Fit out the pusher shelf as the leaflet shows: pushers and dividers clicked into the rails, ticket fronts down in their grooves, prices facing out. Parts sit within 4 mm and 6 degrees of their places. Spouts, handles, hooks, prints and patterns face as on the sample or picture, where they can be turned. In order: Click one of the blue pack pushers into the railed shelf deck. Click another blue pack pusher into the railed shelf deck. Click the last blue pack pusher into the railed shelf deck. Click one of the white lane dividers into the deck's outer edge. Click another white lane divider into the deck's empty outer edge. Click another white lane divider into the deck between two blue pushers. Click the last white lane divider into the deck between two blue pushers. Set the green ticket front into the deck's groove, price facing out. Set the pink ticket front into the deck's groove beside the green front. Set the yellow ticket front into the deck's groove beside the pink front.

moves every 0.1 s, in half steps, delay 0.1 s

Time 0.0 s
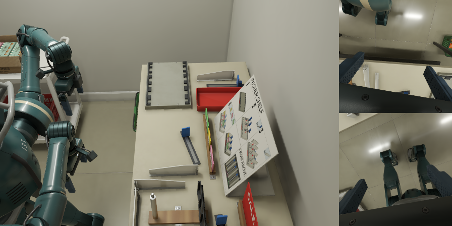C544 R417724406500600500487500401110e419679332 L408699469500600501513499599110e361663524

hold
B503501501
B511504503
B521509506
B532514510
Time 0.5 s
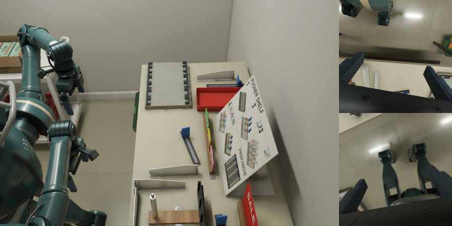C544 R419724407500600501488501401110e421679333 L410699470500600501513499599110e362663525

B541518513
B549521514
B554523516
B559526518
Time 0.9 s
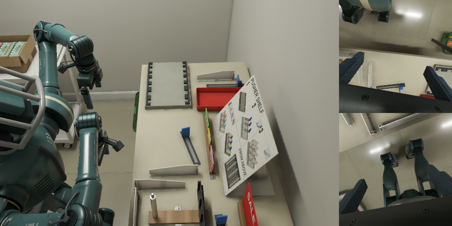C544 R439724416500600500492501400110e441679341 L427699478500600501509499600110e375663530

B560527518
B561527518
B559525518
B556524517
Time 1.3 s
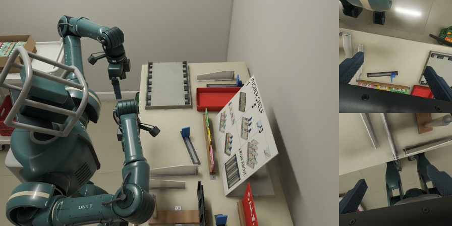C544 R466724429500600500497500400110e472679354 L451699491500600501503499600110e396663540

B550522515
B543519513
B534515511
B525511508
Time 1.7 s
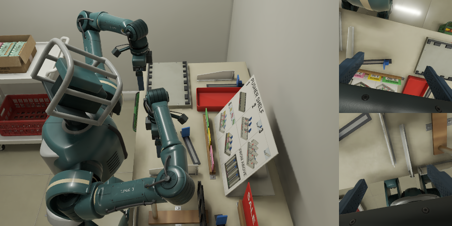C544 R487724441500600500502500400110e497679367 L469699502499600501499499600110e413663549

B515506504
hold
hold
hold
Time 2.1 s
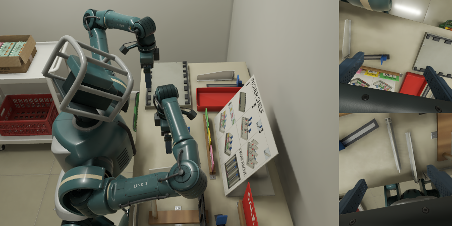C544 R492724444500600500503500400110e506679372 L474699504499600501498499600110e419663552

hold
hold
hold
hold
R510506490500500500460
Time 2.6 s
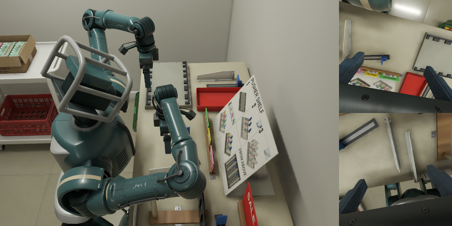C544 R492724444500600500503500400110e505679371 L473699504500600501498499600110e418663552

R522514474500500500460
R541528450500498500460
R558538433500496500460
R568544421500496500460
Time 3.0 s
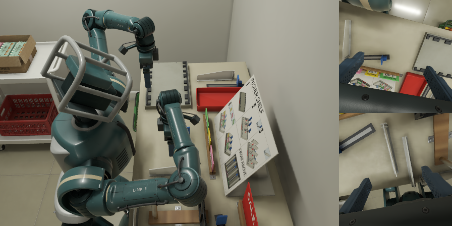C544 R496727438500600500503500400088e506683365 L473699504500600501498499600110e418663552

R573546414500496500460
R574548413500494500466
R574548413498494499500
R575548415498494499500e475532437
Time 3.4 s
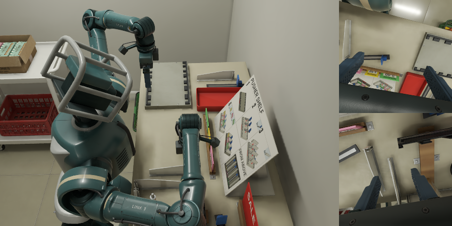C544 R512737421500600501507501400052e504693347 L473699504500600501498499600110e418663552

R575548415498494499500e473528443
R572546416498494499500e475530451
R571546418500494500500e477526460
R559538431500496500500
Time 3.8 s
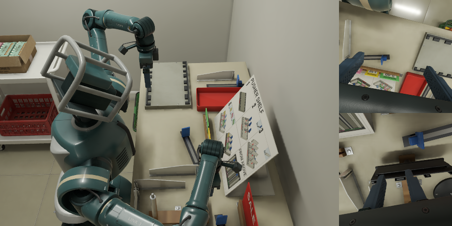C544 R528748402500600500511500401036e498700334 L473699504500600501498499600110e418663552

R545528448
R526516469
R515508486
hold
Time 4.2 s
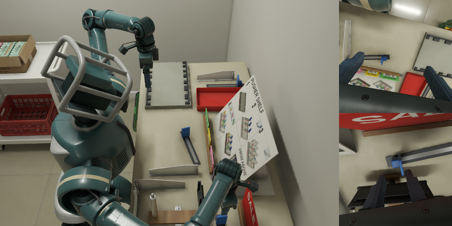C544 R538754391499600500513500401036e496703330 L473699504500600501498499600110e418663552

hold
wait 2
R500500500
R498502499500500500489
R496512495
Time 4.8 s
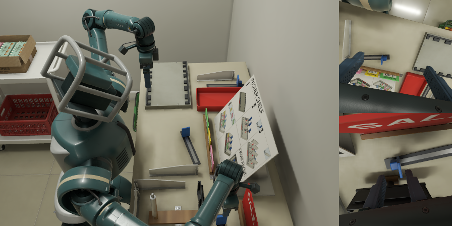C544 R538754390500600500513500401036e496704330 L473699504500600501498499600110e418663552

R495526489
R495544489
R495556489
R496554495
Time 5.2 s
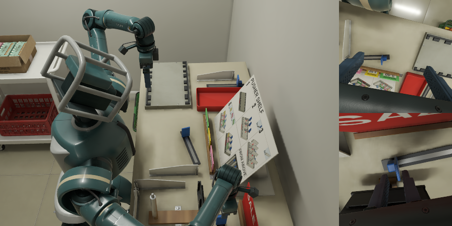C544 R538760388500600500513500401025e494706328 L473699504500600501498499600110e418663552

R498544499
R500528500
R500514500
hold
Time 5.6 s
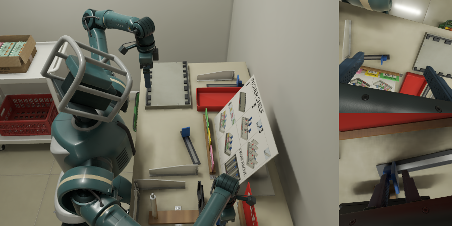C544 R537769388500600500513500401025e494710328 L473699504500600501498499600110e418663552

hold
hold
R500500500500500500475
hold
hold
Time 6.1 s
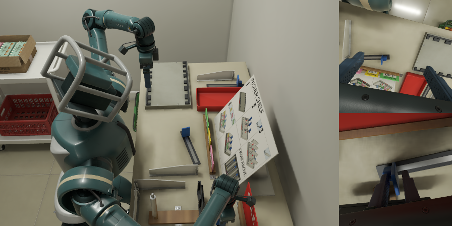C544 R537770388500600500513500401019e494710328 L473699504500600501498499600110e418663552

hold
hold
hold
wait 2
R500484500
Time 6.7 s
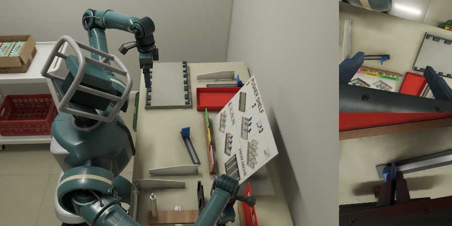C544 R537770388500600500513500401005e494710328 L473699504500600501498499600110e418663552

R500462500
R502428501
R499404504
R493398522498508499500
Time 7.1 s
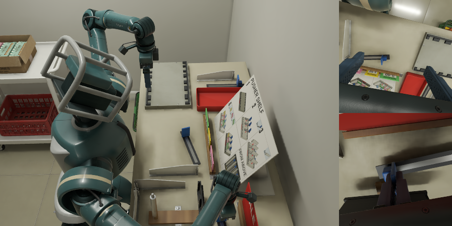C544 R537759388500600500513500401005e494705328 L473699504500600501498499600110e418663552

R487408544498518499500e517450528
R477426576500532500500
R471444599500546500500
R465462612500556500500
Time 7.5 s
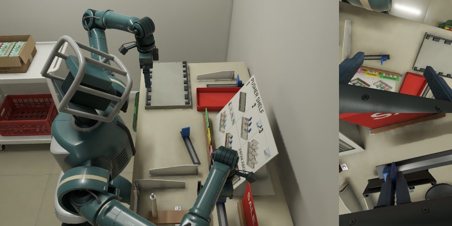C544 R534742397501600500500500400005e497697333 L473699504500600501498499600110e418663552

R464478616500560500500
R463490618502562501500
R462498619502562501500e527476596
R462506619501562498500
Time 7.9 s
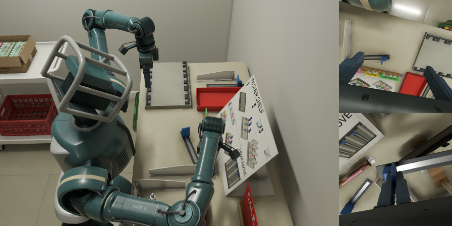C544 R527736422500600499458499409005e505692352 L473699504500600501498499600110e418663552

R463510618501560498500
R463516618500560500500
R462520619500562500500
R464524616501560498500
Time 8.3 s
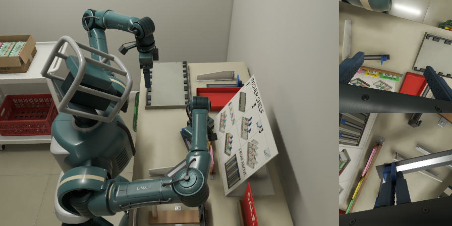C544 R517739451499600499419499442005e508688381 L473699504500600501498499600110e418663552

R466526610501552498500
R472526590501536498500
R480522569503520499500
R488514543
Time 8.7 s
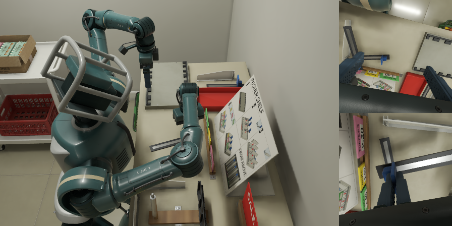C544 R510744472500600499404500471005e505690400 L473699504500600501498499600110e418663552

R495508521
R500504507500500500500
hold
hold
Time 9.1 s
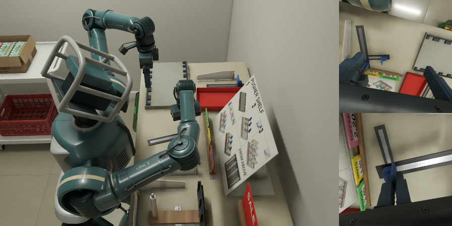C544 R509746477500600500404500473005e504691403 L473699504500600501498499600110e418663552

hold
R500498500 B499501499
B499504499
B498508498
B498511497
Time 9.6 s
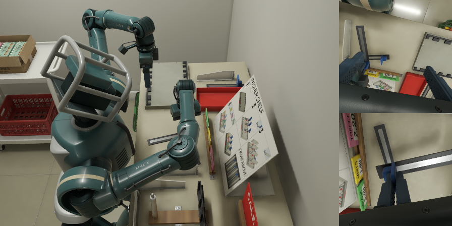C544 R509746477500600500404500473005e504691403 L473699505500600501498499600110e418663553

B497513495
B496516494
B495520494
B495522493
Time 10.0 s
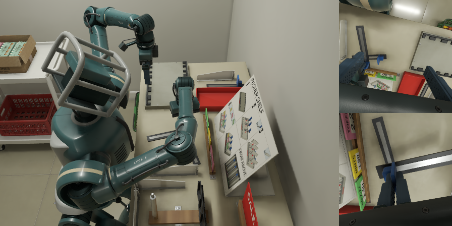C544 R508746482500600500403500474005e502691408 L473699510500600501500499600110e419663558

B495525492
B494527491
B494529491
B493531490
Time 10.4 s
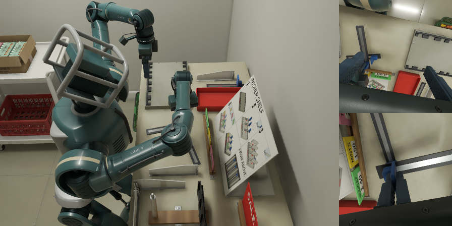C544 R507746491500600500403500477005e499691416 L472699520500600501502499600110e419663569

B493533489
B492535488
B492536488
B492537488
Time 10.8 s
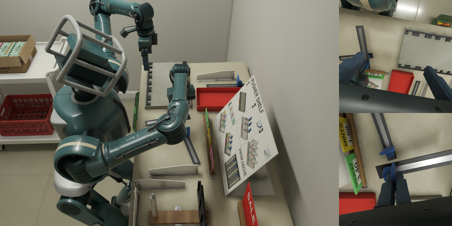C544 R505746503500600500402500480005e495691428 L471699533500600501505499600110e420663583

B492538488
B492539487
B491540487
B491540487
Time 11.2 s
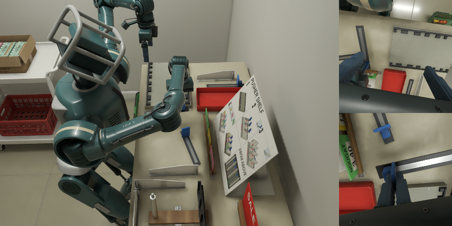C544 R504746518500600500401500484005e490691445 L471699549500600501510499600110e423663603

B491540487
B492540487
B492539487
B492539487
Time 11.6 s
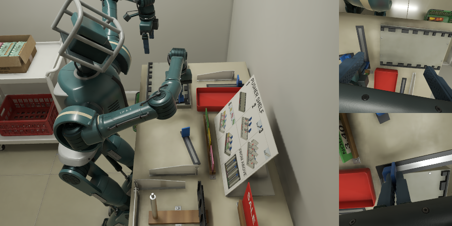C544 R503746532500600500401500488005e487691459 L472699564500600501514499599110e425663620

B491538488
B492537489
B492535489
B493533489
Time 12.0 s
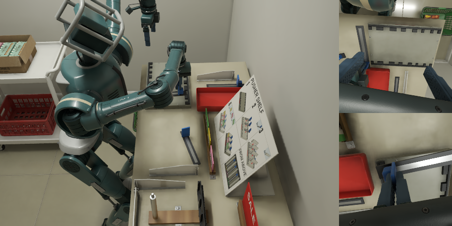C544 R503746543500600500400500491005e485691470 L473699577500600501517499599110e427663632

B493531489
B494530490
B494528491
B494525492
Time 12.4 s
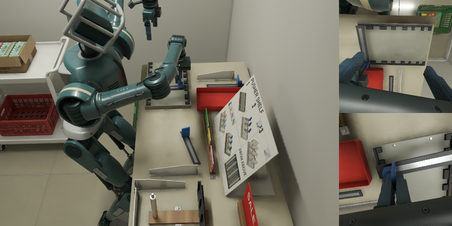C544 R503746554500600500400500494005e483691481 L474699589500600501520499598110e431663646

B495522493
B496520494
B496518494
R500500500 B496515495
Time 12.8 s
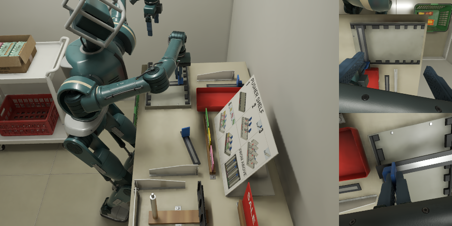C544 R504746561500600500400500496005e481691490 L475699597500600501522499598110e433663655

B497511496
B498508497
B499505498
hold
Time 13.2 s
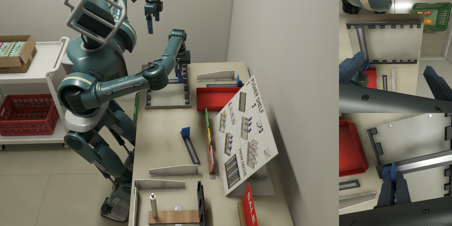C544 R504746565500600500400500498005e481691494 L476699601500600501523499597110e434663660

hold
hold
R502514497
R503532492
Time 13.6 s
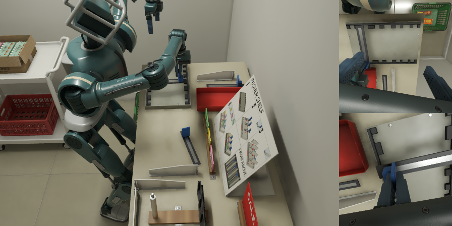C544 R504746565500600500400500498005e481691495 L476699601500600501523499597110e435663661

R504552491501502498500
R503562492
R502556497
R501540498
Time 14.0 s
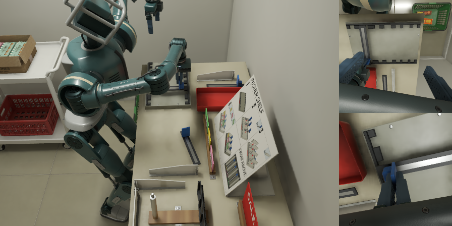C544 R505758563500600500400500499005e482695493 L476699601500600501523499597110e435663661

R500530500
R500526500499500497500
R500524500501500496500
R500526500502500494500
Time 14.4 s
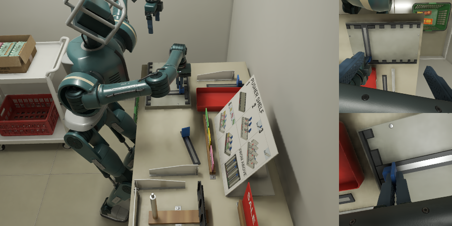C544 R505763563501600500400501499005e482699493 L476699601500600501523499597110e435663661

R500532500500500493500
R500536500498500492500
R500538500498500492500
hold
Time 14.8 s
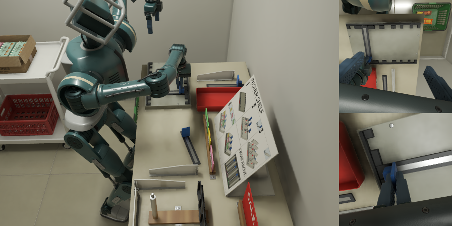C544 R505764563503600501400503499006e482699493 L475699601500600501523499597110e435663661

hold
R500518500499500497500
R498500499500500500500
R500498500
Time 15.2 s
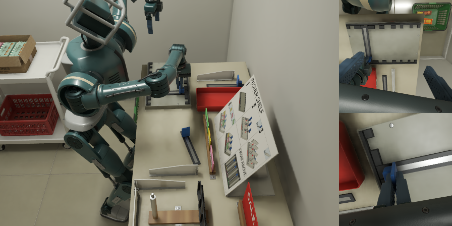C544 R505764563502600501400502499005e482699493 L476699601500600501523499597110e435663661

R501496498
hold
hold
R500498500499500497510
R501498498499500497509
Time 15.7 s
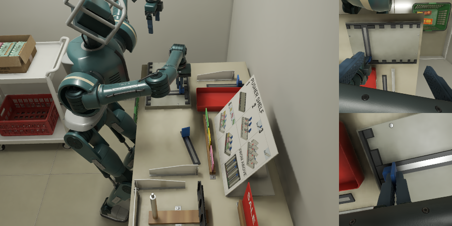C544 R505764563501600501400501499005e482699493 L476699601500600501523499597110e434663661

hold
R500498500
hold
hold
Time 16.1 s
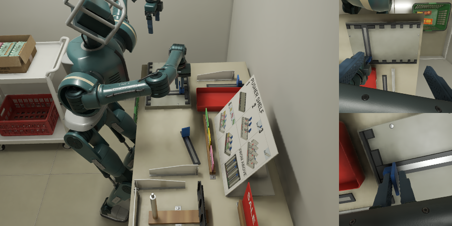C544 R505763563502600501400502499014e482699492 L476699601500600501523499597110e435663661

hold
R502488501500500500522 L500500500500500500460
R500470500502500501500 L500500500500500500460
R498446496 L500500500500500500460
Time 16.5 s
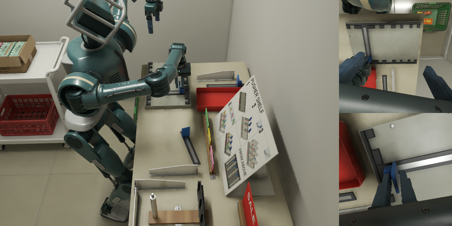C544 R505761563502600501400502499021e482698492 L476699601500600501523499597104e435663661

R495432487 L500500500500500500460
R484440460499500502500 L500500500500500500460
R472458430 L500500500500500500460
R465474406 L501500498500500500464
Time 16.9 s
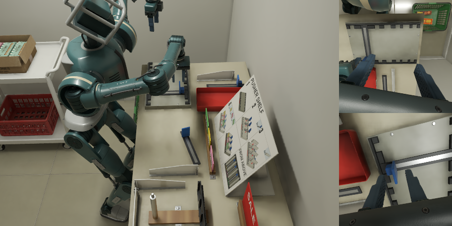C544 R503749557502600501400502499036e481692488 L476699601500600501523499597068e435663661

R460484395
R459492390
R458494387
R458496387
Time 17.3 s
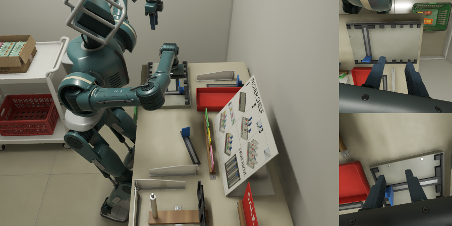C544 R494745535502600501400502499036e477689465 L476699601500600501523499597036e435663661

R460498388
R460498388498500503500e435500400
R458498387
R458500387
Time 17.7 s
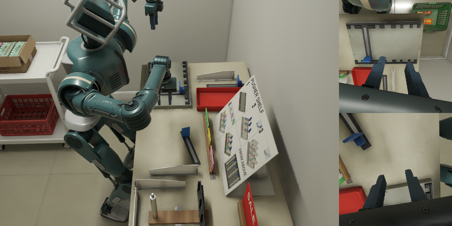C544 R486745511501600501400501499036e466689442 L476699601500600501523499597036e435663661

R461500391
R468500408
R477500431
R487502459
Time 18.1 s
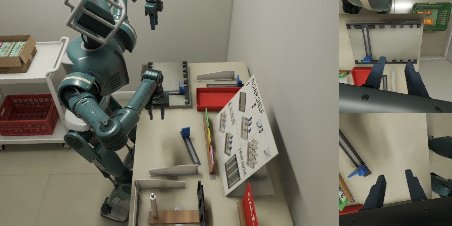C544 R478744490501600501400501499036e448693424 L476699601500600501523499597036e435663661

R493502478
hold
hold
hold
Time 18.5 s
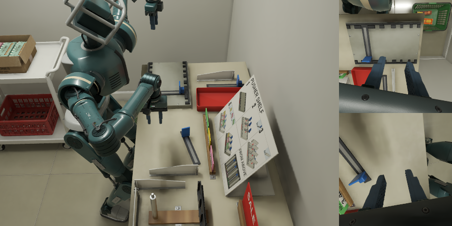C544 R477745486501600501400501499036e442694420 L476699601500600501523499597036e435663661

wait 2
L500500500500498500500
L505498503496494499500
L512496508491490499500
L518494512487486498500
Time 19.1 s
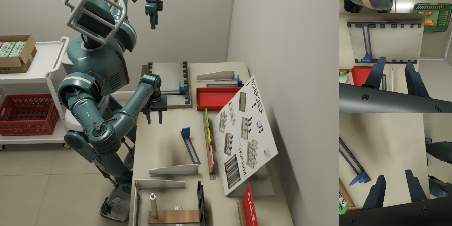C544 R477745486501600500400501499036e442694420 L477699601500600499520501598036e435663661

L523494516484480499500e498526518
L530494520481474499500e496532519
L536494525477468499500e499542523
L541498528473466501500e504552527
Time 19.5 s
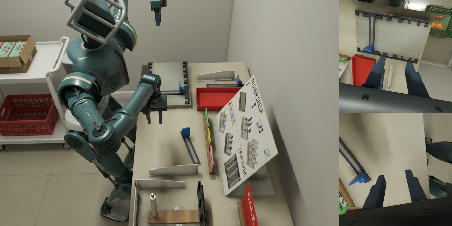C544 R477745486501600500400501499036e442694420 L482698605503599486504514599036e434669665

R500498500 L547502530471464504500
L554506534469460506500
L558512535469460510500
L563520531468460515500e529568517
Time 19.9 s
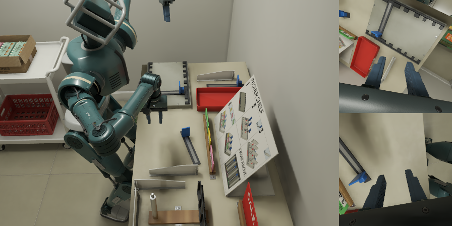C544 R477745486501600500400501499036e442694420 L493698612507594465475535590036e436682671

L569530527468460519500e537570513
L573538521471460521500e546570507
L575544510476464525500e552566502
L577552497478466529500e565558493
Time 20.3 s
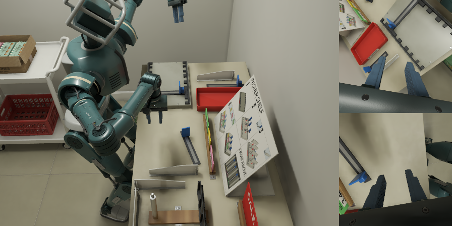C544 R477744486501600500400501499036e442694420 L508705618507584446445548568036e444697674

L579558484483468532500e568556486
Re498498499 L578560474487470533500e573548477
Re498498499 L579560462494474534500e576534470
L574556451500476532500e578522464
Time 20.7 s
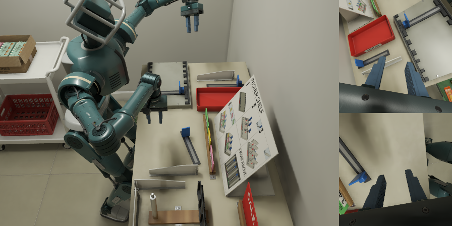C544 R477745486501600500400501499036e442694420 L524718615501578437421539547036e459709671

L570554444506476531500e576510460
L564552442512478528500e572504455
L560546444518480524500e570494451
L554540445521480519500e567484449
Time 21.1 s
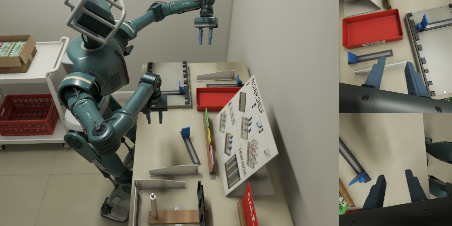C544 R477745486501600500400501499036e442694420 L539730603494581441408517534036e476712662

L551532450524480514500e558476450
Re500500500 L546526457527480511500e549470449
L544520464529480508500e545468448
L539512471528480505500e533466455
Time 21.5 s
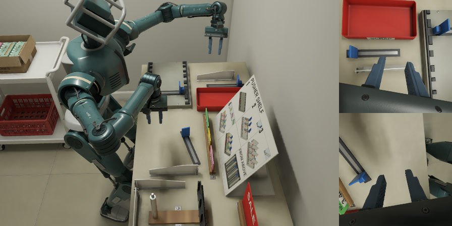C544 R477745486501600500400501499036e442694420 L551737592492590458402500519036e491706648

L533506479526482501500e528466459
L532502485523482499500e523468463
L530498491521484497500e514470469
L525494495518486495500e515470471
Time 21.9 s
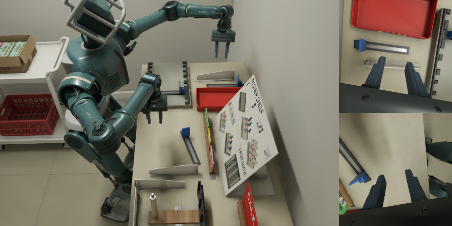C544 R477745486501600500400501499036e442694420 L558738589495596472400497508036e496700641

L519494496515490496500e507476478
L514496497511492495500
L510496500507494497500
hold
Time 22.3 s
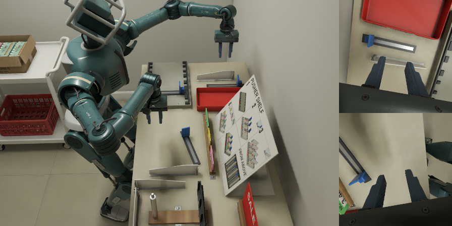C544 R477745486501600500400501499036e442694420 L562737589500598482400500500036e498695636

hold
L500502500
L507508497
L518518495
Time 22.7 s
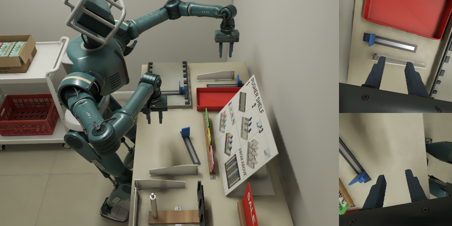C544 R477745486501600500400501499036e442694420 L562737589500598482400500499036e499695636

L536532490
L549546488
L559554485
L561554486
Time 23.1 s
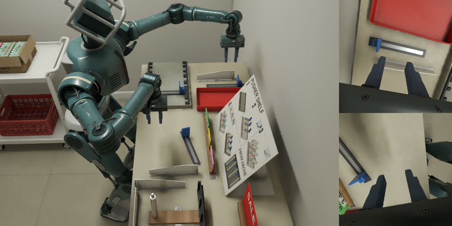C544 R477745486501600500400501499036e442694420 L570745587500598483400500500036e502697629

L552546487
L538536490
L523522494
L513512499
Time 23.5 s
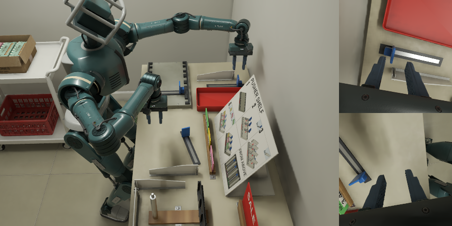C544 R477745486501600500400501499036e442694420 L580754585500599483400500500036e508702614

hold
hold
hold
L499514497500502500488
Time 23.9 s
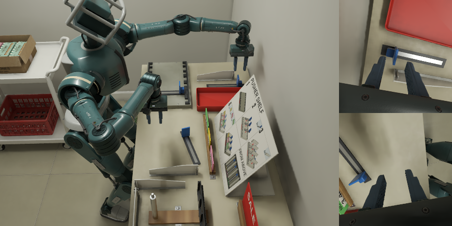C544 R477745486501600500400501499036e442694420 L581755585500599483400500500036e508703611

L499530494
L499550494
L501562496498500499500
L501560498
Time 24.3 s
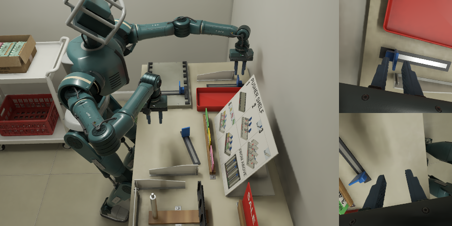C544 R477745486501600500400501499036e442694420 L581762584500599483400500501024e508706611

L500546500
L500526500
L501514498
hold
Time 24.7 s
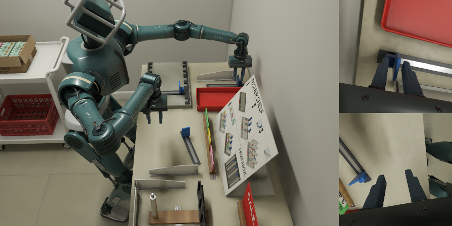C544 R477745486501600500400501499036e442694420 L581771584500598482400500501024e508711612

L500502500
hold
hold
L500500500500500500476
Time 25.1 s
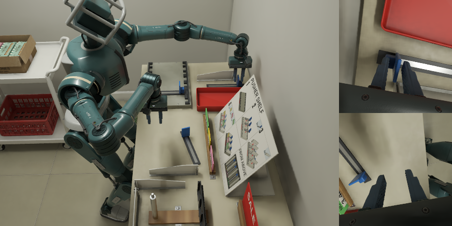C544 R477745486501600500400501499036e442694420 L581771584500598482400500501024e508711611

hold
hold
hold
hold
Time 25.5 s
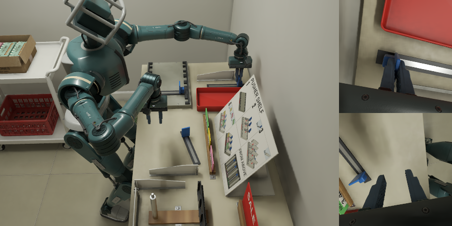C544 R477745486501600500400501499036e442694420 L581771584500598482400500501005e508711611

hold
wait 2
L500484500
L500464500
L499432502
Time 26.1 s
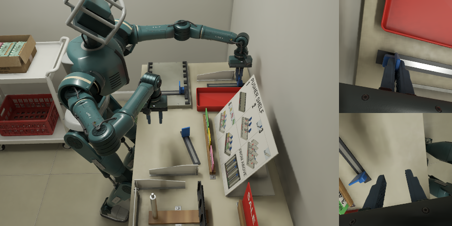C544 R477745486501600500400501499036e442694420 L581769584500598482400500501005e508711611

L495410504
L478410511
L456426518
L434448523
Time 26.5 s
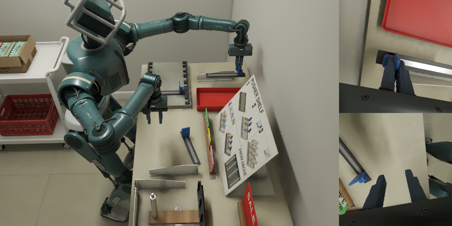C544 R477745486501600500400501499036e442694420 L577750586501598482400501501005e506701621

L416466520501500503500e461480597
L400478519e450484599
L389486517
L383494515499498502500
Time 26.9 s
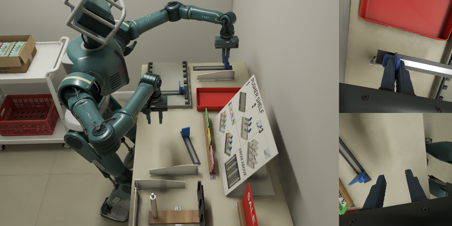C544 R477745486501600501400501499036e442694420 L556744589501598482400501500005e495698642

L380498513
L380500510
L381502508501498503500
L381504508
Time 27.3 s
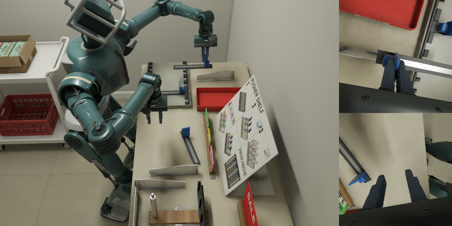C544 R477745486501600501400501499036e442694420 L534744591501598482400501499005e485699654

L383506508
L397506505
L418506502
L445504499
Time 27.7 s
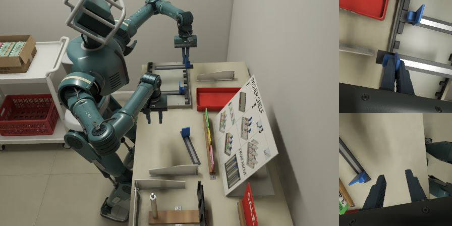C544 R477744486501600500400501499036e442694420 L511745591500598482400500499005e473702664

L470502499
L487500501
hold
hold
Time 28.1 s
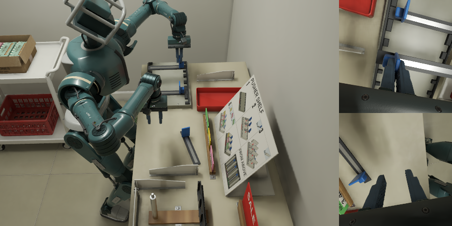C544 R477745486501600500400501499036e442694420 L505745591500598481400499499005e469703666

L501504498
L500516500
L497532501
L497552501
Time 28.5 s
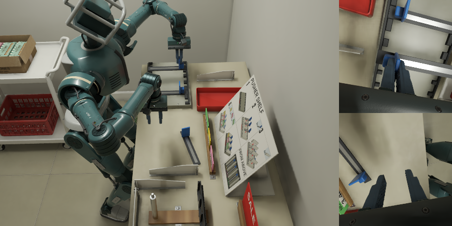C544 R477745486501600500400501499036e442694420 L504749591500598481400499499005e469704666

L499564502
L499560502498500499500e491508503
L500548500e493500503
L501536498e500502500
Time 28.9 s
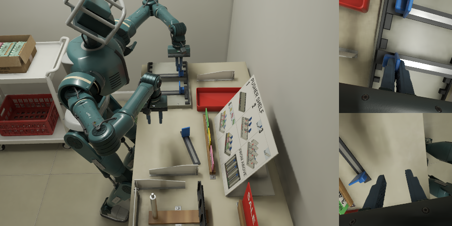C544 R477745486501600500400501499036e442694420 L504760592500598481400500499005e468706667

L500528500
L500524500499500497500
L503526499499498494500
L503526499500498493500
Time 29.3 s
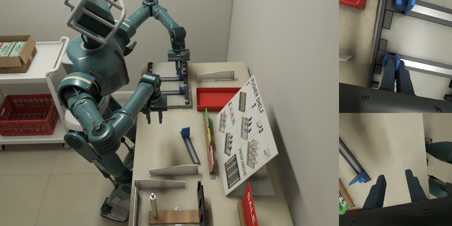C544 R477744486501600500400501499036e442694420 L504765592500598481400500499005e467707667

L503532499
hold
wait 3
L503536499
L503538499
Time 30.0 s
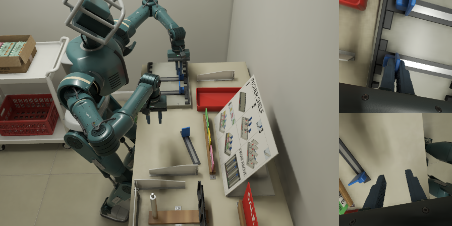C544 R476745486501600501400501499036e442694420 L504765591502598481400501499005e467707667

hold
L504540498501498496500
hold
hold
L501520498499498497500
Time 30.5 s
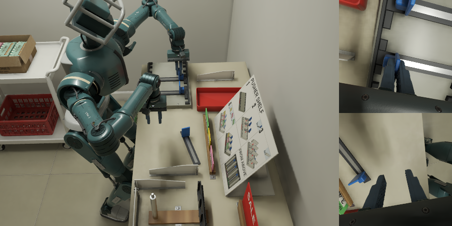C544 R476744486501600500400501499036e442694420 L504765592502598481400502499006e467707667

L501502498500500500500
L501498498
L501498498
hold
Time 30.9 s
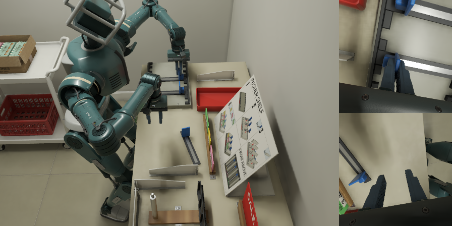C544 R477744486501600500400501499036e442694420 L504765592501598480400501499005e467707667

hold
L501498498499498497510
L501498498499498497509
hold
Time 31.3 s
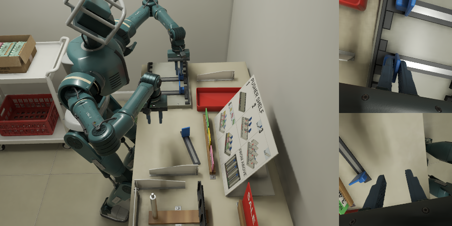C544 R477744486501600500400501499036e442694420 L504764591502598480400501498015e467707667

hold
hold
hold
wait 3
R498500489 L499486502501502503522
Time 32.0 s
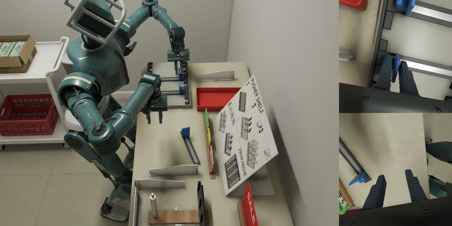C544 R477744486501600500400501499036e442694420 L504764591502598480400502498014e467707668

R494500474 L496468502
R487500452499500502500 L494444501502498501500
R485500437 L491432496502490501500
R485502437 L489444466502478501500
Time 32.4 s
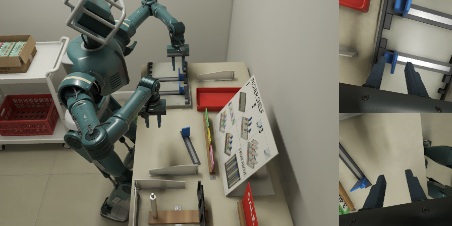C544 R475744479500600500400500499036e437695417 L503756592501598481400501497036e467706668

R489502449 L491468431504466501500
R493502468 L499488402506450502500e596464430
R497500483 L504498384506434502500e611456397
L506504378507426505500e609458376
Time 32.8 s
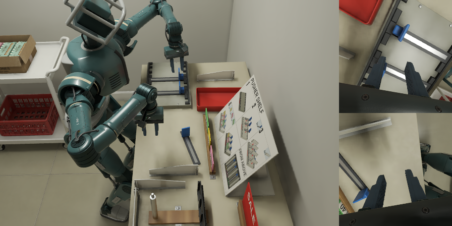C544 R473745469500600500400500499036e426698413 L502749575506599485405501468036e480700659

R499500497 L504508377507424505500e595464364
L507508376504424505500e576470356
L507508376504424505500
L507510376503424507500
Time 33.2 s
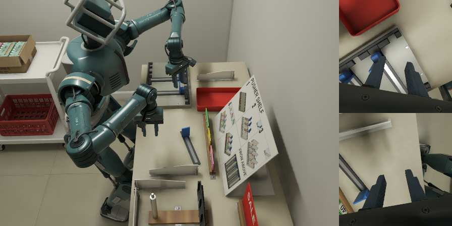C544 R473744469500600500400500499036e425698412 L504751549508600494436501423036e500692631

L507512376503424507500
L508510375500424507500
L507510376500426507500
L508510377499430509500
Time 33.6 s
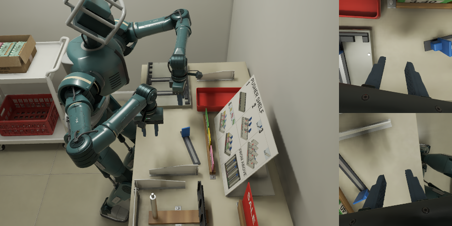C544 R472745469500600500400500499036e425698412 L507753519504600501494501400036e507691593

L508510382497438508500
L508510399497456505500
L509508424499476502500
L507504454499490502500
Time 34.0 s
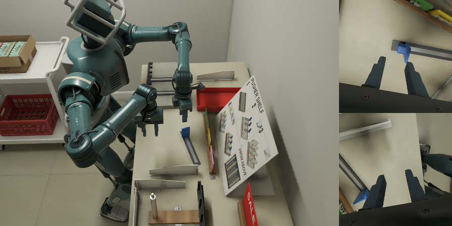C544 R472745469500600500400500499036e425698412 L508755499500600501525501403036e505693575

L506502477
hold
L501502498498500499500
hold
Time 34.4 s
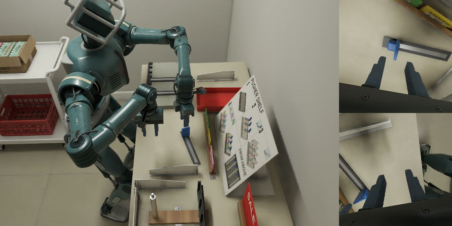C544 R473745469500600500400500499036e425698412 L509755495499600500528500404036e502694569

hold
L506512502500500500488
L511528502
L513546502
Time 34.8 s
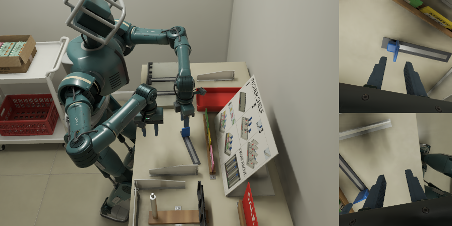C544 R472745469500600500400500499036e425698412 L510757495500600500528500404028e503695569

L511556502
L504556501
L500544500
L500528500
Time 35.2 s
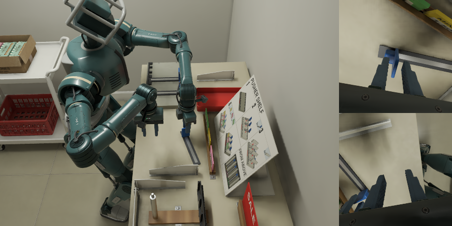C544 R473745469500600500400500499036e425698412 L511768495499600500528500404024e503701569

L500514500
L501504498
hold
L500500500
hold
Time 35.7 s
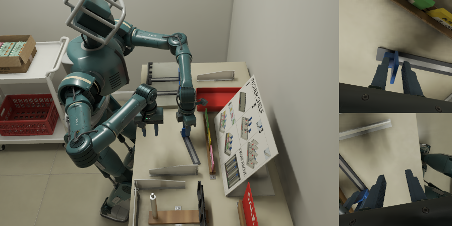C544 R472745469500600500400500499036e425698412 L511771495500600500528500404024e503703568

L500500500498500499476
hold
hold
hold
hold
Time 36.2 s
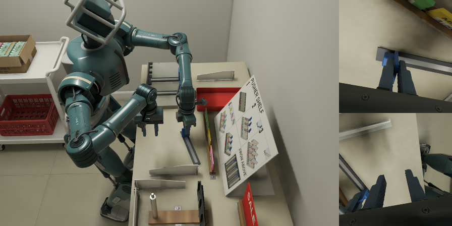C544 R472745469500600500400500499036e425698412 L512771495500600499528499404006e503703569

hold
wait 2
L500482500
L499460502
L499428502
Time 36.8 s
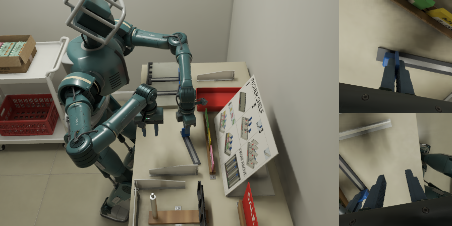C544 R473745469500600500400500499036e425698412 L511770495500600500527500404005e503702569

L499408509503502499500
L497414537502508501500
L493436570500516500500
R502500501 L491456603500532500500
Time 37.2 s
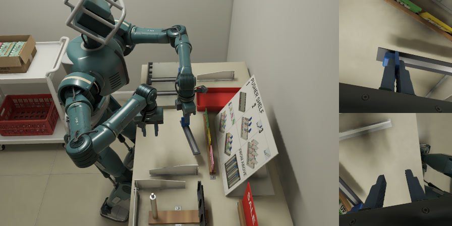C544 R472745468500600500400500499036e425698412 L511753498500600500525500403005e504693573

L489464623500548500500
L489474630502560501500e509484629
L488482635502568501500
L490488636502572501500
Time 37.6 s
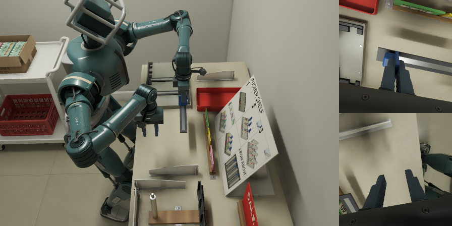C544 R473745469500600500400500499036e425698412 L508745523500600499493499400005e507688597

L491492637502572501500
L493496635502570501500
L493498635502572501500
L494500636502572501500e439524628
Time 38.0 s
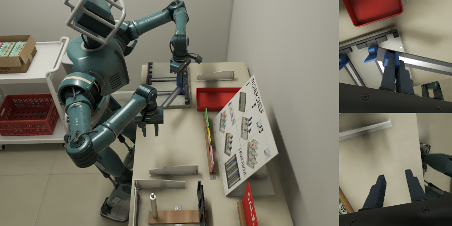C544 R473745469500600500400500499036e425699412 L506743551500600500444500417005e502691626

L496504638502572501500e426526623
L495506635502570501500e415532614
L497508636503570499500e403534603
Re499492502 L501510634502566501500
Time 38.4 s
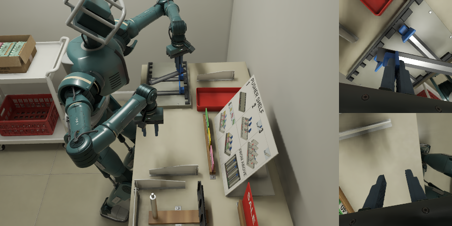C544 R473745469500600500400500499036e425699412 L503743584500600500408500462005e481699658

L501510629502558501500
L503512609502540501500
L504512583502522501500
L505510549
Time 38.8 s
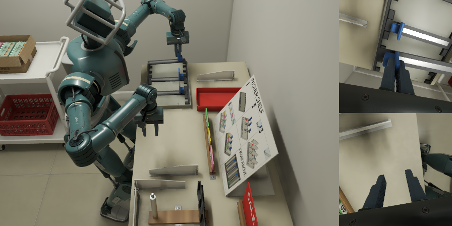C544 R473745469500600500400500499036e425697412 L503745607500600500400500495005e465704669

L505506525
hold
hold
hold
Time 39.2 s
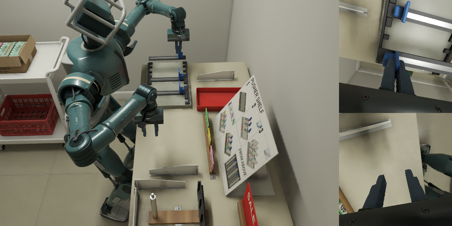C544 R473745469500600500400500499036e425697412 L504746614499600501400499499005e459706671

L500516500
L500534500
L500552500498500499500
L500564500
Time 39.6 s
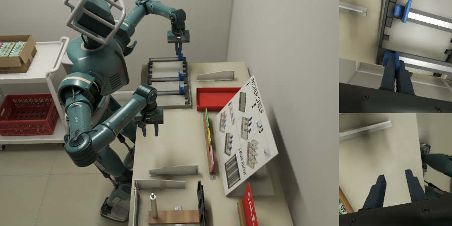C544 R473745469500600500400500499036e425697412 L504750614499600501400499499005e459707671

L500558500
L500544500
L500532500
L500526500
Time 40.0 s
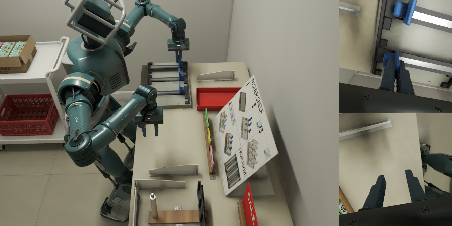C544 R473745469500600500400500499036e425697412 L504762614500600501400500499005e457708672

L500524500499500497500
L503524499499500494500
L503530499498500492500
L503534499498500492500
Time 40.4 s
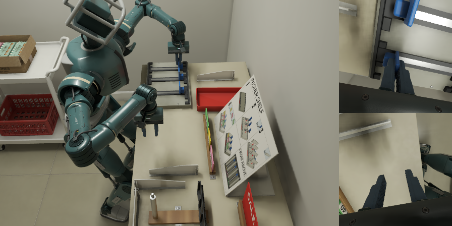C544 R472745468500600500400500499036e425697412 L504765614500600501400500499005e457708672

L503536499
hold
L504536501499500494500
hold
hold
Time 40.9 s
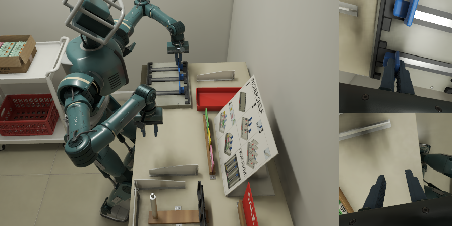C544 R472745468500600500400500499036e425697412 L503765614502600501400502499005e456709672

L503516499499500497500
L500500500501500498500
L500498500
hold
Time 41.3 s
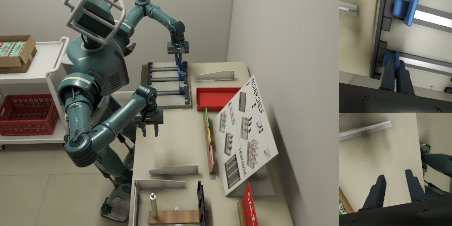C544 R473745469500600500400500499036e425698412 L503765614501600501400501499005e457709672

hold
hold
L501498498501502496510
L500498500501502496509
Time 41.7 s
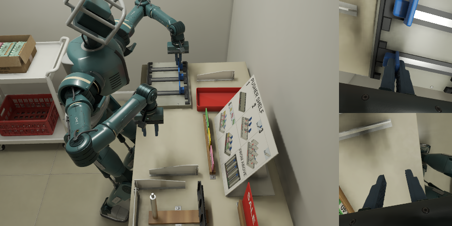C544 R473745469500600500400500499036e425697412 L503765614501600501400501499005e456709672

hold
L502498501
hold
hold
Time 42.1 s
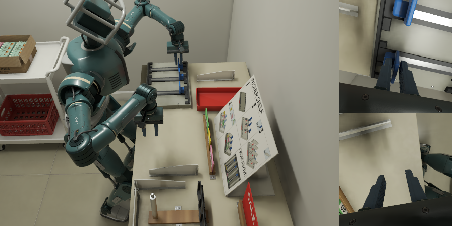C544 R473745469500600500400500499036e425697412 L504764614503600501400503500014e456709672

hold
L498486499501498503526
L498466499499498504500
L501438498499502504500
L507418497499510502500
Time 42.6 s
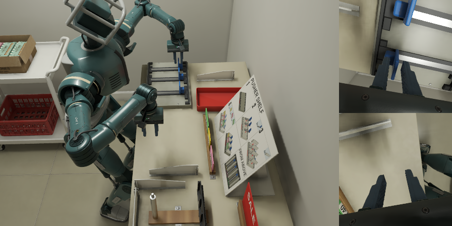C544 R473745469500600500400500499036e425697412 L503761614501600501400501499027e457708672

L526436486500532500500
L545470477500556500500e547482477
L557500469500578500500
L563514468500592500500
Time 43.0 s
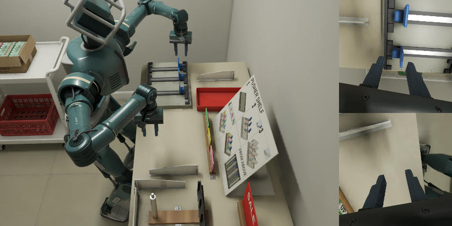C544 R473745469500600500400500499036e425697412 L509748611501600500402501522040e463706669

L563524468500596500500
L563526468500598500500
L560528468500596500500
L557530469500594500500e546498464
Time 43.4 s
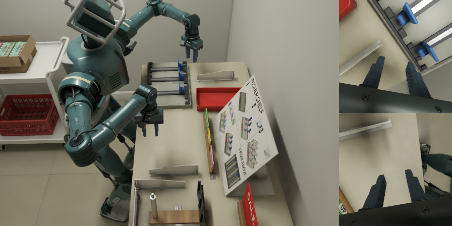C544 R473745469500600500400500499036e425697412 L522753605500600500439500579040e476705662

L551528474500578500500e540496467
L543522479500556500500
L530516484500532500500
L516508491
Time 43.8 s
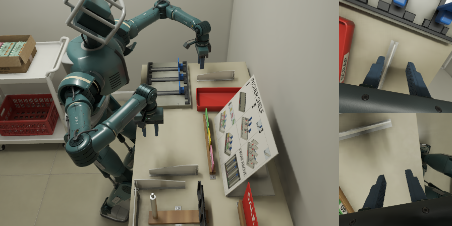C544 R473745469500600500400500499036e425697412 L534758599499600500492500600040e485705655

L507502497499502497500
hold
L500500500
hold
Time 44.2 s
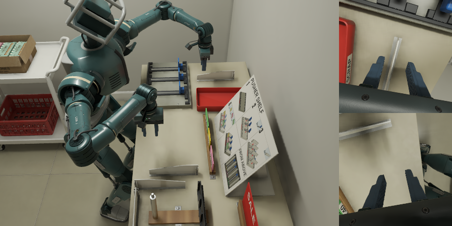C544 R473745469500600500400500499036e425697412 L536760598500600500497500600040e486705654

L503502499500500500484
L516506498
L532514500
L550524498
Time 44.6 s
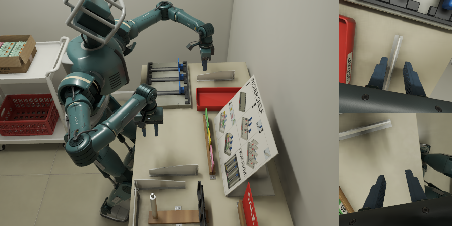C544 R473745469500600500400500499036e425697412 L538760598500600500497500600025e487705653

L562536498500502500500
L560546497
L550552498500502500500
L529550500
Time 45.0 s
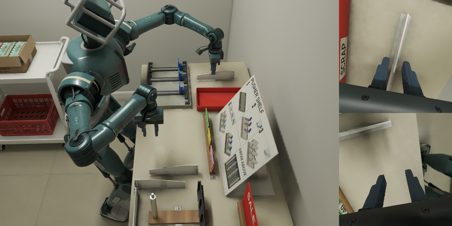C544 R473745469500600500400500499036e425697412 L550769598499600500498500600024e493708646

L512542501
L503528499
L498516499
hold
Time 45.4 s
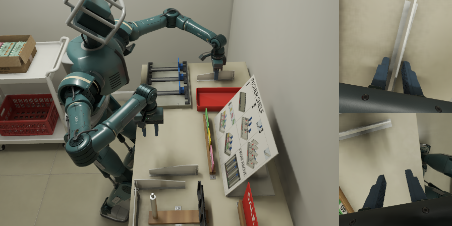C544 R473745469500600500400500499036e425697412 L553777598499600500499500600024e495711643

hold
hold
L500500500500500500476
hold
hold
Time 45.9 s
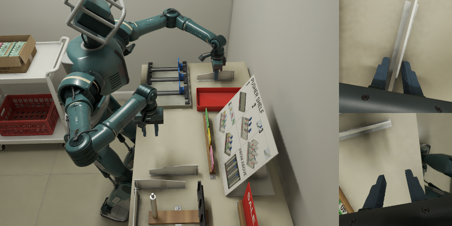C544 R473745469500600500400500499036e425697412 L553777598500600500499500600022e495711644

hold
hold
hold
hold
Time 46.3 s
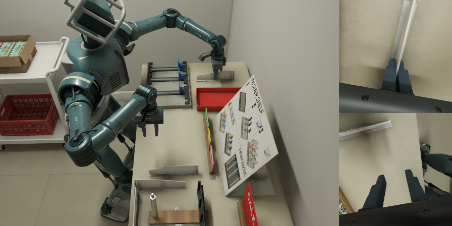C544 R473745469500600500400500499036e425697412 L553777598500600500499500600002e495711644

hold
L500484500
L500462500
L500426500
L495402504500496500500
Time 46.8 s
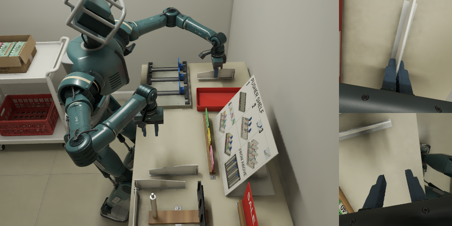C544 R473745469500600500400500499036e425697412 L553772598500600500499500600002e495710644

L476406510500476500500e485460519
L456426518500454500500
L447450524500432500500
L443468527499414502500
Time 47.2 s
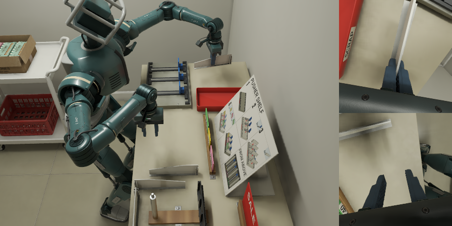C544 R473745469500600500400500499036e425697412 L547753601500600500475500597002e491703648

L441482525498408503500
L441486525499406502500
L441490525501406503500
L443494524499406502500
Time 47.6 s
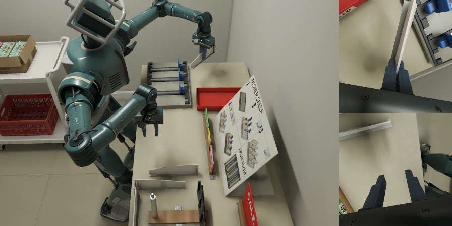C544 R473745469500600500400500499036e425697412 L534749606500600499419501559002e482703657

L443498524499406502500
L441498525499406502500
L441500525499406502500
L441502525499406502500
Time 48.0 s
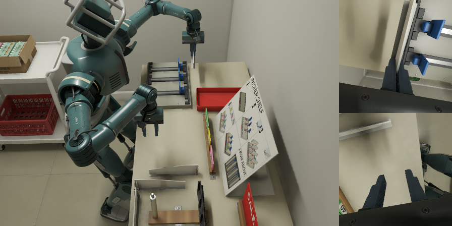C544 R473745469500600500400500499036e425697412 L521748611501600499400500494002e472704665

L441504525499406502500
L441504525500408500500
L441506525500408500500
L441506525499406502500
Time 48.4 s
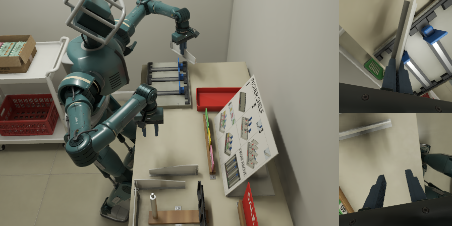C544 R473745469500600500400500499036e425697412 L508749616502600499427501432002e460706671

L441508525499406502500
Re500498500 L441510525499412502500e437518515
L441510525499430502500e434524511
L445510523500450500500
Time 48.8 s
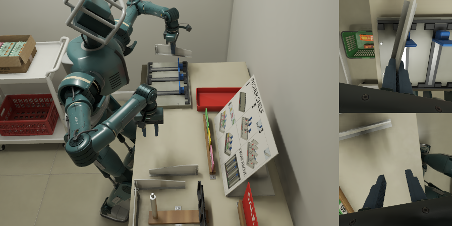C544 R473745469500600500400500499036e425697412 L495751621502600499484499401002e446709675

L462508517502474501500
L480504508
L493502503
L497500501500500500500
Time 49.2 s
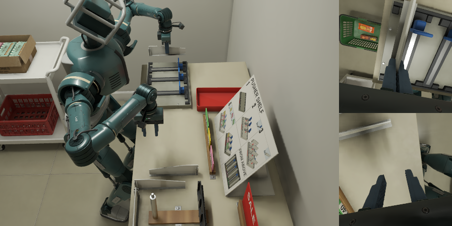C544 R473745469500600500400500499036e425697412 L488752624502600500501500400002e436712676

hold
hold
L503518502
L503540502499500502500
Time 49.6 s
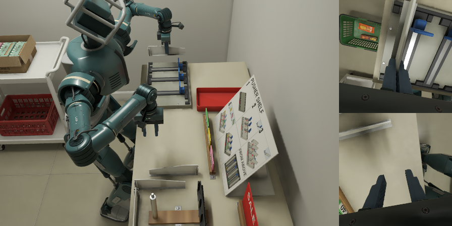C544 R473745469500600500400500499036e425697412 L488752624502600500501500400002e435712676

L503558502
L502566501
L502556501
L500542500
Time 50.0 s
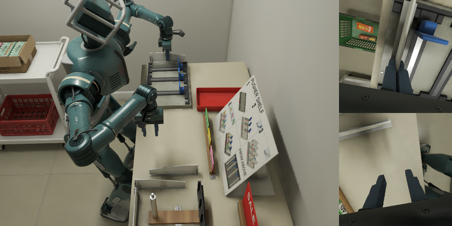C544 R473745469500600500400500499036e425697412 L488765625501600500501500400002e434712676

L501532498
L501528498
L504524501
L503528499
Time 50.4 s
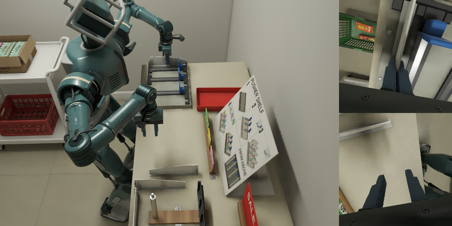C544 R472745468500600500400500499036e425697412 L488770624501600500501500400002e434711676

L503530499
hold
hold
L502514501e496508499
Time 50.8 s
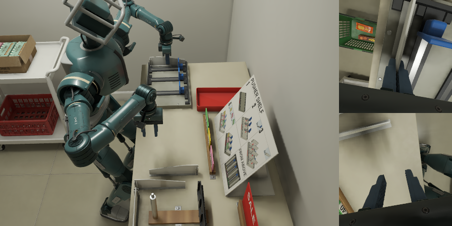C544 R472745468500600500400500499036e425697412 L488770624501600500501500400002e434711676

L502500501e496510499
L500498500500500500500
L500496500
hold
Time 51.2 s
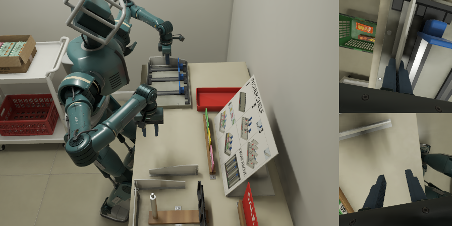C544 R473745469500600500400500499036e425697412 L488770624501600500501500400002e433712676

hold
L500500500
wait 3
L500500500500500500512
hold
hold
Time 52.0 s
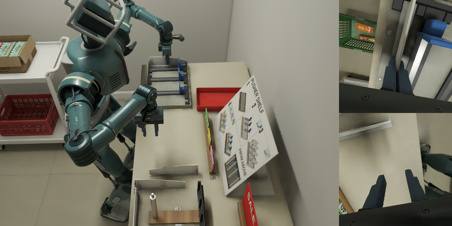C544 R473745469500600500400500499036e425697412 L488770624501600500501500400005e434712676

hold
hold
hold
R509506487500504500504 L500484500500500500522
R519512472500514500500 L499462502
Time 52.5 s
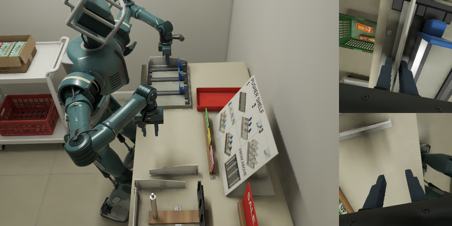C544 R473745468500600500400500500040e424697412 L488769624501600500501500400014e433712676

R534518453500540500500 L500434500
R544524438500568500500 L503414495
R547526431500584500500 L514418480
R547526431498592499500 L527434460501500503500
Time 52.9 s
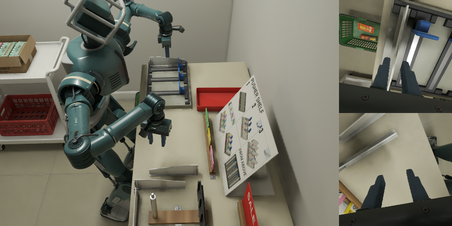C544 R481749458499600500406499535040e423699412 L489755624502600500501500400026e435712676

R548526433498594499500 L547452435
R548526433498594499500e504500501 L558468418
R548526433498592499500 L552482424499502502500
R547524435498588499500 L541490441
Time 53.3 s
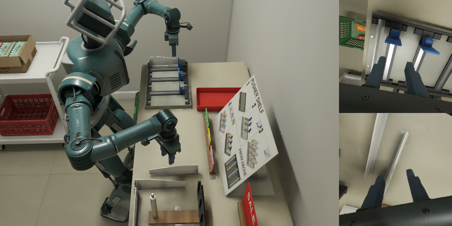C544 R491755443499600500450499587040e423701412 L499746610500600500501500400036e456706672

R539522442498572499500 L526496465
R533518452498550499500 L514498483
R521510469498528499500
R511506483
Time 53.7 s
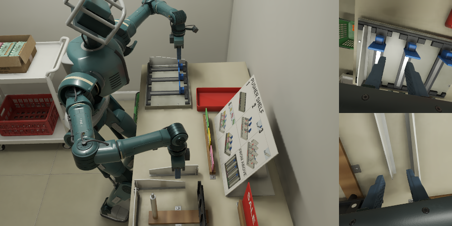C544 R499759431499600500496500600040e427702413 L504745603500600500500500400036e468704667

R505502493
hold
hold
R484506499500500500484
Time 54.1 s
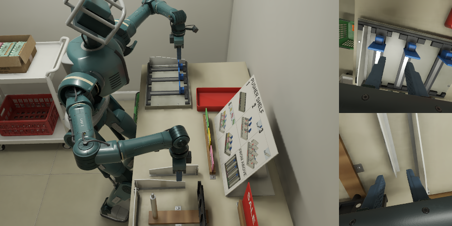C544 R500759430499600500498500600040e428702413 L504745603500600500500500400036e468704667

R465512498
R445522496501500498500 L498500499
R433530495501498498500
R434542494
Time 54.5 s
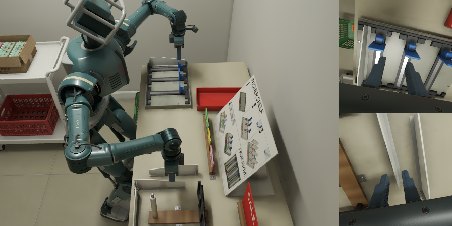C544 R491763429500600500498500600024e421704411 L504745603500600500501500400036e468704667

R445550496
R465548498
R486540500
R498526499
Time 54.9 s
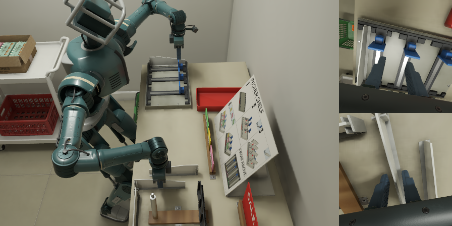C544 R481773428500600500497500600024e410708409 L504745603500600500500500400036e468704667

R500516500
hold
hold
hold
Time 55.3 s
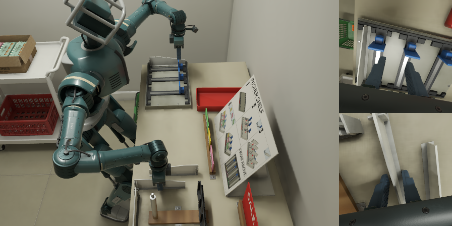C544 R481776429500600500497500600024e411708409 L504745603500600500500500400036e468704667

R501500498500500500476
hold
R500500500
hold
hold
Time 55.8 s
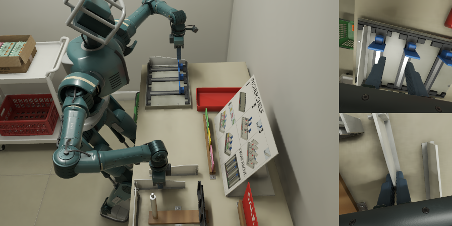C544 R481776428500600500497500600003e411708409 L504745603500600500500500400036e468704667

hold
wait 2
R500484500
R500464500
R499436504
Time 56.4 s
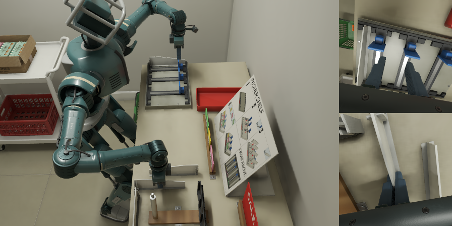C544 R481774428500600500497500600002e410708409 L504745603500600500500500400036e468704667

R495418514
R491420542e503478502
R486434573
R486448599
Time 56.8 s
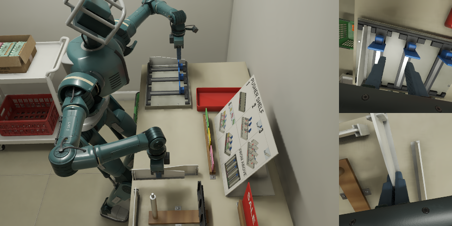C544 R480759432501600500497500600002e409705409 L504745603500600500500500400036e468704667

R488462613
R494474622
R499480623e578470517
R503484623e588462526
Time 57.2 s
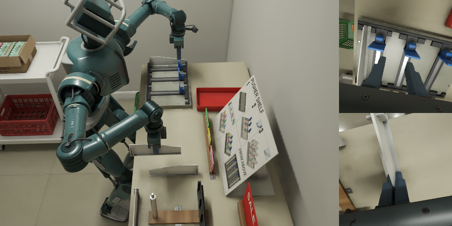C544 R478750456500600500497500600002e419701411 L504745603500600500500500400036e468704667

R506488625
R509492625
R511494626
R514494626
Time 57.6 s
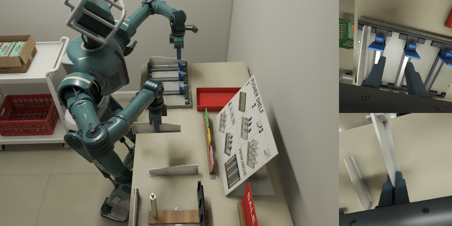C544 R479747482500600499497501600002e440693419 L504745603500600500500500400036e468704667

R516496625503502499500
R519498624e591476594
R520500623e583478605
R523502622e573484610
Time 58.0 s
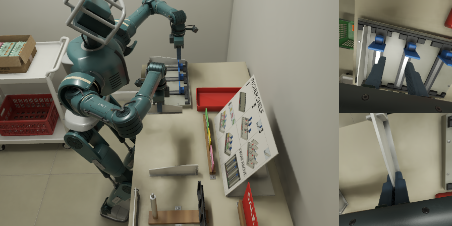C544 R482746512500600500498500600002e466687443 L504745603500600500500500400036e468704667

R526504622
R527508620
R526514615
R521516587
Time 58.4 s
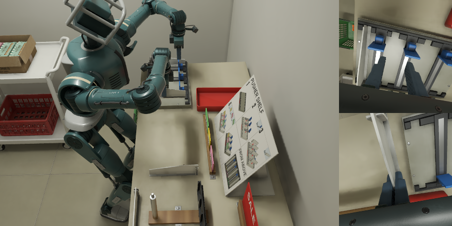C544 R487747535500600500498500600002e475686462 L504745603500600500500500400036e468704667

R516516552
R510512524
R505508506
hold
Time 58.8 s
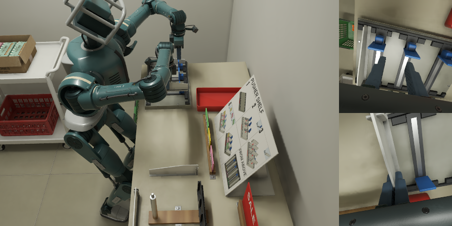C544 R490751548500600500498500600002e479688475 L504745603500600500500500400036e468704667

hold
R500498500
hold
R500502500
R500516500
R500532500
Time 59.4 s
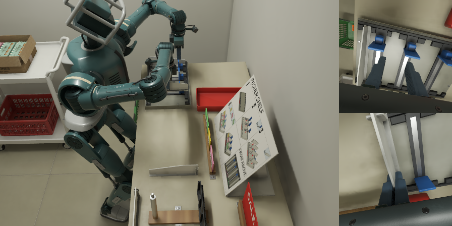C544 R490751548500600501498499600002e479688475 L504745603500600500500500400036e468704667

R500550500499502497500
R500562500
R500554500
R500540500
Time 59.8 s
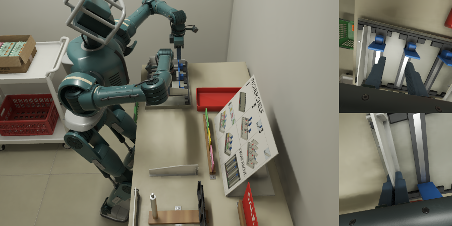C544 R490761548501600500499500600002e481693476 L504745603500600500500500400036e468704667

R500530500
R500526500
R500524500
R500522500
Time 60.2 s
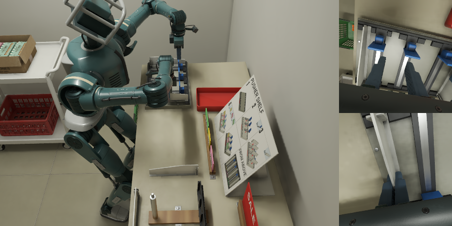C544 R490769548501600500499500600002e481697476 L504745603500600500500500400036e468704667

R500528500
R500534500
hold
hold
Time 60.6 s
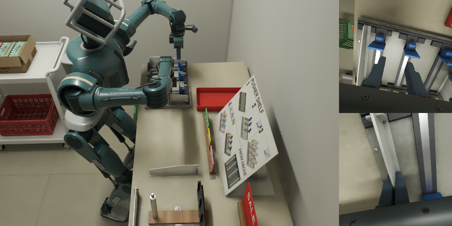C544 R490769548501600500499500600002e482697476 L504745603500600500500500400036e468704667

R500516500
R500500500
R500496500
hold
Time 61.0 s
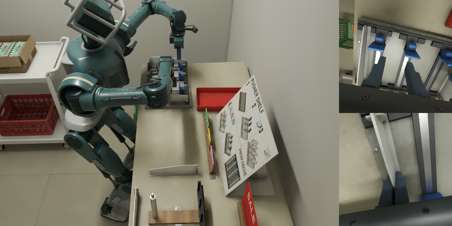C544 R490769548501600500499500600002e481697476 L504745603500600500501500400036e468704667

hold
hold
R500500500
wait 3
R500500500500500500512
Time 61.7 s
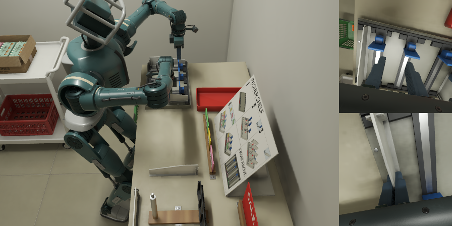C544 R490769548501600500499500600002e481697476 L504745603500600500500500400036e468704667

hold
hold
hold
hold
hold
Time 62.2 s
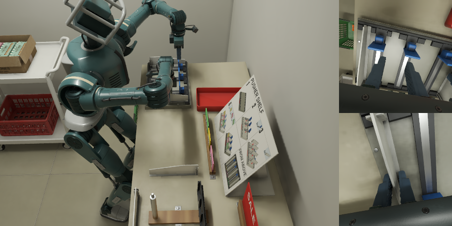C544 R490769548501600500499500600014e481697476 L504745603500600500500500400036e468704667

R500482500500500500526
R501460498
R499438497
R498426489
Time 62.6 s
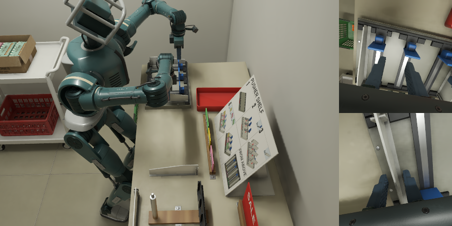C544 R490763548501600500499500600033e481695476 L504745603500600500500500400036e468704667

R492438458498496499500
R486462425497492501500
R482480398497482501500 L501500498
R478488383497472501500
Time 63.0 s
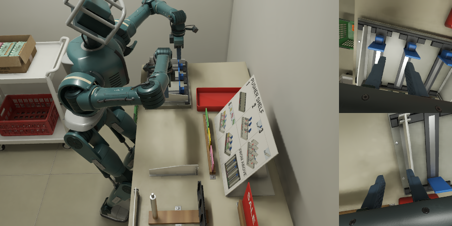C544 R488752537501600500494501600040e478689467 L504745603500600500500500400036e468704667

R477494378497462501500
R475498377494454501500
R475500374493452500500
R475502374494452498500
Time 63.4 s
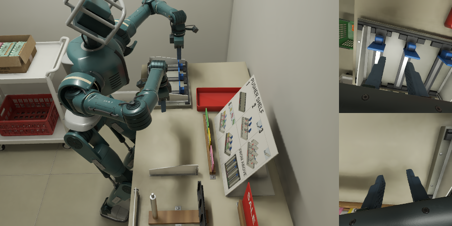C544 R483751510502600497466503594040e466690443 L504745603500600500500500400036e468704667

R475504377494450498500
R474506378494450498500e387520413
R472508377496452499500e377524426
R472508377496452499500e369530437
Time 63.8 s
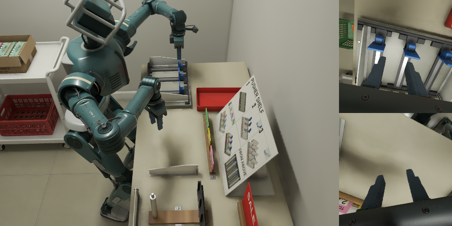C544 R477752484506600496435507575040e445694422 L504745603500600500500500400036e468704667

R471508379495450497500
R471508379495450497500
R470510380495452497500
R470510380496452495500
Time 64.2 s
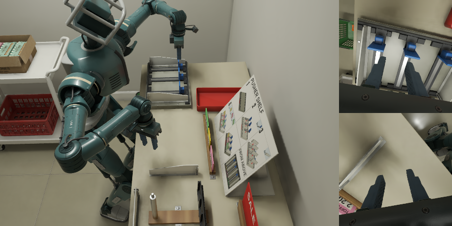C544 R470754455510599496410511543040e408704409 L504745603500600500500500400036e468704667

R469510382498450496500
R466512380498450496500
R465514384497456498500
R465514389497464498500e428522524
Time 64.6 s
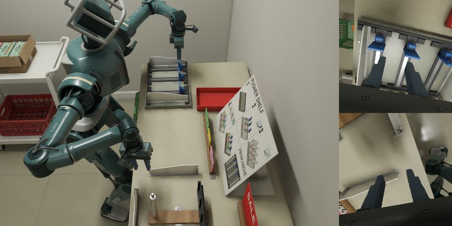C544 R464756432514599499402515514040e388709411 L504745603500600500500500400036e468704667

R468512408498476499500e449518518
R475508430498488499500e467512514
R485506458
R492504480500498500500
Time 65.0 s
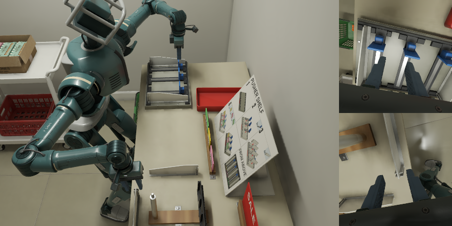C544 R458758414516599500401516499040e376713415 L504745603500600500500500400036e468704667

hold
R499500497
hold
hold
R503504485500500500484
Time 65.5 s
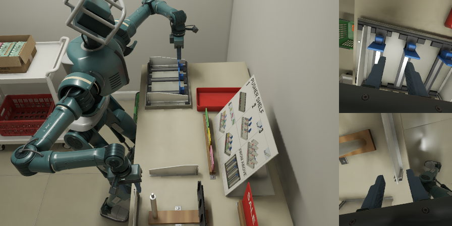C544 R457759412516599501401516498040e375713416 L504745603500600500500500400036e468704667

R504512469
R507524451
R508534438
R507544440497500501500
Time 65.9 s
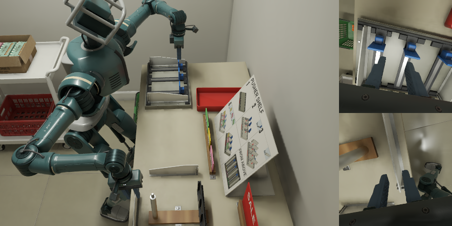C544 R458761406516599501401516498024e376713415 L504745603500600500500500400036e468704667

R505550453
R504546473
R502540489
R499526497
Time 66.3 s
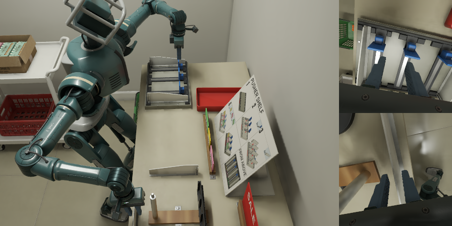C544 R460771396515599500401515498024e379711414 L504745603500600500500500400036e468704667

R498514499
R500504500
hold
hold
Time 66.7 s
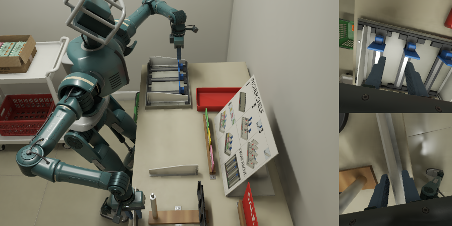C544 R460775396516599500401516498024e380711414 L504745603500600500500500400036e468704667

R500500500500500500476
hold
hold
hold
hold
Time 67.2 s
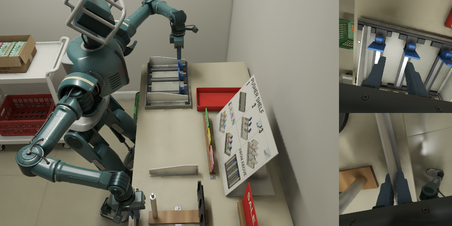C544 R460775396516599500401516498003e380711414 L504745603500600500500500400036e468704667

hold
hold
hold
R500484500
R500462500
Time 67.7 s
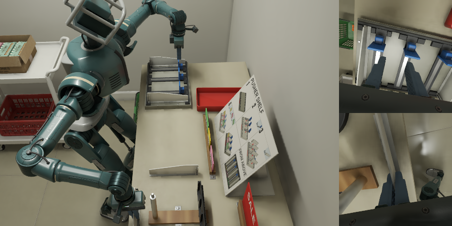C544 R460775396515599500401515498002e380711414 L504745603500600500500500400036e468704667

R502432501e499506502
R500412507e500508500
R497424532
R498450564502496501500
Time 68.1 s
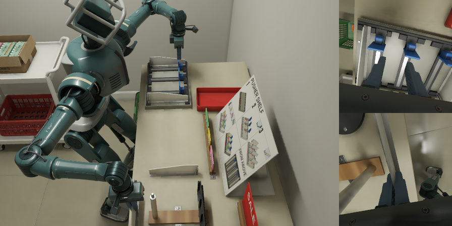C544 R460760397516599500401516498002e379712414 L504745603500600500500500400036e468704667

R501470595501488503500
R503478616501482503500
R506484625499476504500
R511488626501472506500
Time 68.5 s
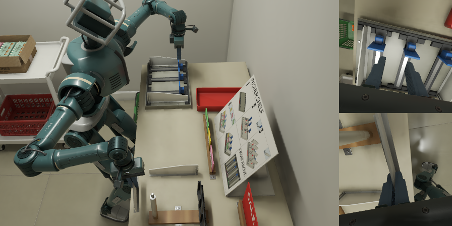C544 R460753422514599501402514486002e380711414 L504745603500600500500500400036e468704667

R517492628501468506500
R522492624501466506500
R529494624499466504500
R535494623499468504500e617466488
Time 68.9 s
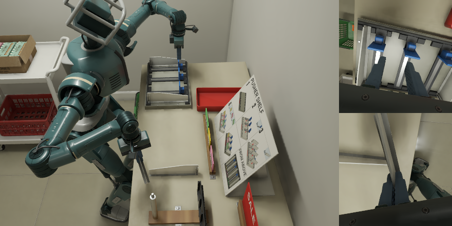C544 R463751445510600502407510465002e390709411 L504745603500600500500500400036e468704667

R543496621499468504500e636456499
R548496618499468504500e645454514
R558498614499466504500e649458529
R564498609501466503500
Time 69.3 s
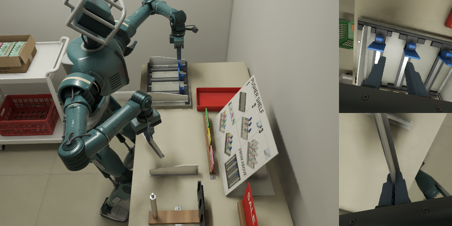C544 R472750471505600503417506444002e418700411 L504745603500600500500500400036e468704667

R573498603501468503500
R582498597498468503500
R593500587498468503500
R601500579499468502500
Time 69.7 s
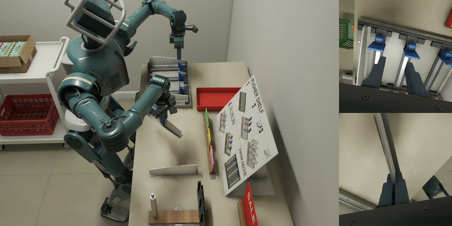C544 R488750492502600502433502425002e448695424 L504745603500600500500500400036e468704667

R607500563497472501500e583496584
R610500551497476501500e569496581
R597500535498484499500
R577500519501492498500
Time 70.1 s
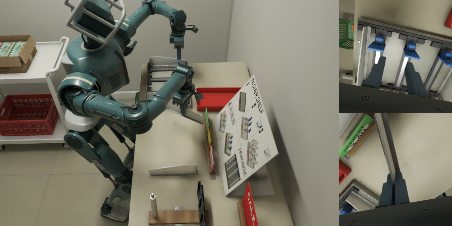C544 R510750505499600500449499414002e467694442 L504745603500600500500500400036e468704667

R549500507501496498500
R526500501
R511500498
hold
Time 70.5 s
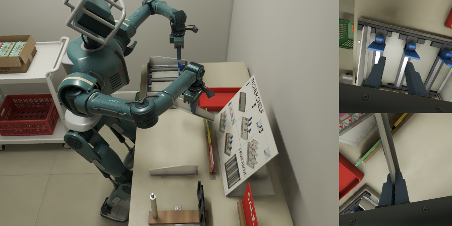C544 R519750507500600500452500413002e472695449 L504745603500600500500500400036e468704667

hold
hold
B500500501
B497501508
B491503520
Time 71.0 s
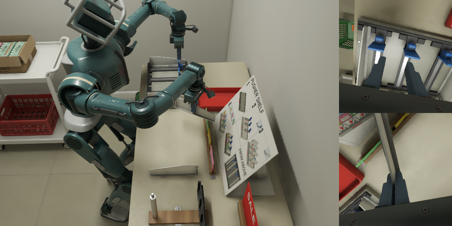C544 R519750507500600500452500413002e472695449 L504745603500600500501500400036e468704667

B484505535
B477507549
B472508560
B469509568
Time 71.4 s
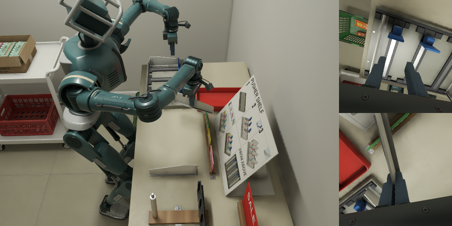C544 R516750524500600500462500407002e477695464 L490745618500600500512500401036e442704679

B467509573
B467509573
B468508571
B470508567
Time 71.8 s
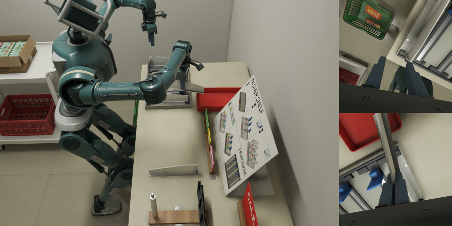C544 R507750551500600500480500402002e479695482 L463745639500600500531500405036e409704688

B473507559
B478507549
B484505536
B491503522
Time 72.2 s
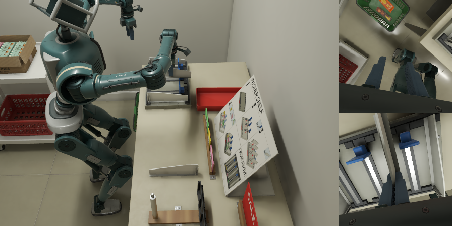C544 R493750575500600500498500400002e478695502 L434745653500600500547499412036e373704692

hold
hold
hold
hold
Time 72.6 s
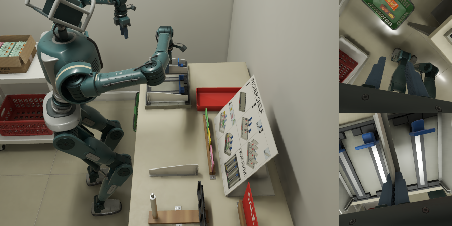C544 R490750579500600500502500400002e478695506 L428745655500600500551500414036e365704692

hold
R497516498
R495534494
R495554494501500498500
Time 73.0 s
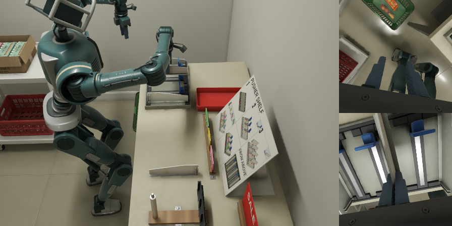C544 R490751579500600500502500400002e478695506 L429745655500600500551500414036e365704692

R498564496
R498558499
R500544500
R500532500
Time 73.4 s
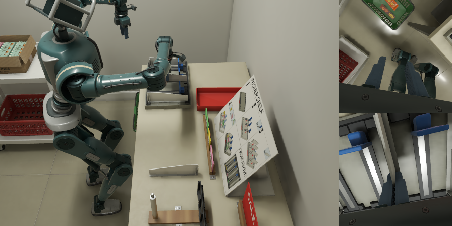C544 R489763578501600500502500400002e479701505 L429745655500600500551500414036e365704692

R500528500
R500526500
R498526499500500500500
R497528501
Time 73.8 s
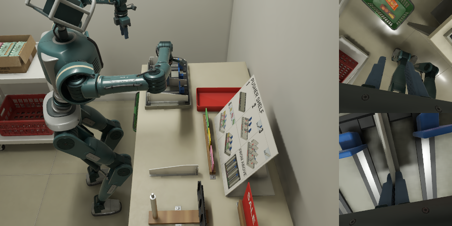C544 R489769578501600500502500400002e479704505 L429745655500600500551500414036e365704692

R497534501
R497536501
hold
hold
R497516501
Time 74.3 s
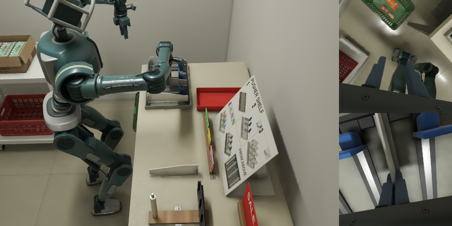C544 R489769578501600501501501400002e479705505 L428745655500600500551500414036e365704692

R497500501
R499496502
hold
R499496502
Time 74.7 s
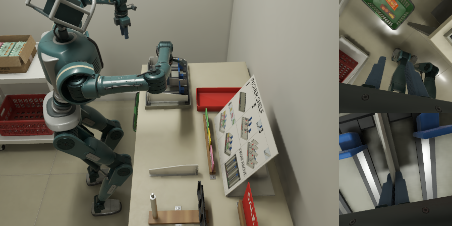C544 R489769578501600500502500400002e479704505 L429745655500600500551500414036e365704692

hold
R500500500
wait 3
R500500500500500500512
hold
hold
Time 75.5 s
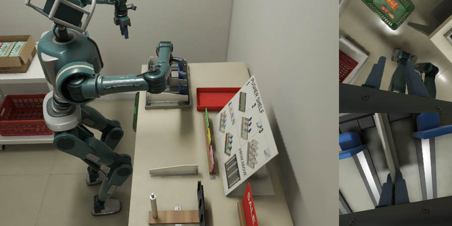C544 R489769578501600500502500400002e479704505 L429745655500600500551500414036e365704692

hold
hold
hold
R500482500500500500526
R500460500
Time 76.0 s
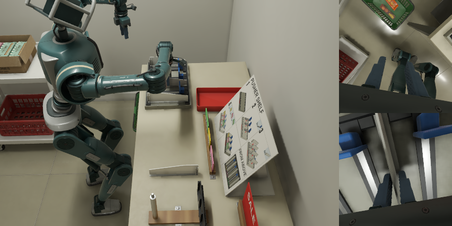C544 R489769578501600500502500400018e479704505 L429745655500600500551500414036e365704692

R499436497
R501424488500502500500
R508436457500510500500
R514458422500520500500
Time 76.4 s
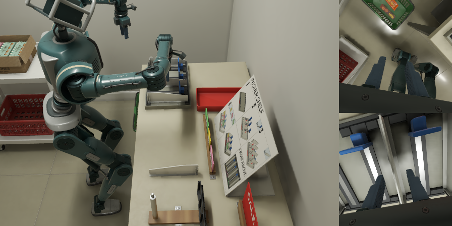C544 R489757577501600501501501400040e479699503 L429745655500600500551500414036e365704692

R520480395500542500500
R522490382500564500500
R521498377500580500500
R521502381499588502500e461498401
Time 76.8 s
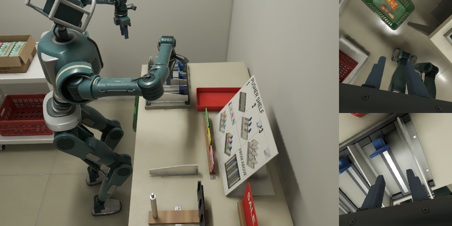C544 R494750553501600501464501407040e474697478 L429745655500600500551500414036e365704692

R521504384499592502500
R521506384500594500500
R521508384500594500500
R521508384500594500500
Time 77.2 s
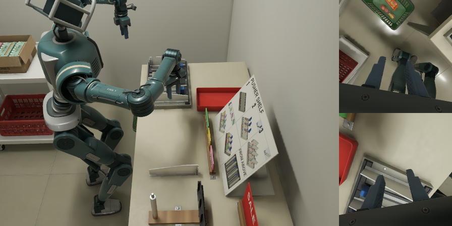C544 R498751531501600500418501443040e466697463 L429745655500600500551500414036e365704692

R520508385499594502500
R520508385499594502500
R521508384500594500500
R520510385498594499500
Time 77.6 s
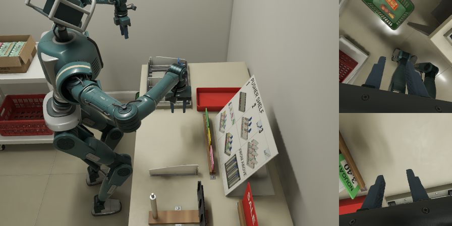C544 R503753503500600500402500518040e452702446 L429745655500600500551500414036e365704692

R520510385498594499500e453510463
R520510385500594500500e457504471
R522510387500592500500
R522510387500592500500
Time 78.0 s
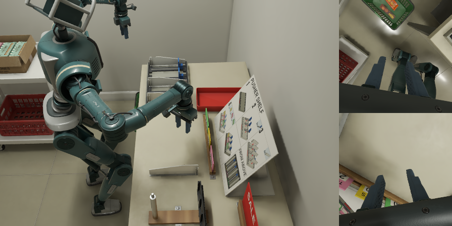C544 R506755481500600501430500572040e445703440 L428745655500600500551500414036e365704692

R521510384498584499500
R521512384498574499500
R517510400498550499500
R513508424498526499500
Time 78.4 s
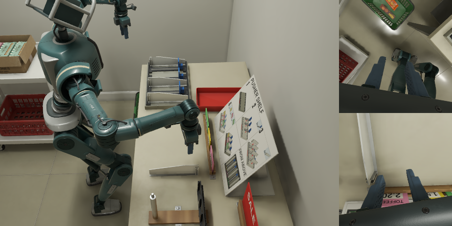C544 R511758457500600501486499599040e440706437 L429745655500600500551500414036e365704692

R509504455
R505502479500502500500
R503500492
hold
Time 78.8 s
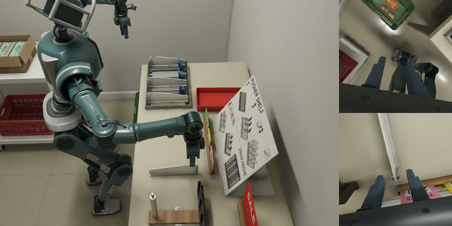C544 R513759445500600501498499600040e439706437 L429745655500600500551500414036e365704692

hold
hold
hold
R483506500500500500484
R465512498
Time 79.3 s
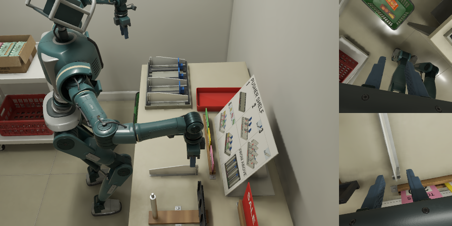C544 R513759445500600501498499600040e439706437 L429745655500600500551500414036e365704692

R445522496
R433532495
R433544495499498502500
R446550497
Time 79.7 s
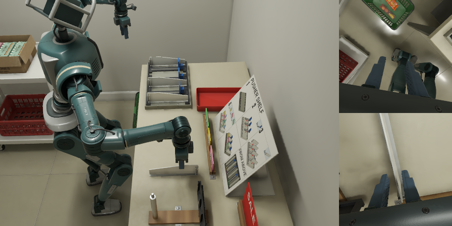C544 R501764444500600500498500600024e429709432 L429745655500600500551500414036e365704692

R467550499
R487542498
R498528499
R500514500
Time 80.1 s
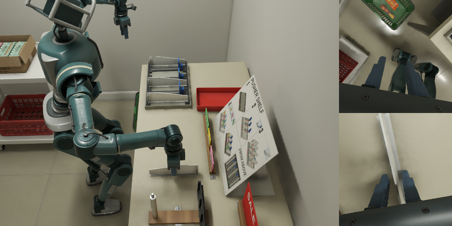C544 R495774444500600500497500600024e422711430 L429745655500600500551500414036e365704692

R500506500
hold
hold
hold
R500498500498500499476
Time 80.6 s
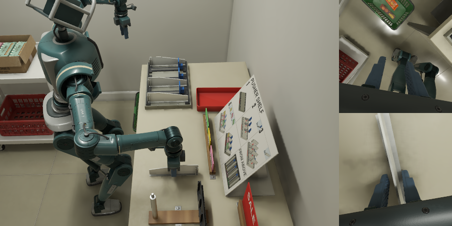C544 R495775444500600500497500600024e423711430 L429745655500600500551500414036e365704692

hold
R500500500
hold
hold
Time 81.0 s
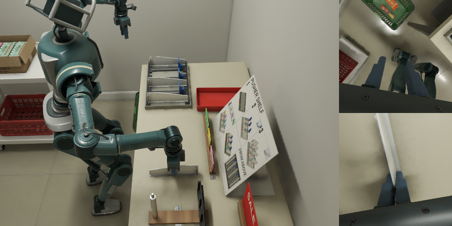C544 R495775444500600499497501600003e422711430 L429745655500600500551500414036e365704692

hold
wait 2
R500484500
R500462500
R502430501
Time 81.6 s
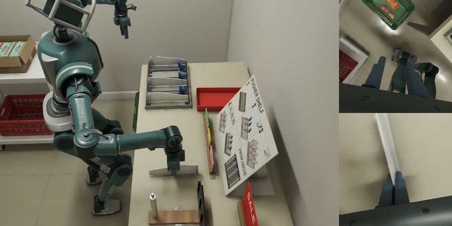C544 R495774444500600499497501600002e422711430 L429745655500600500551500414036e365704692

R500410507
R500416529502496501500
R498434557502490501500
R498452588500476500500
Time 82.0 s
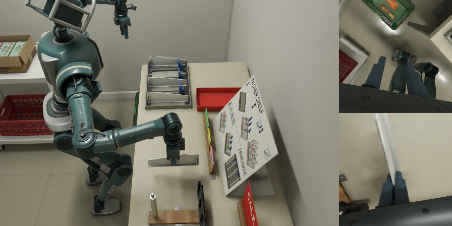C544 R495758446500600500496500600002e423710430 L428745655500600500551500414036e365704692

R498464610500462500500
R497474621500444500500
R496480626502430501500e554480524
R495484625502422501500e559472531
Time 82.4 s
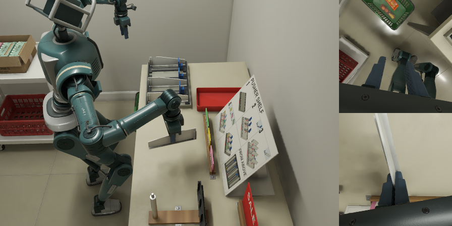C544 R494749472501600499462501593002e433707434 L429745655500600500551500414036e365704692

R496486623502418501500
R496488626500416500500
R496492626502418501500
R496494626502418501500
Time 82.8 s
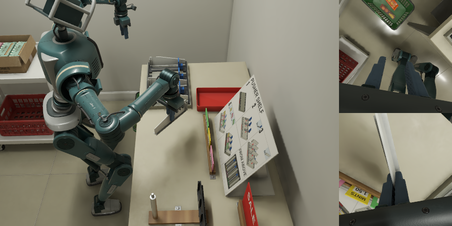C544 R493746495500600500420501560002e444702440 L428745655500600500551500414036e365704692

R496492626503416499500e572472568
R495494625502416501500e569472576
R498496624502418501500e568478588
R495498628502418501500e564482594
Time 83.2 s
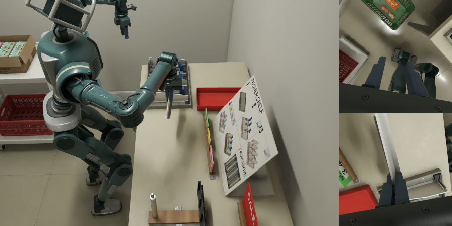C544 R492744522500600500400500502002e460697455 L429745655500600500551500414036e365704692

R496498626501418498500
R496498623501418498500
R496500623502418501500
R496502626502416501500
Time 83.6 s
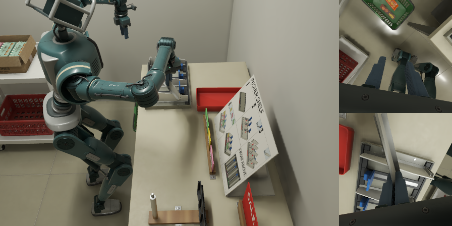C544 R491744553500600500422500438002e475694484 L429745655500600500551500414036e365704692

R496504626501416498500
R496504626501418498500
R496506623500424500500
R496512623500438500500
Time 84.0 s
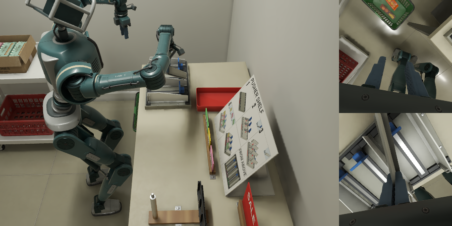C544 R490745576499600500466500406002e478695504 L429745655500600500551500414036e365704692

R498516617501454498500
R498518588501474498500
R500518553501490498500
R503512521501498498500
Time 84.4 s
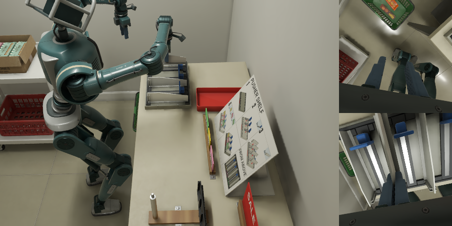C544 R489748600499600499501499400002e475697528 L428745655500600500551500414036e365704692

R503506507
hold
hold
hold
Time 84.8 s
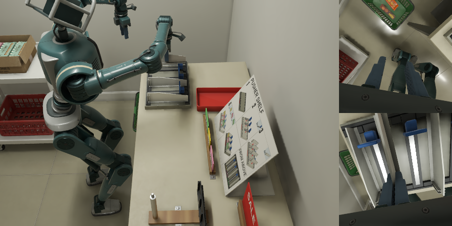C544 R489750603500600500502500400002e474699531 L429745655500600500551500414036e365704692

R501516498
R499536497
R499556497
R501566498503500499500
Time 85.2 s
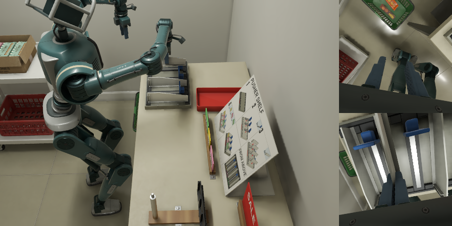C544 R489756603500600500501500400002e475702530 L429745655500600500551500414036e365704692

R500560500
R500544500
R500532500
R500526500
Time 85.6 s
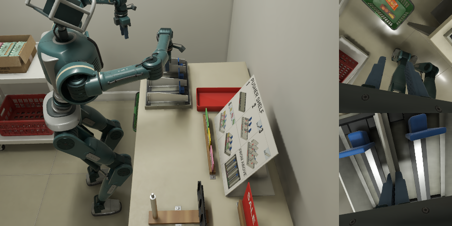C544 R489766603500600501501501400002e475707530 L429745655500600500551500414036e365704692

R500526500
R497526501e501506503
R497532501
R497538501
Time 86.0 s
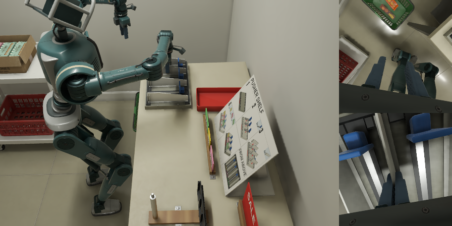C544 R490769603500600501501501400002e475708530 L428744655500600500551500414036e365704692

hold
hold
R498518499
R500500500500500500500
R500496500
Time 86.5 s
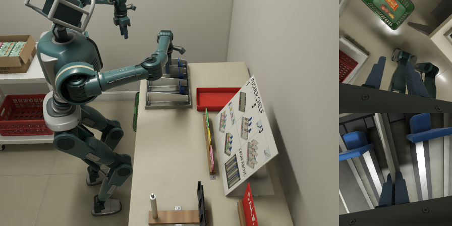C544 R490769603500600501501501400002e475708530 L428745655500600500551500414036e365704692

hold
R500496500
hold
R500496500502500501512
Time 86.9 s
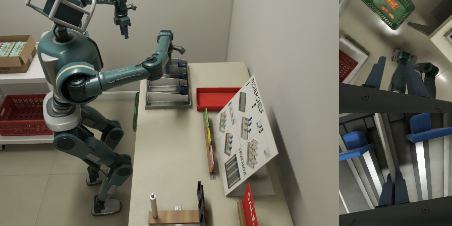C544 R490769603500600501501501400002e475707530 L429745655500600500551500414036e365704692

hold
hold
hold
hold
hold
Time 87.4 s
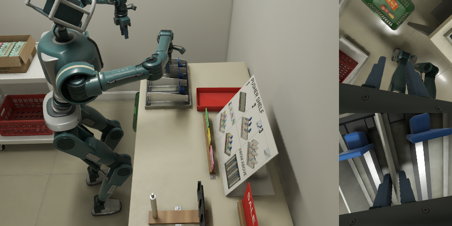C544 R490768603500600501501501400014e475707530 L429745655500600500551500414036e365704692

R500488500498500499516
R500470500
R501440498
R504418491500502500500
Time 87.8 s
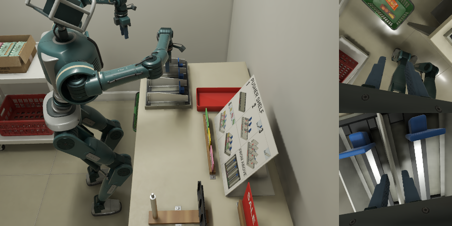C544 R490764603500600501501501400028e475706530 L429745655500600500551500414036e365704692

R515420471500508500500
R528438444500518500500
R544460418500536500500
R554474399500552500500
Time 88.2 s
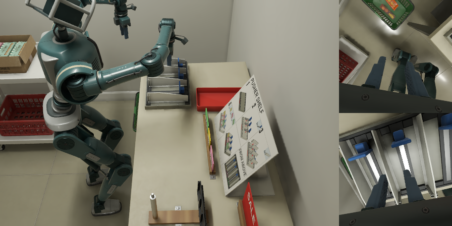C544 R494748595501600501492501400030e476698524 L428745655500600500551500414036e365704692

R557486391499562502500
R558494390499566502500
R557502391498568499500
R557506391498568499500
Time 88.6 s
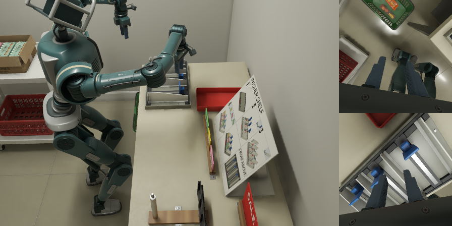C544 R506746571500600501448501415030e478696505 L429745655500600500551500414036e365704692

R555508390500568500500e490500426
R557510391500566500500e489502434
R557512391500566500500e489508442
R556518393499566502500e486510447
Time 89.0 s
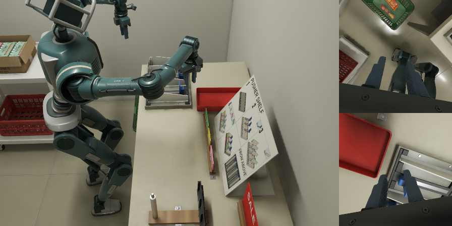C544 R519747548501600500413501451030e476697488 L429745655500600500551500414036e365704692

R556520393500564500500e489508456
R553518398500556500500
R544516414498538499500
R534514436498520499500
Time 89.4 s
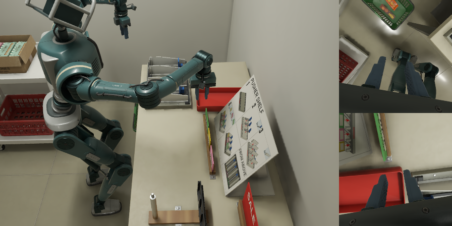C544 R530751526500600501400500493030e474699478 L429745655500600500551500414036e365704692

R521510461500508500500
R511504481
hold
R500500500498500499500
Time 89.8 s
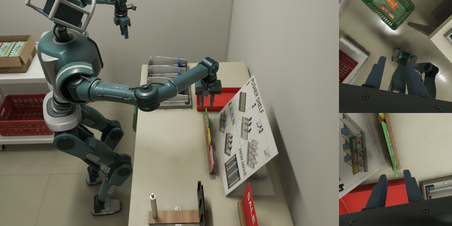C544 R534753518500600500400500499030e473700476 L429745655500600500551500414036e365704692

hold
R500500500
R499502497500500500494
R501512488
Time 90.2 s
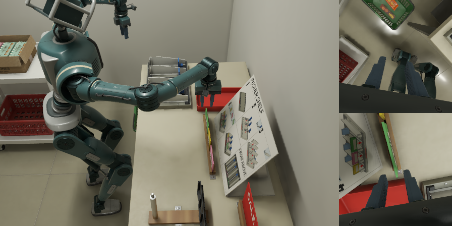C544 R534753518500600500400500499029e473700476 L429745655500600500551500414036e365704692

R502524479
R501544477500498500500
R502558479
R502560487
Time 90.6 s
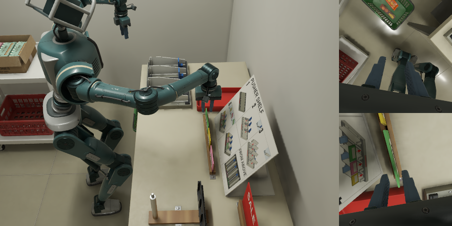C544 R534760514500600500400500498024e472702474 L428745655500600500551500414036e365704692

R501548496
R500530500
R499516502
hold
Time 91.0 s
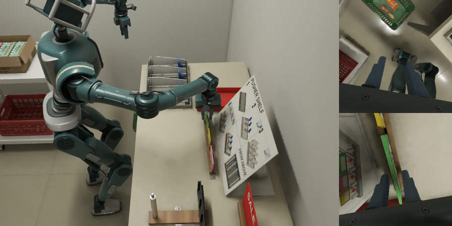C544 R535769513500600500400500498024e472707473 L429745655500600500551500414036e365704692

R500502500
hold
hold
R500500500502500501476
hold
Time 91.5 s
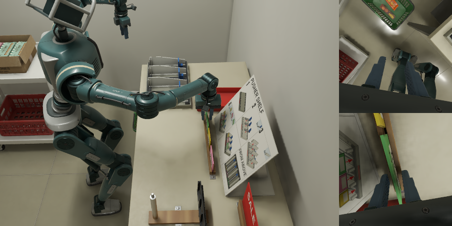C544 R535769513500600500400500498024e472707473 L429745655500600500551500414036e365704692

R500500500500500500500
hold
hold
hold
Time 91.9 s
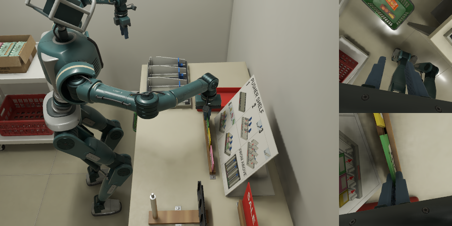C544 R535769513500600500400500498003e472707473 L429745655500600500551500414036e365704692

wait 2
R500484500
R500464500
R496436502
R489420509
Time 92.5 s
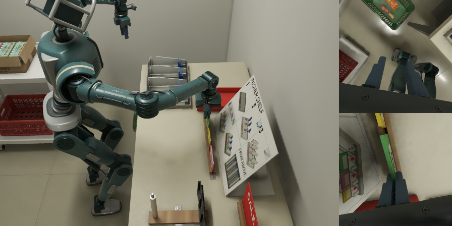C544 R535766513500600500400500498003e472706473 L429745655500600500551500414036e365704692

R466420528
R438434548
R419452561e491470489
R410466572
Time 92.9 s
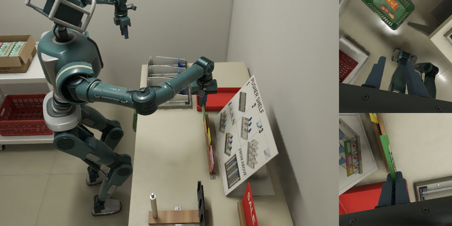C544 R527750519500600500400500498003e471699470 L429745655500600500551500414036e365704692

R402480576
R402488576
R401492578
R401496578
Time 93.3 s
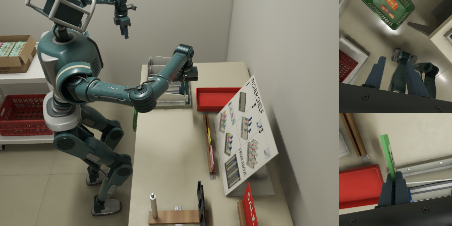C544 R507745534500600500400500498003e470695470 L429745655500600500551500414036e365704692

R401500578
R400502579e516482547
R404506577e517480557
R407508572
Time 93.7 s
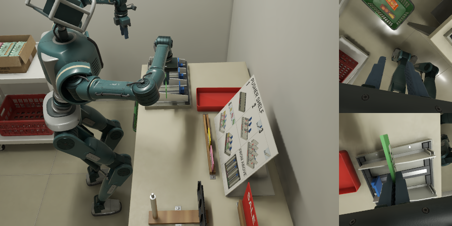C544 R486744551500600500400500498003e473693478 L429745655500600500551500414036e365704692

R421508562
R441506547
R464504528
R481504514
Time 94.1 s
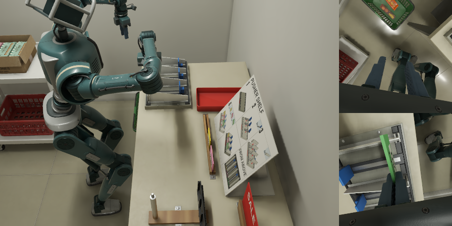C544 R469746564500600500400500498003e476690490 L428745655500600500551500414036e365704692

R494502505
hold
hold
hold
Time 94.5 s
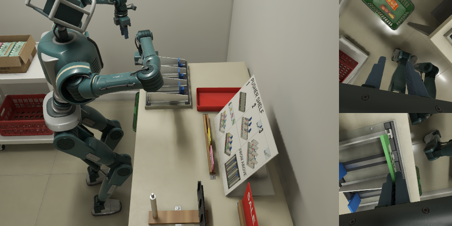C544 R466746566500600500400500498003e476690492 L429745655500600500551500414036e365704692

R499506502
R497514505501500498500
R497520505
R499520502
R500520500
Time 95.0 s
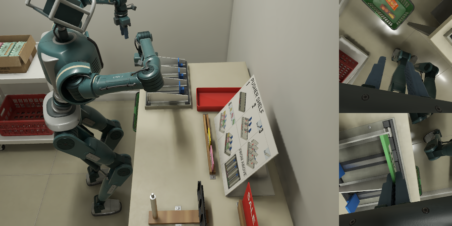C544 R466749567500600500400500498003e476691493 L429745655500600500551500414036e365704692

R500520500
R500516500
R498512499
hold
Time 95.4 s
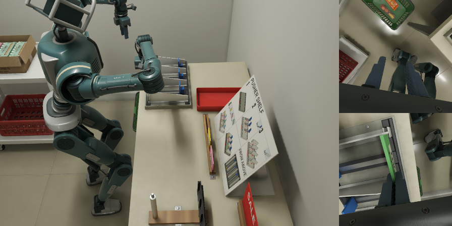C544 R466753567500600501400500498003e477693493 L429745655500600500551500414036e365704692

R500502500
hold
hold
R500508500
R500516500
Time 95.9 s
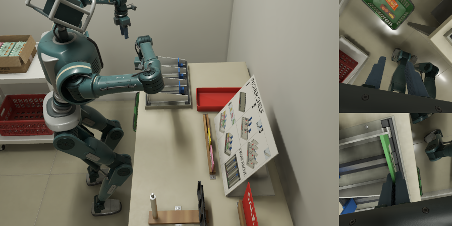C544 R466754566500600501400500498003e477694493 L429745655500600500551500414036e365704692

R500526500
R500532500
R500532500
R500528500
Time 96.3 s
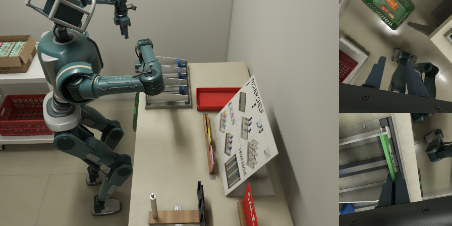C544 R466759566500600501400500498003e477697493 L429745655500600500551500414036e365704692

R500518500
R500510500
hold
hold
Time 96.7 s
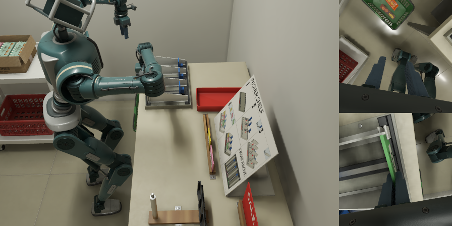C544 R466763567501600500400501498003e478699494 L429745655500600500551500414036e365704692

R500500500
hold
hold
hold
R500500500500500500511
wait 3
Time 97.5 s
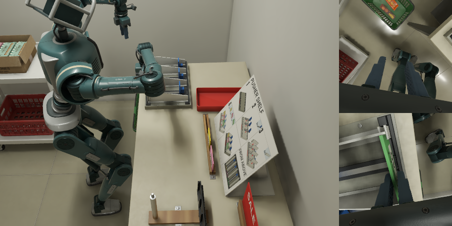C544 R466763567500600500400500498014e478699494 L429745655500600500551500414036e365704692

hold
hold
R500486500500500500516
R502470497
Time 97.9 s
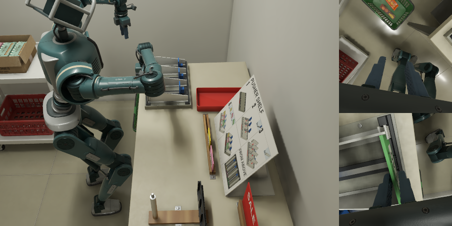C544 R466763567500600500400500498014e478699494 L429745655500600500551500414036e365704692

R512456482
R525450464
R543454433
R559462410
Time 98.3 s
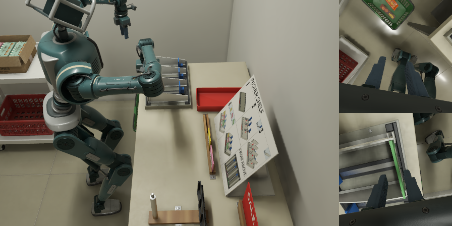C544 R468754563501600500400501498030e476695489 L429745655500600500551500414036e365704692

R568476396
R570484393
R570490393e456508419
R572494391e455508428
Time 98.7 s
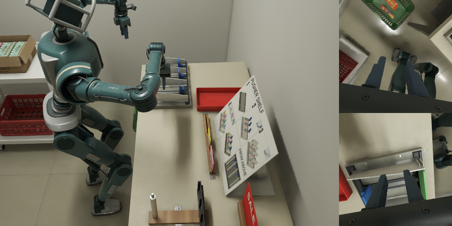C544 R482748542500600501400500498030e469696468 L429745655500600500551500414036e365704692

R572500391e458512440
R570504393
R570504393
R570506393
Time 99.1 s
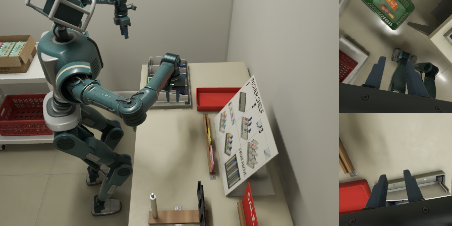C544 R498748519500600501400500498030e460699454 L429745655500600500551500414036e365704692

R572508391
R569508395
R570510393497502501500
R572512394e502498504
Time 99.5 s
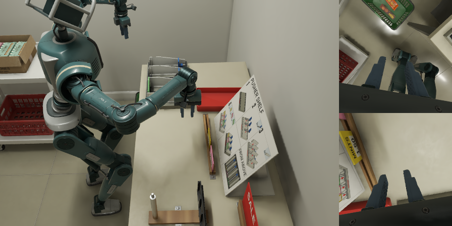C544 R513749496500600501400500498030e455702449 L428745655500600500551500414036e365704692

R571514396
R569512399
R556512417
R543510440
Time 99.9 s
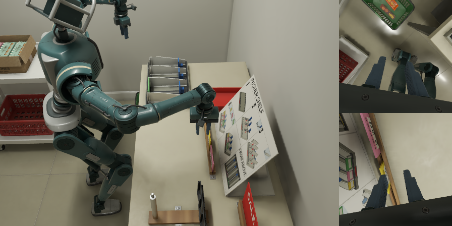C544 R528752473499600501400499499030e457702451 L429745655500600500551500414036e365705692

R529506464
R516502484
R506500495
hold
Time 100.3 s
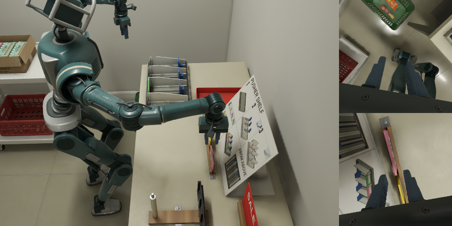C544 R534754463500600500400500499030e460703455 L429745655500600500551500414036e365705692

hold
R501512488500500500494
R502524475
R501542470500498500500
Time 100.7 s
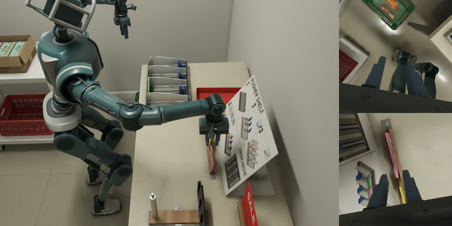C544 R535756461500600500400500499024e460704454 L429745655500600500551500414036e365705692

R501556474
R500556486
R501548496
R500532500
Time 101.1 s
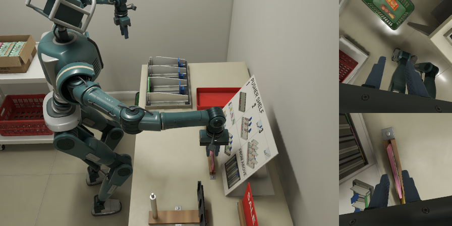C544 R535766457500600500400500498024e460707454 L429745655500600500551500414036e365705692

R500516500
R500506500
hold
hold
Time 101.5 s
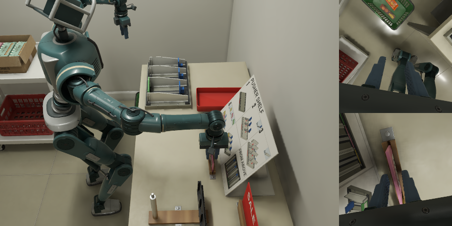C544 R535770457500600500400500498024e460709454 L429745655500600500551500414036e365705692

hold
R500500500500500500476
hold
hold
hold
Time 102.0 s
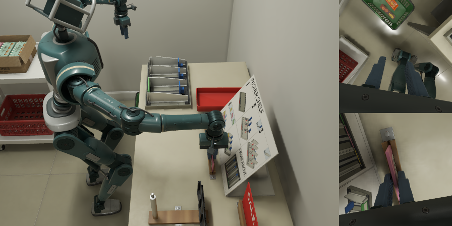C544 R535770457500600500400500498007e460709454 L429745655500600500551500414036e365705692

hold
hold
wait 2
R500482500
R500460500
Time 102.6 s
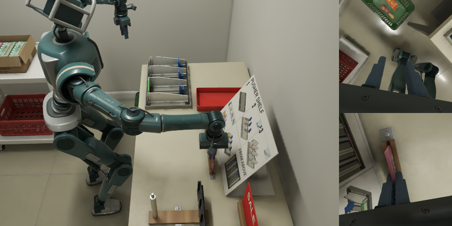C544 R535769457500600500400500498003e460709454 L429745655500600500551500414036e365705692

R502430501
R498410506
R488414525
R473434550e483472486
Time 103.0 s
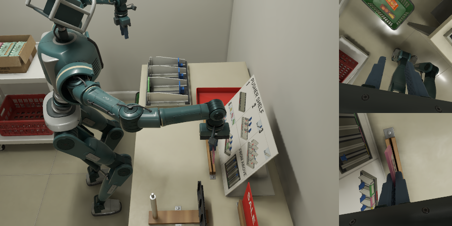C544 R534754458500600500400500498003e460704454 L429745655500600500551500414036e365705692

R459454578
R448466600
R443476609
R443482611
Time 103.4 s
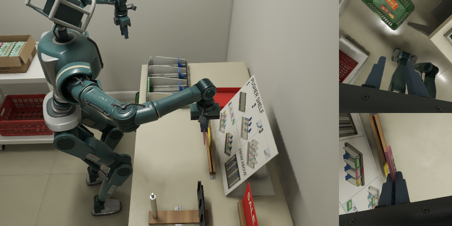C544 R525744476501600499400501498003e456700450 L429745655500600500551500414036e365704692

R442490613
R442492613e509490511
R441496615e516488518
R444498614e524486529
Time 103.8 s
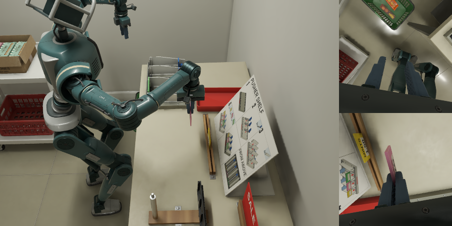C544 R511742503500600499400500498003e458698452 L429745655500600500551500414036e365704692

R443500616
R442500613
R442500613
R441504615
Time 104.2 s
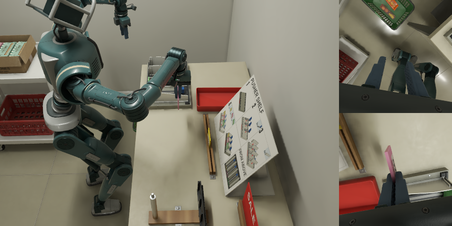C544 R500742524500600499400500498003e463696459 L429745655500600500551500414036e365704692

R442504613e538482569
R442504613e536478578
R443504611e533482583
R442508613e532490595
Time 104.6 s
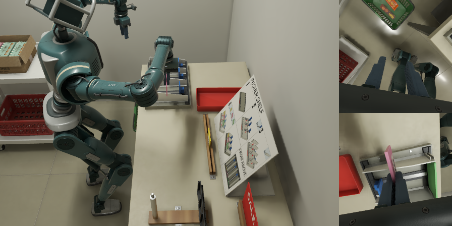C544 R487742548500600499400500498003e471692474 L429745655500600500551500414036e365704692

R442508613e526490597
R442508613e518488604
R443510611
R447510607
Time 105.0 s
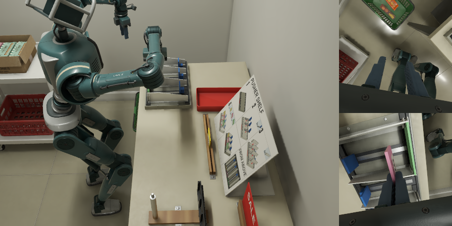C544 R475744572500600499400500498003e476690496 L429745655500600500551500414036e365704692

R455508588
R465506566
R479504541
R491502520
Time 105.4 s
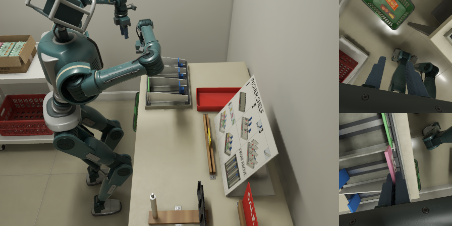C544 R466746590500600499400500498003e476689515 L429745655500600500551500414036e365704692

R497500508
hold
hold
hold
R504508498
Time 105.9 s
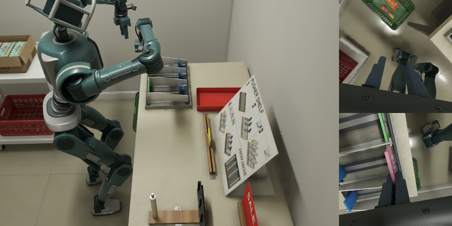C544 R465746592500600500400500498003e476690518 L429745655500600500551500414036e365704692

R506516499501500498500
R504520501
R504522501
R502522501
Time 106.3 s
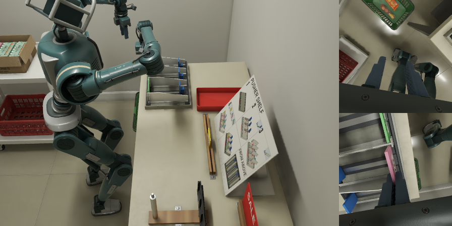C544 R466749592500600500400500498003e476691518 L429745655500600500551500414036e365704692

R500518500
R500516500
R500512500
R500508500
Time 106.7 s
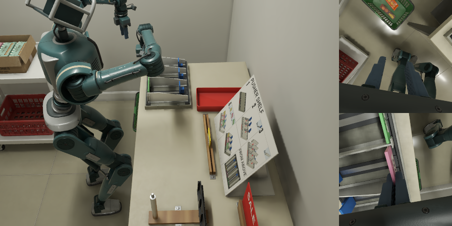C544 R466753592500600500400500498003e476693518 L429745655500600500551500414036e365704692

hold
hold
hold
R500506500
R500516500
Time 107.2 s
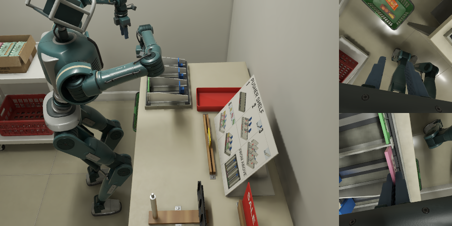C544 R466754592500600500400500498003e476694518 L429745655500600500551500414036e365704692

R500526500
R500532500
R500532500
R500528500
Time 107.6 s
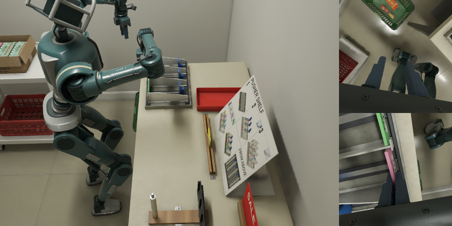C544 R466760592500600500400500498003e477696519 L429745655500600500551500414036e365704692

R500518500
R500510500
hold
hold
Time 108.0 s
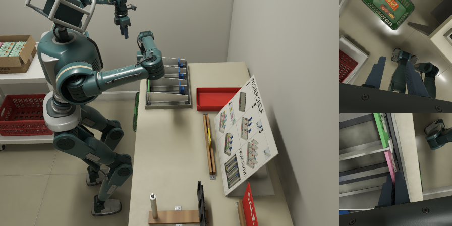C544 R466763592501600500400501498003e477698519 L428745655500600500551500414036e365704692

R500500500
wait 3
R500500500500500500511
hold
hold
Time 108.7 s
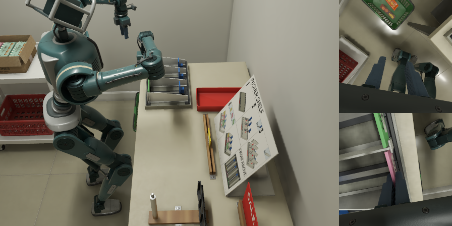C544 R466763592500600500400500498005e477698519 L429745655500600500551500414036e365704692

hold
hold
hold
R500486500500500500516
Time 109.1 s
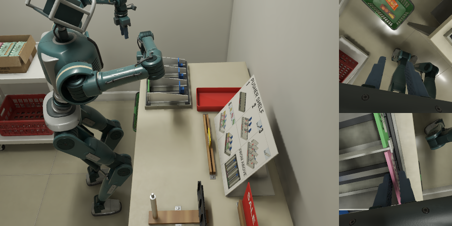C544 R466763592500600500400500498014e477698519 L429745655500600500551500414036e365704692

R501470496
R503456478
R510450454
R521454420
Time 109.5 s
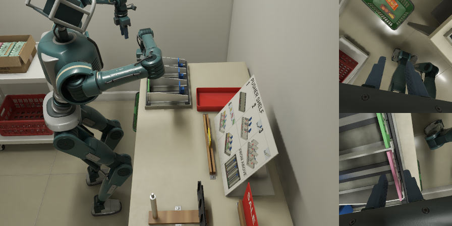C544 R466757590501600500400501498030e477695517 L429745655500600500551500414036e365704692

R530464392
R539476379
R546484376
R552490378
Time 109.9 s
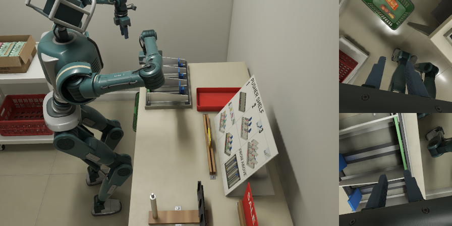C544 R472749569501600501400501498030e477692494 L429745655500600500551500414036e365704692

R558496380e463510390
R563500386e458508401
R567502388
R573504390
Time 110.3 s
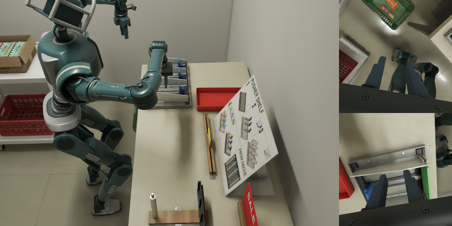C544 R484748543500600501400500498030e470695470 L428745655500600500551500414036e365704692

R577508390
R581508395
R583510399500502500500
R587512404
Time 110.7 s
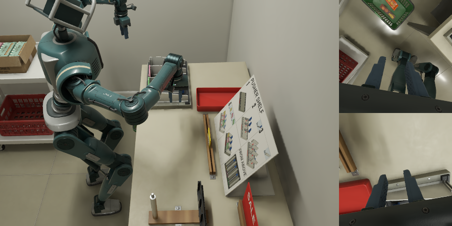C544 R501749520500600501400500498030e462699456 L429745655500600500551500414036e365704692

R592512408e498504496
R596512413e511498512
R597514418
R583512435498500499500
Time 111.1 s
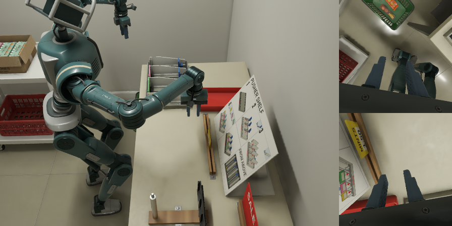C544 R523752497500600501400500499030e462701456 L428745655500600500551500414036e365704692

R565508455
R541506475
R521504490
R508500498
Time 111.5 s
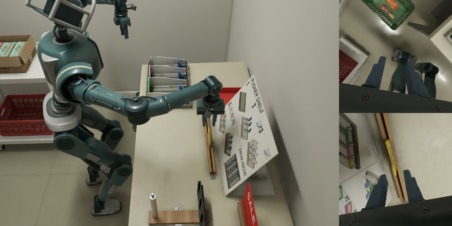C544 R534754488500600501400500499030e465702461 L429745655500600500551500414036e365704692

hold
hold
R502500501
R501502498500500500494
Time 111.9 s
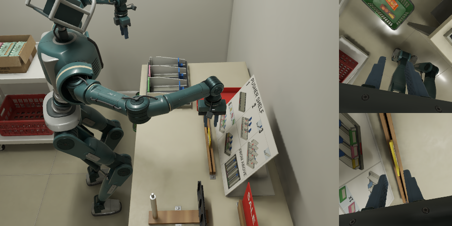C544 R535754488500600501400500499030e466702461 L429745655500600500551500414036e365704692

R498512492
R497524483500498500500
R496542481
R498556482499498502500
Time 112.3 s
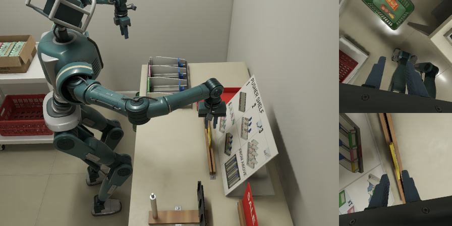C544 R535756486500600500400500499024e465703461 L429745655500600500551500414036e365704692

R498556489
R499546497
R500528500
R500514500
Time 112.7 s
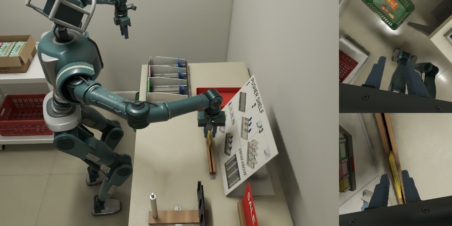C544 R535768484499600500400499498024e465707460 L429745655500600500551500414036e365704692

hold
R500502500
hold
hold
R500498500501500498476
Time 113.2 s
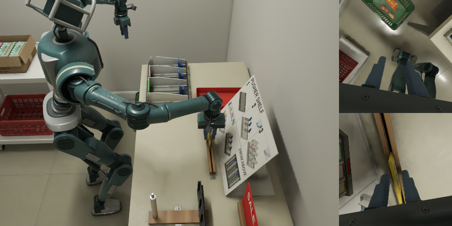C544 R535770484499600500400499498024e465708460 L429745655500600500551500414036e365704692

hold
R500500500500500500500
hold
hold
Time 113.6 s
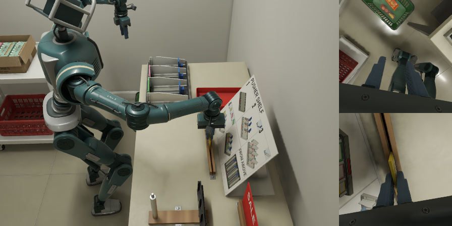C544 R535769484500600500400500498004e465708459 L428745655500600500551500414036e365704692

hold
hold
hold
R502484501
R502460501
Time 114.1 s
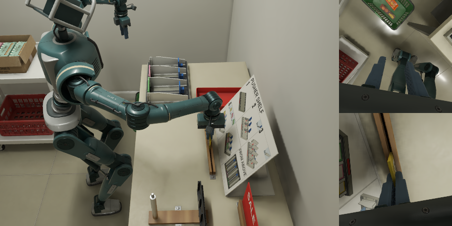C544 R535769484500600500400500498003e465708460 L428745655500600500551500414036e365704692

R501426503
R497404508
R483412529
R468432561e499470502
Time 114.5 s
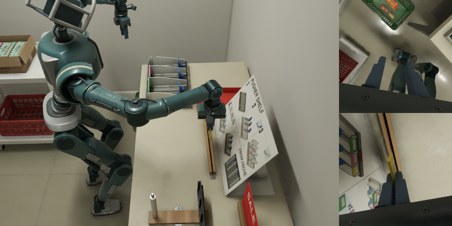C544 R534753485500600500400500498003e464703459 L429745655500600500551500414036e365704692

R452456588e498472503
R444470607e503480509
R438480615
R438484620
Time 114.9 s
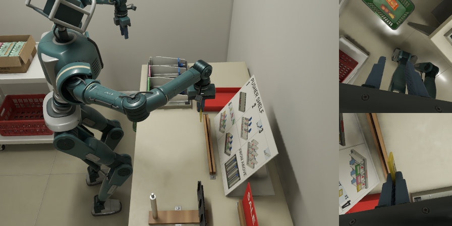C544 R524744505500600500400500498003e464698460 L429745655500600500551500414036e365705692

R437490617
R438494620
R438498620
R437500617e528482562
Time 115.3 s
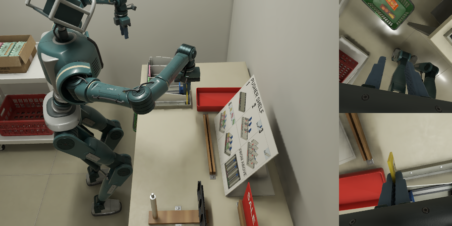C544 R510742530500600500400500498003e468695467 L429745655500600500551500414036e365704692

R437500617
R436500619
R438504620
R439506618
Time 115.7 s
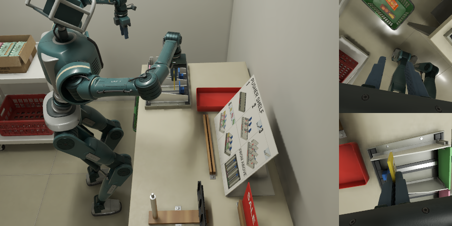C544 R496742556500600500400500498003e474692483 L429745655500600500551500414036e365704692

R439506618
R437506617e505488603
R437508617501500498500
R438510615
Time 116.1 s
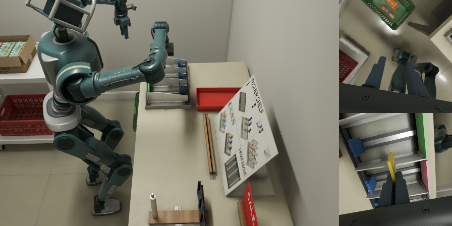C544 R483743581500600500400500498003e477690504 L429745655500600500551500414036e365704692

R440510616
R441510612
R450510592
R463508569
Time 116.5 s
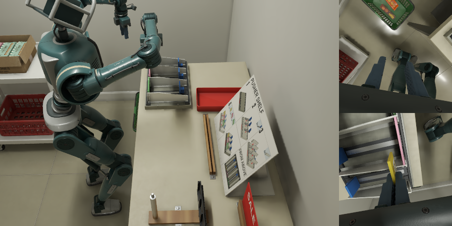C544 R470745605500600499400500498003e473691529 L429745655500600500551500414036e365704692

R479504541
R490502522
hold
hold
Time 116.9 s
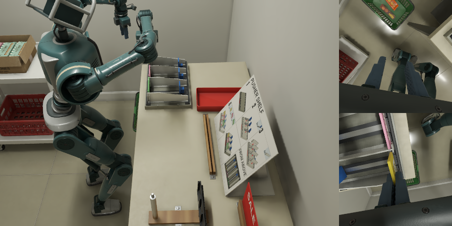C544 R465746614500600500400500498003e469692539 L429745655500600500551500414036e365704692

hold
R500500500
R500502500
R503506499
R504512501502502501500
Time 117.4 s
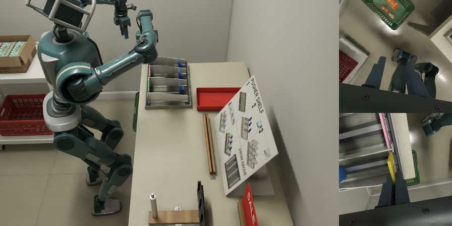C544 R465747613500600500400500498003e469692539 L429745655500600500551500414036e365704692

R504516501
R501520498
R500520500
R500518500501500498500
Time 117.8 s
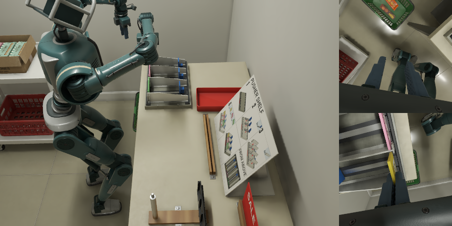C544 R466751613500600501400500499003e470694539 L429745655500600500551500414036e365704692

R500514500
R500512500
hold
hold
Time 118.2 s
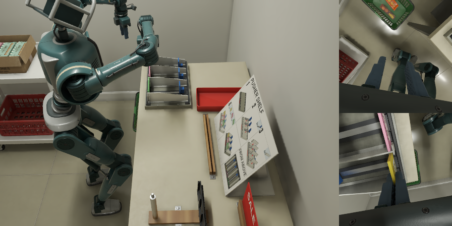C544 R466753613500600501400500499003e470695539 L429745655500600500551500414036e365704692

hold
R500508500
R500516500
R498526499
R500532500
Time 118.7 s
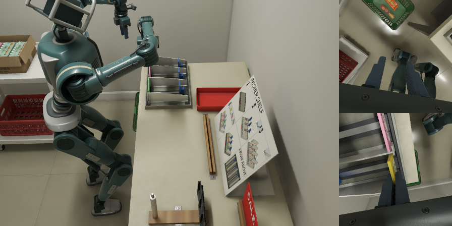C544 R466755613500600501400500499003e470696539 L429745655500600500551500414036e365704692

R500532500
R500528500
R500518500
R500510500
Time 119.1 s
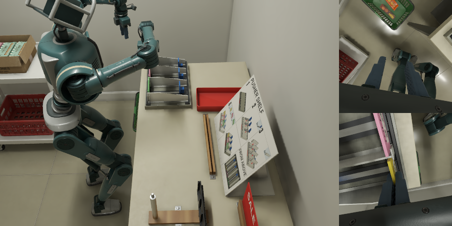C544 R466762613500600501400500499003e471699539 L429745655500600500551500414036e365704692

hold
hold
R500500500
hold
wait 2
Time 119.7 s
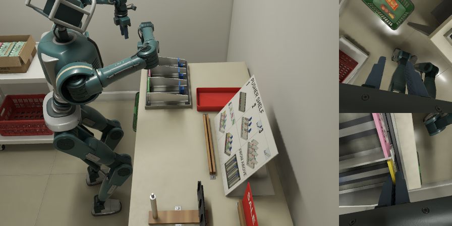C544 R466762613500600501400500499003e471700539 L429745655500600500551500414036e365704692

R500500500500500500511
hold
hold
hold
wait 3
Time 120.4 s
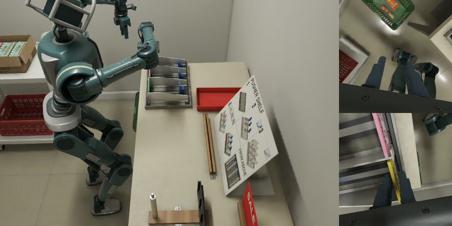C544 R466762613500600501400500499014e471700539 L429745655500600500551500414036e365704692

hold
R500488500500500500540
R501470498500500500540
R502442494500500500540
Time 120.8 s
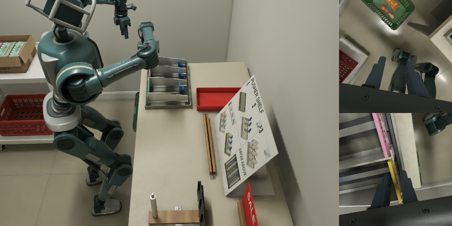C544 R466762613500600501400500498023e470699539 L429745655500600500551500414036e365704692

R501420484500500500538
R503408463
R504408445
R506416431
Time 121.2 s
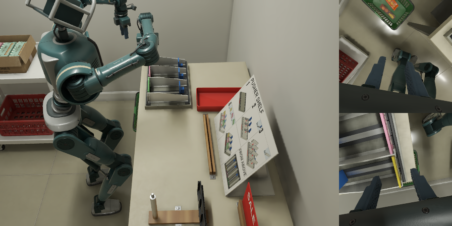C544 R466746609500600501400500498059e471691535 L429745655500600500551500414036e365704692

R505424428
R503438439
R503454453
R503472471
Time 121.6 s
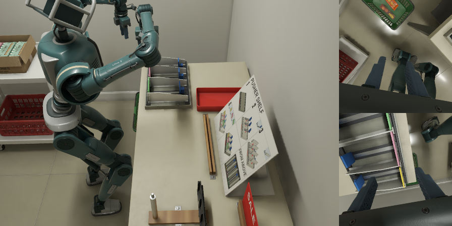C544 R467729595501600502400501498070e473683521 L429745655500600500551500414036e365704692

R500488486
R501496496
hold
hold
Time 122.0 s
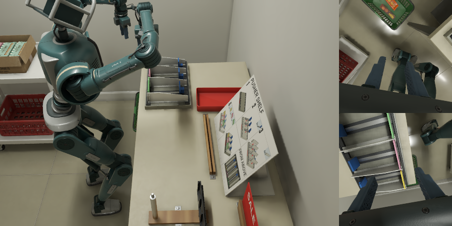C544 R467725591500600501400500498070e473681517 L429745655500600500551500414036e365704692

hold
hold
hold
hold
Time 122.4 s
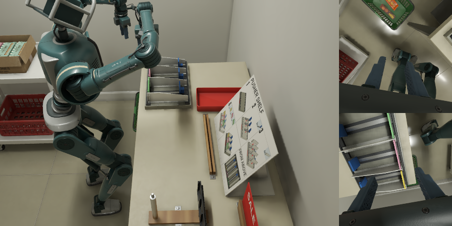C544 R468725591500600501400500498070e473681517 L429745655500600500551500414036e365704692

hold
hold
hold
hold
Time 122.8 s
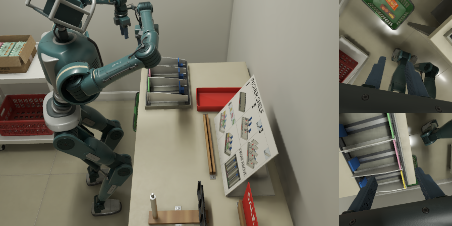C544 R468725591500600501400500498070e473681517 L429745655500600500551500414036e365704692

hold
hold
hold
hold
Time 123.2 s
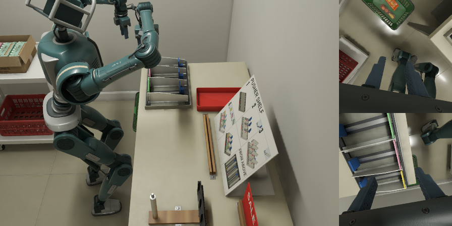C544 R468725591500600501400500498070e473681517 L429745655500600500551500414036e365704692

done
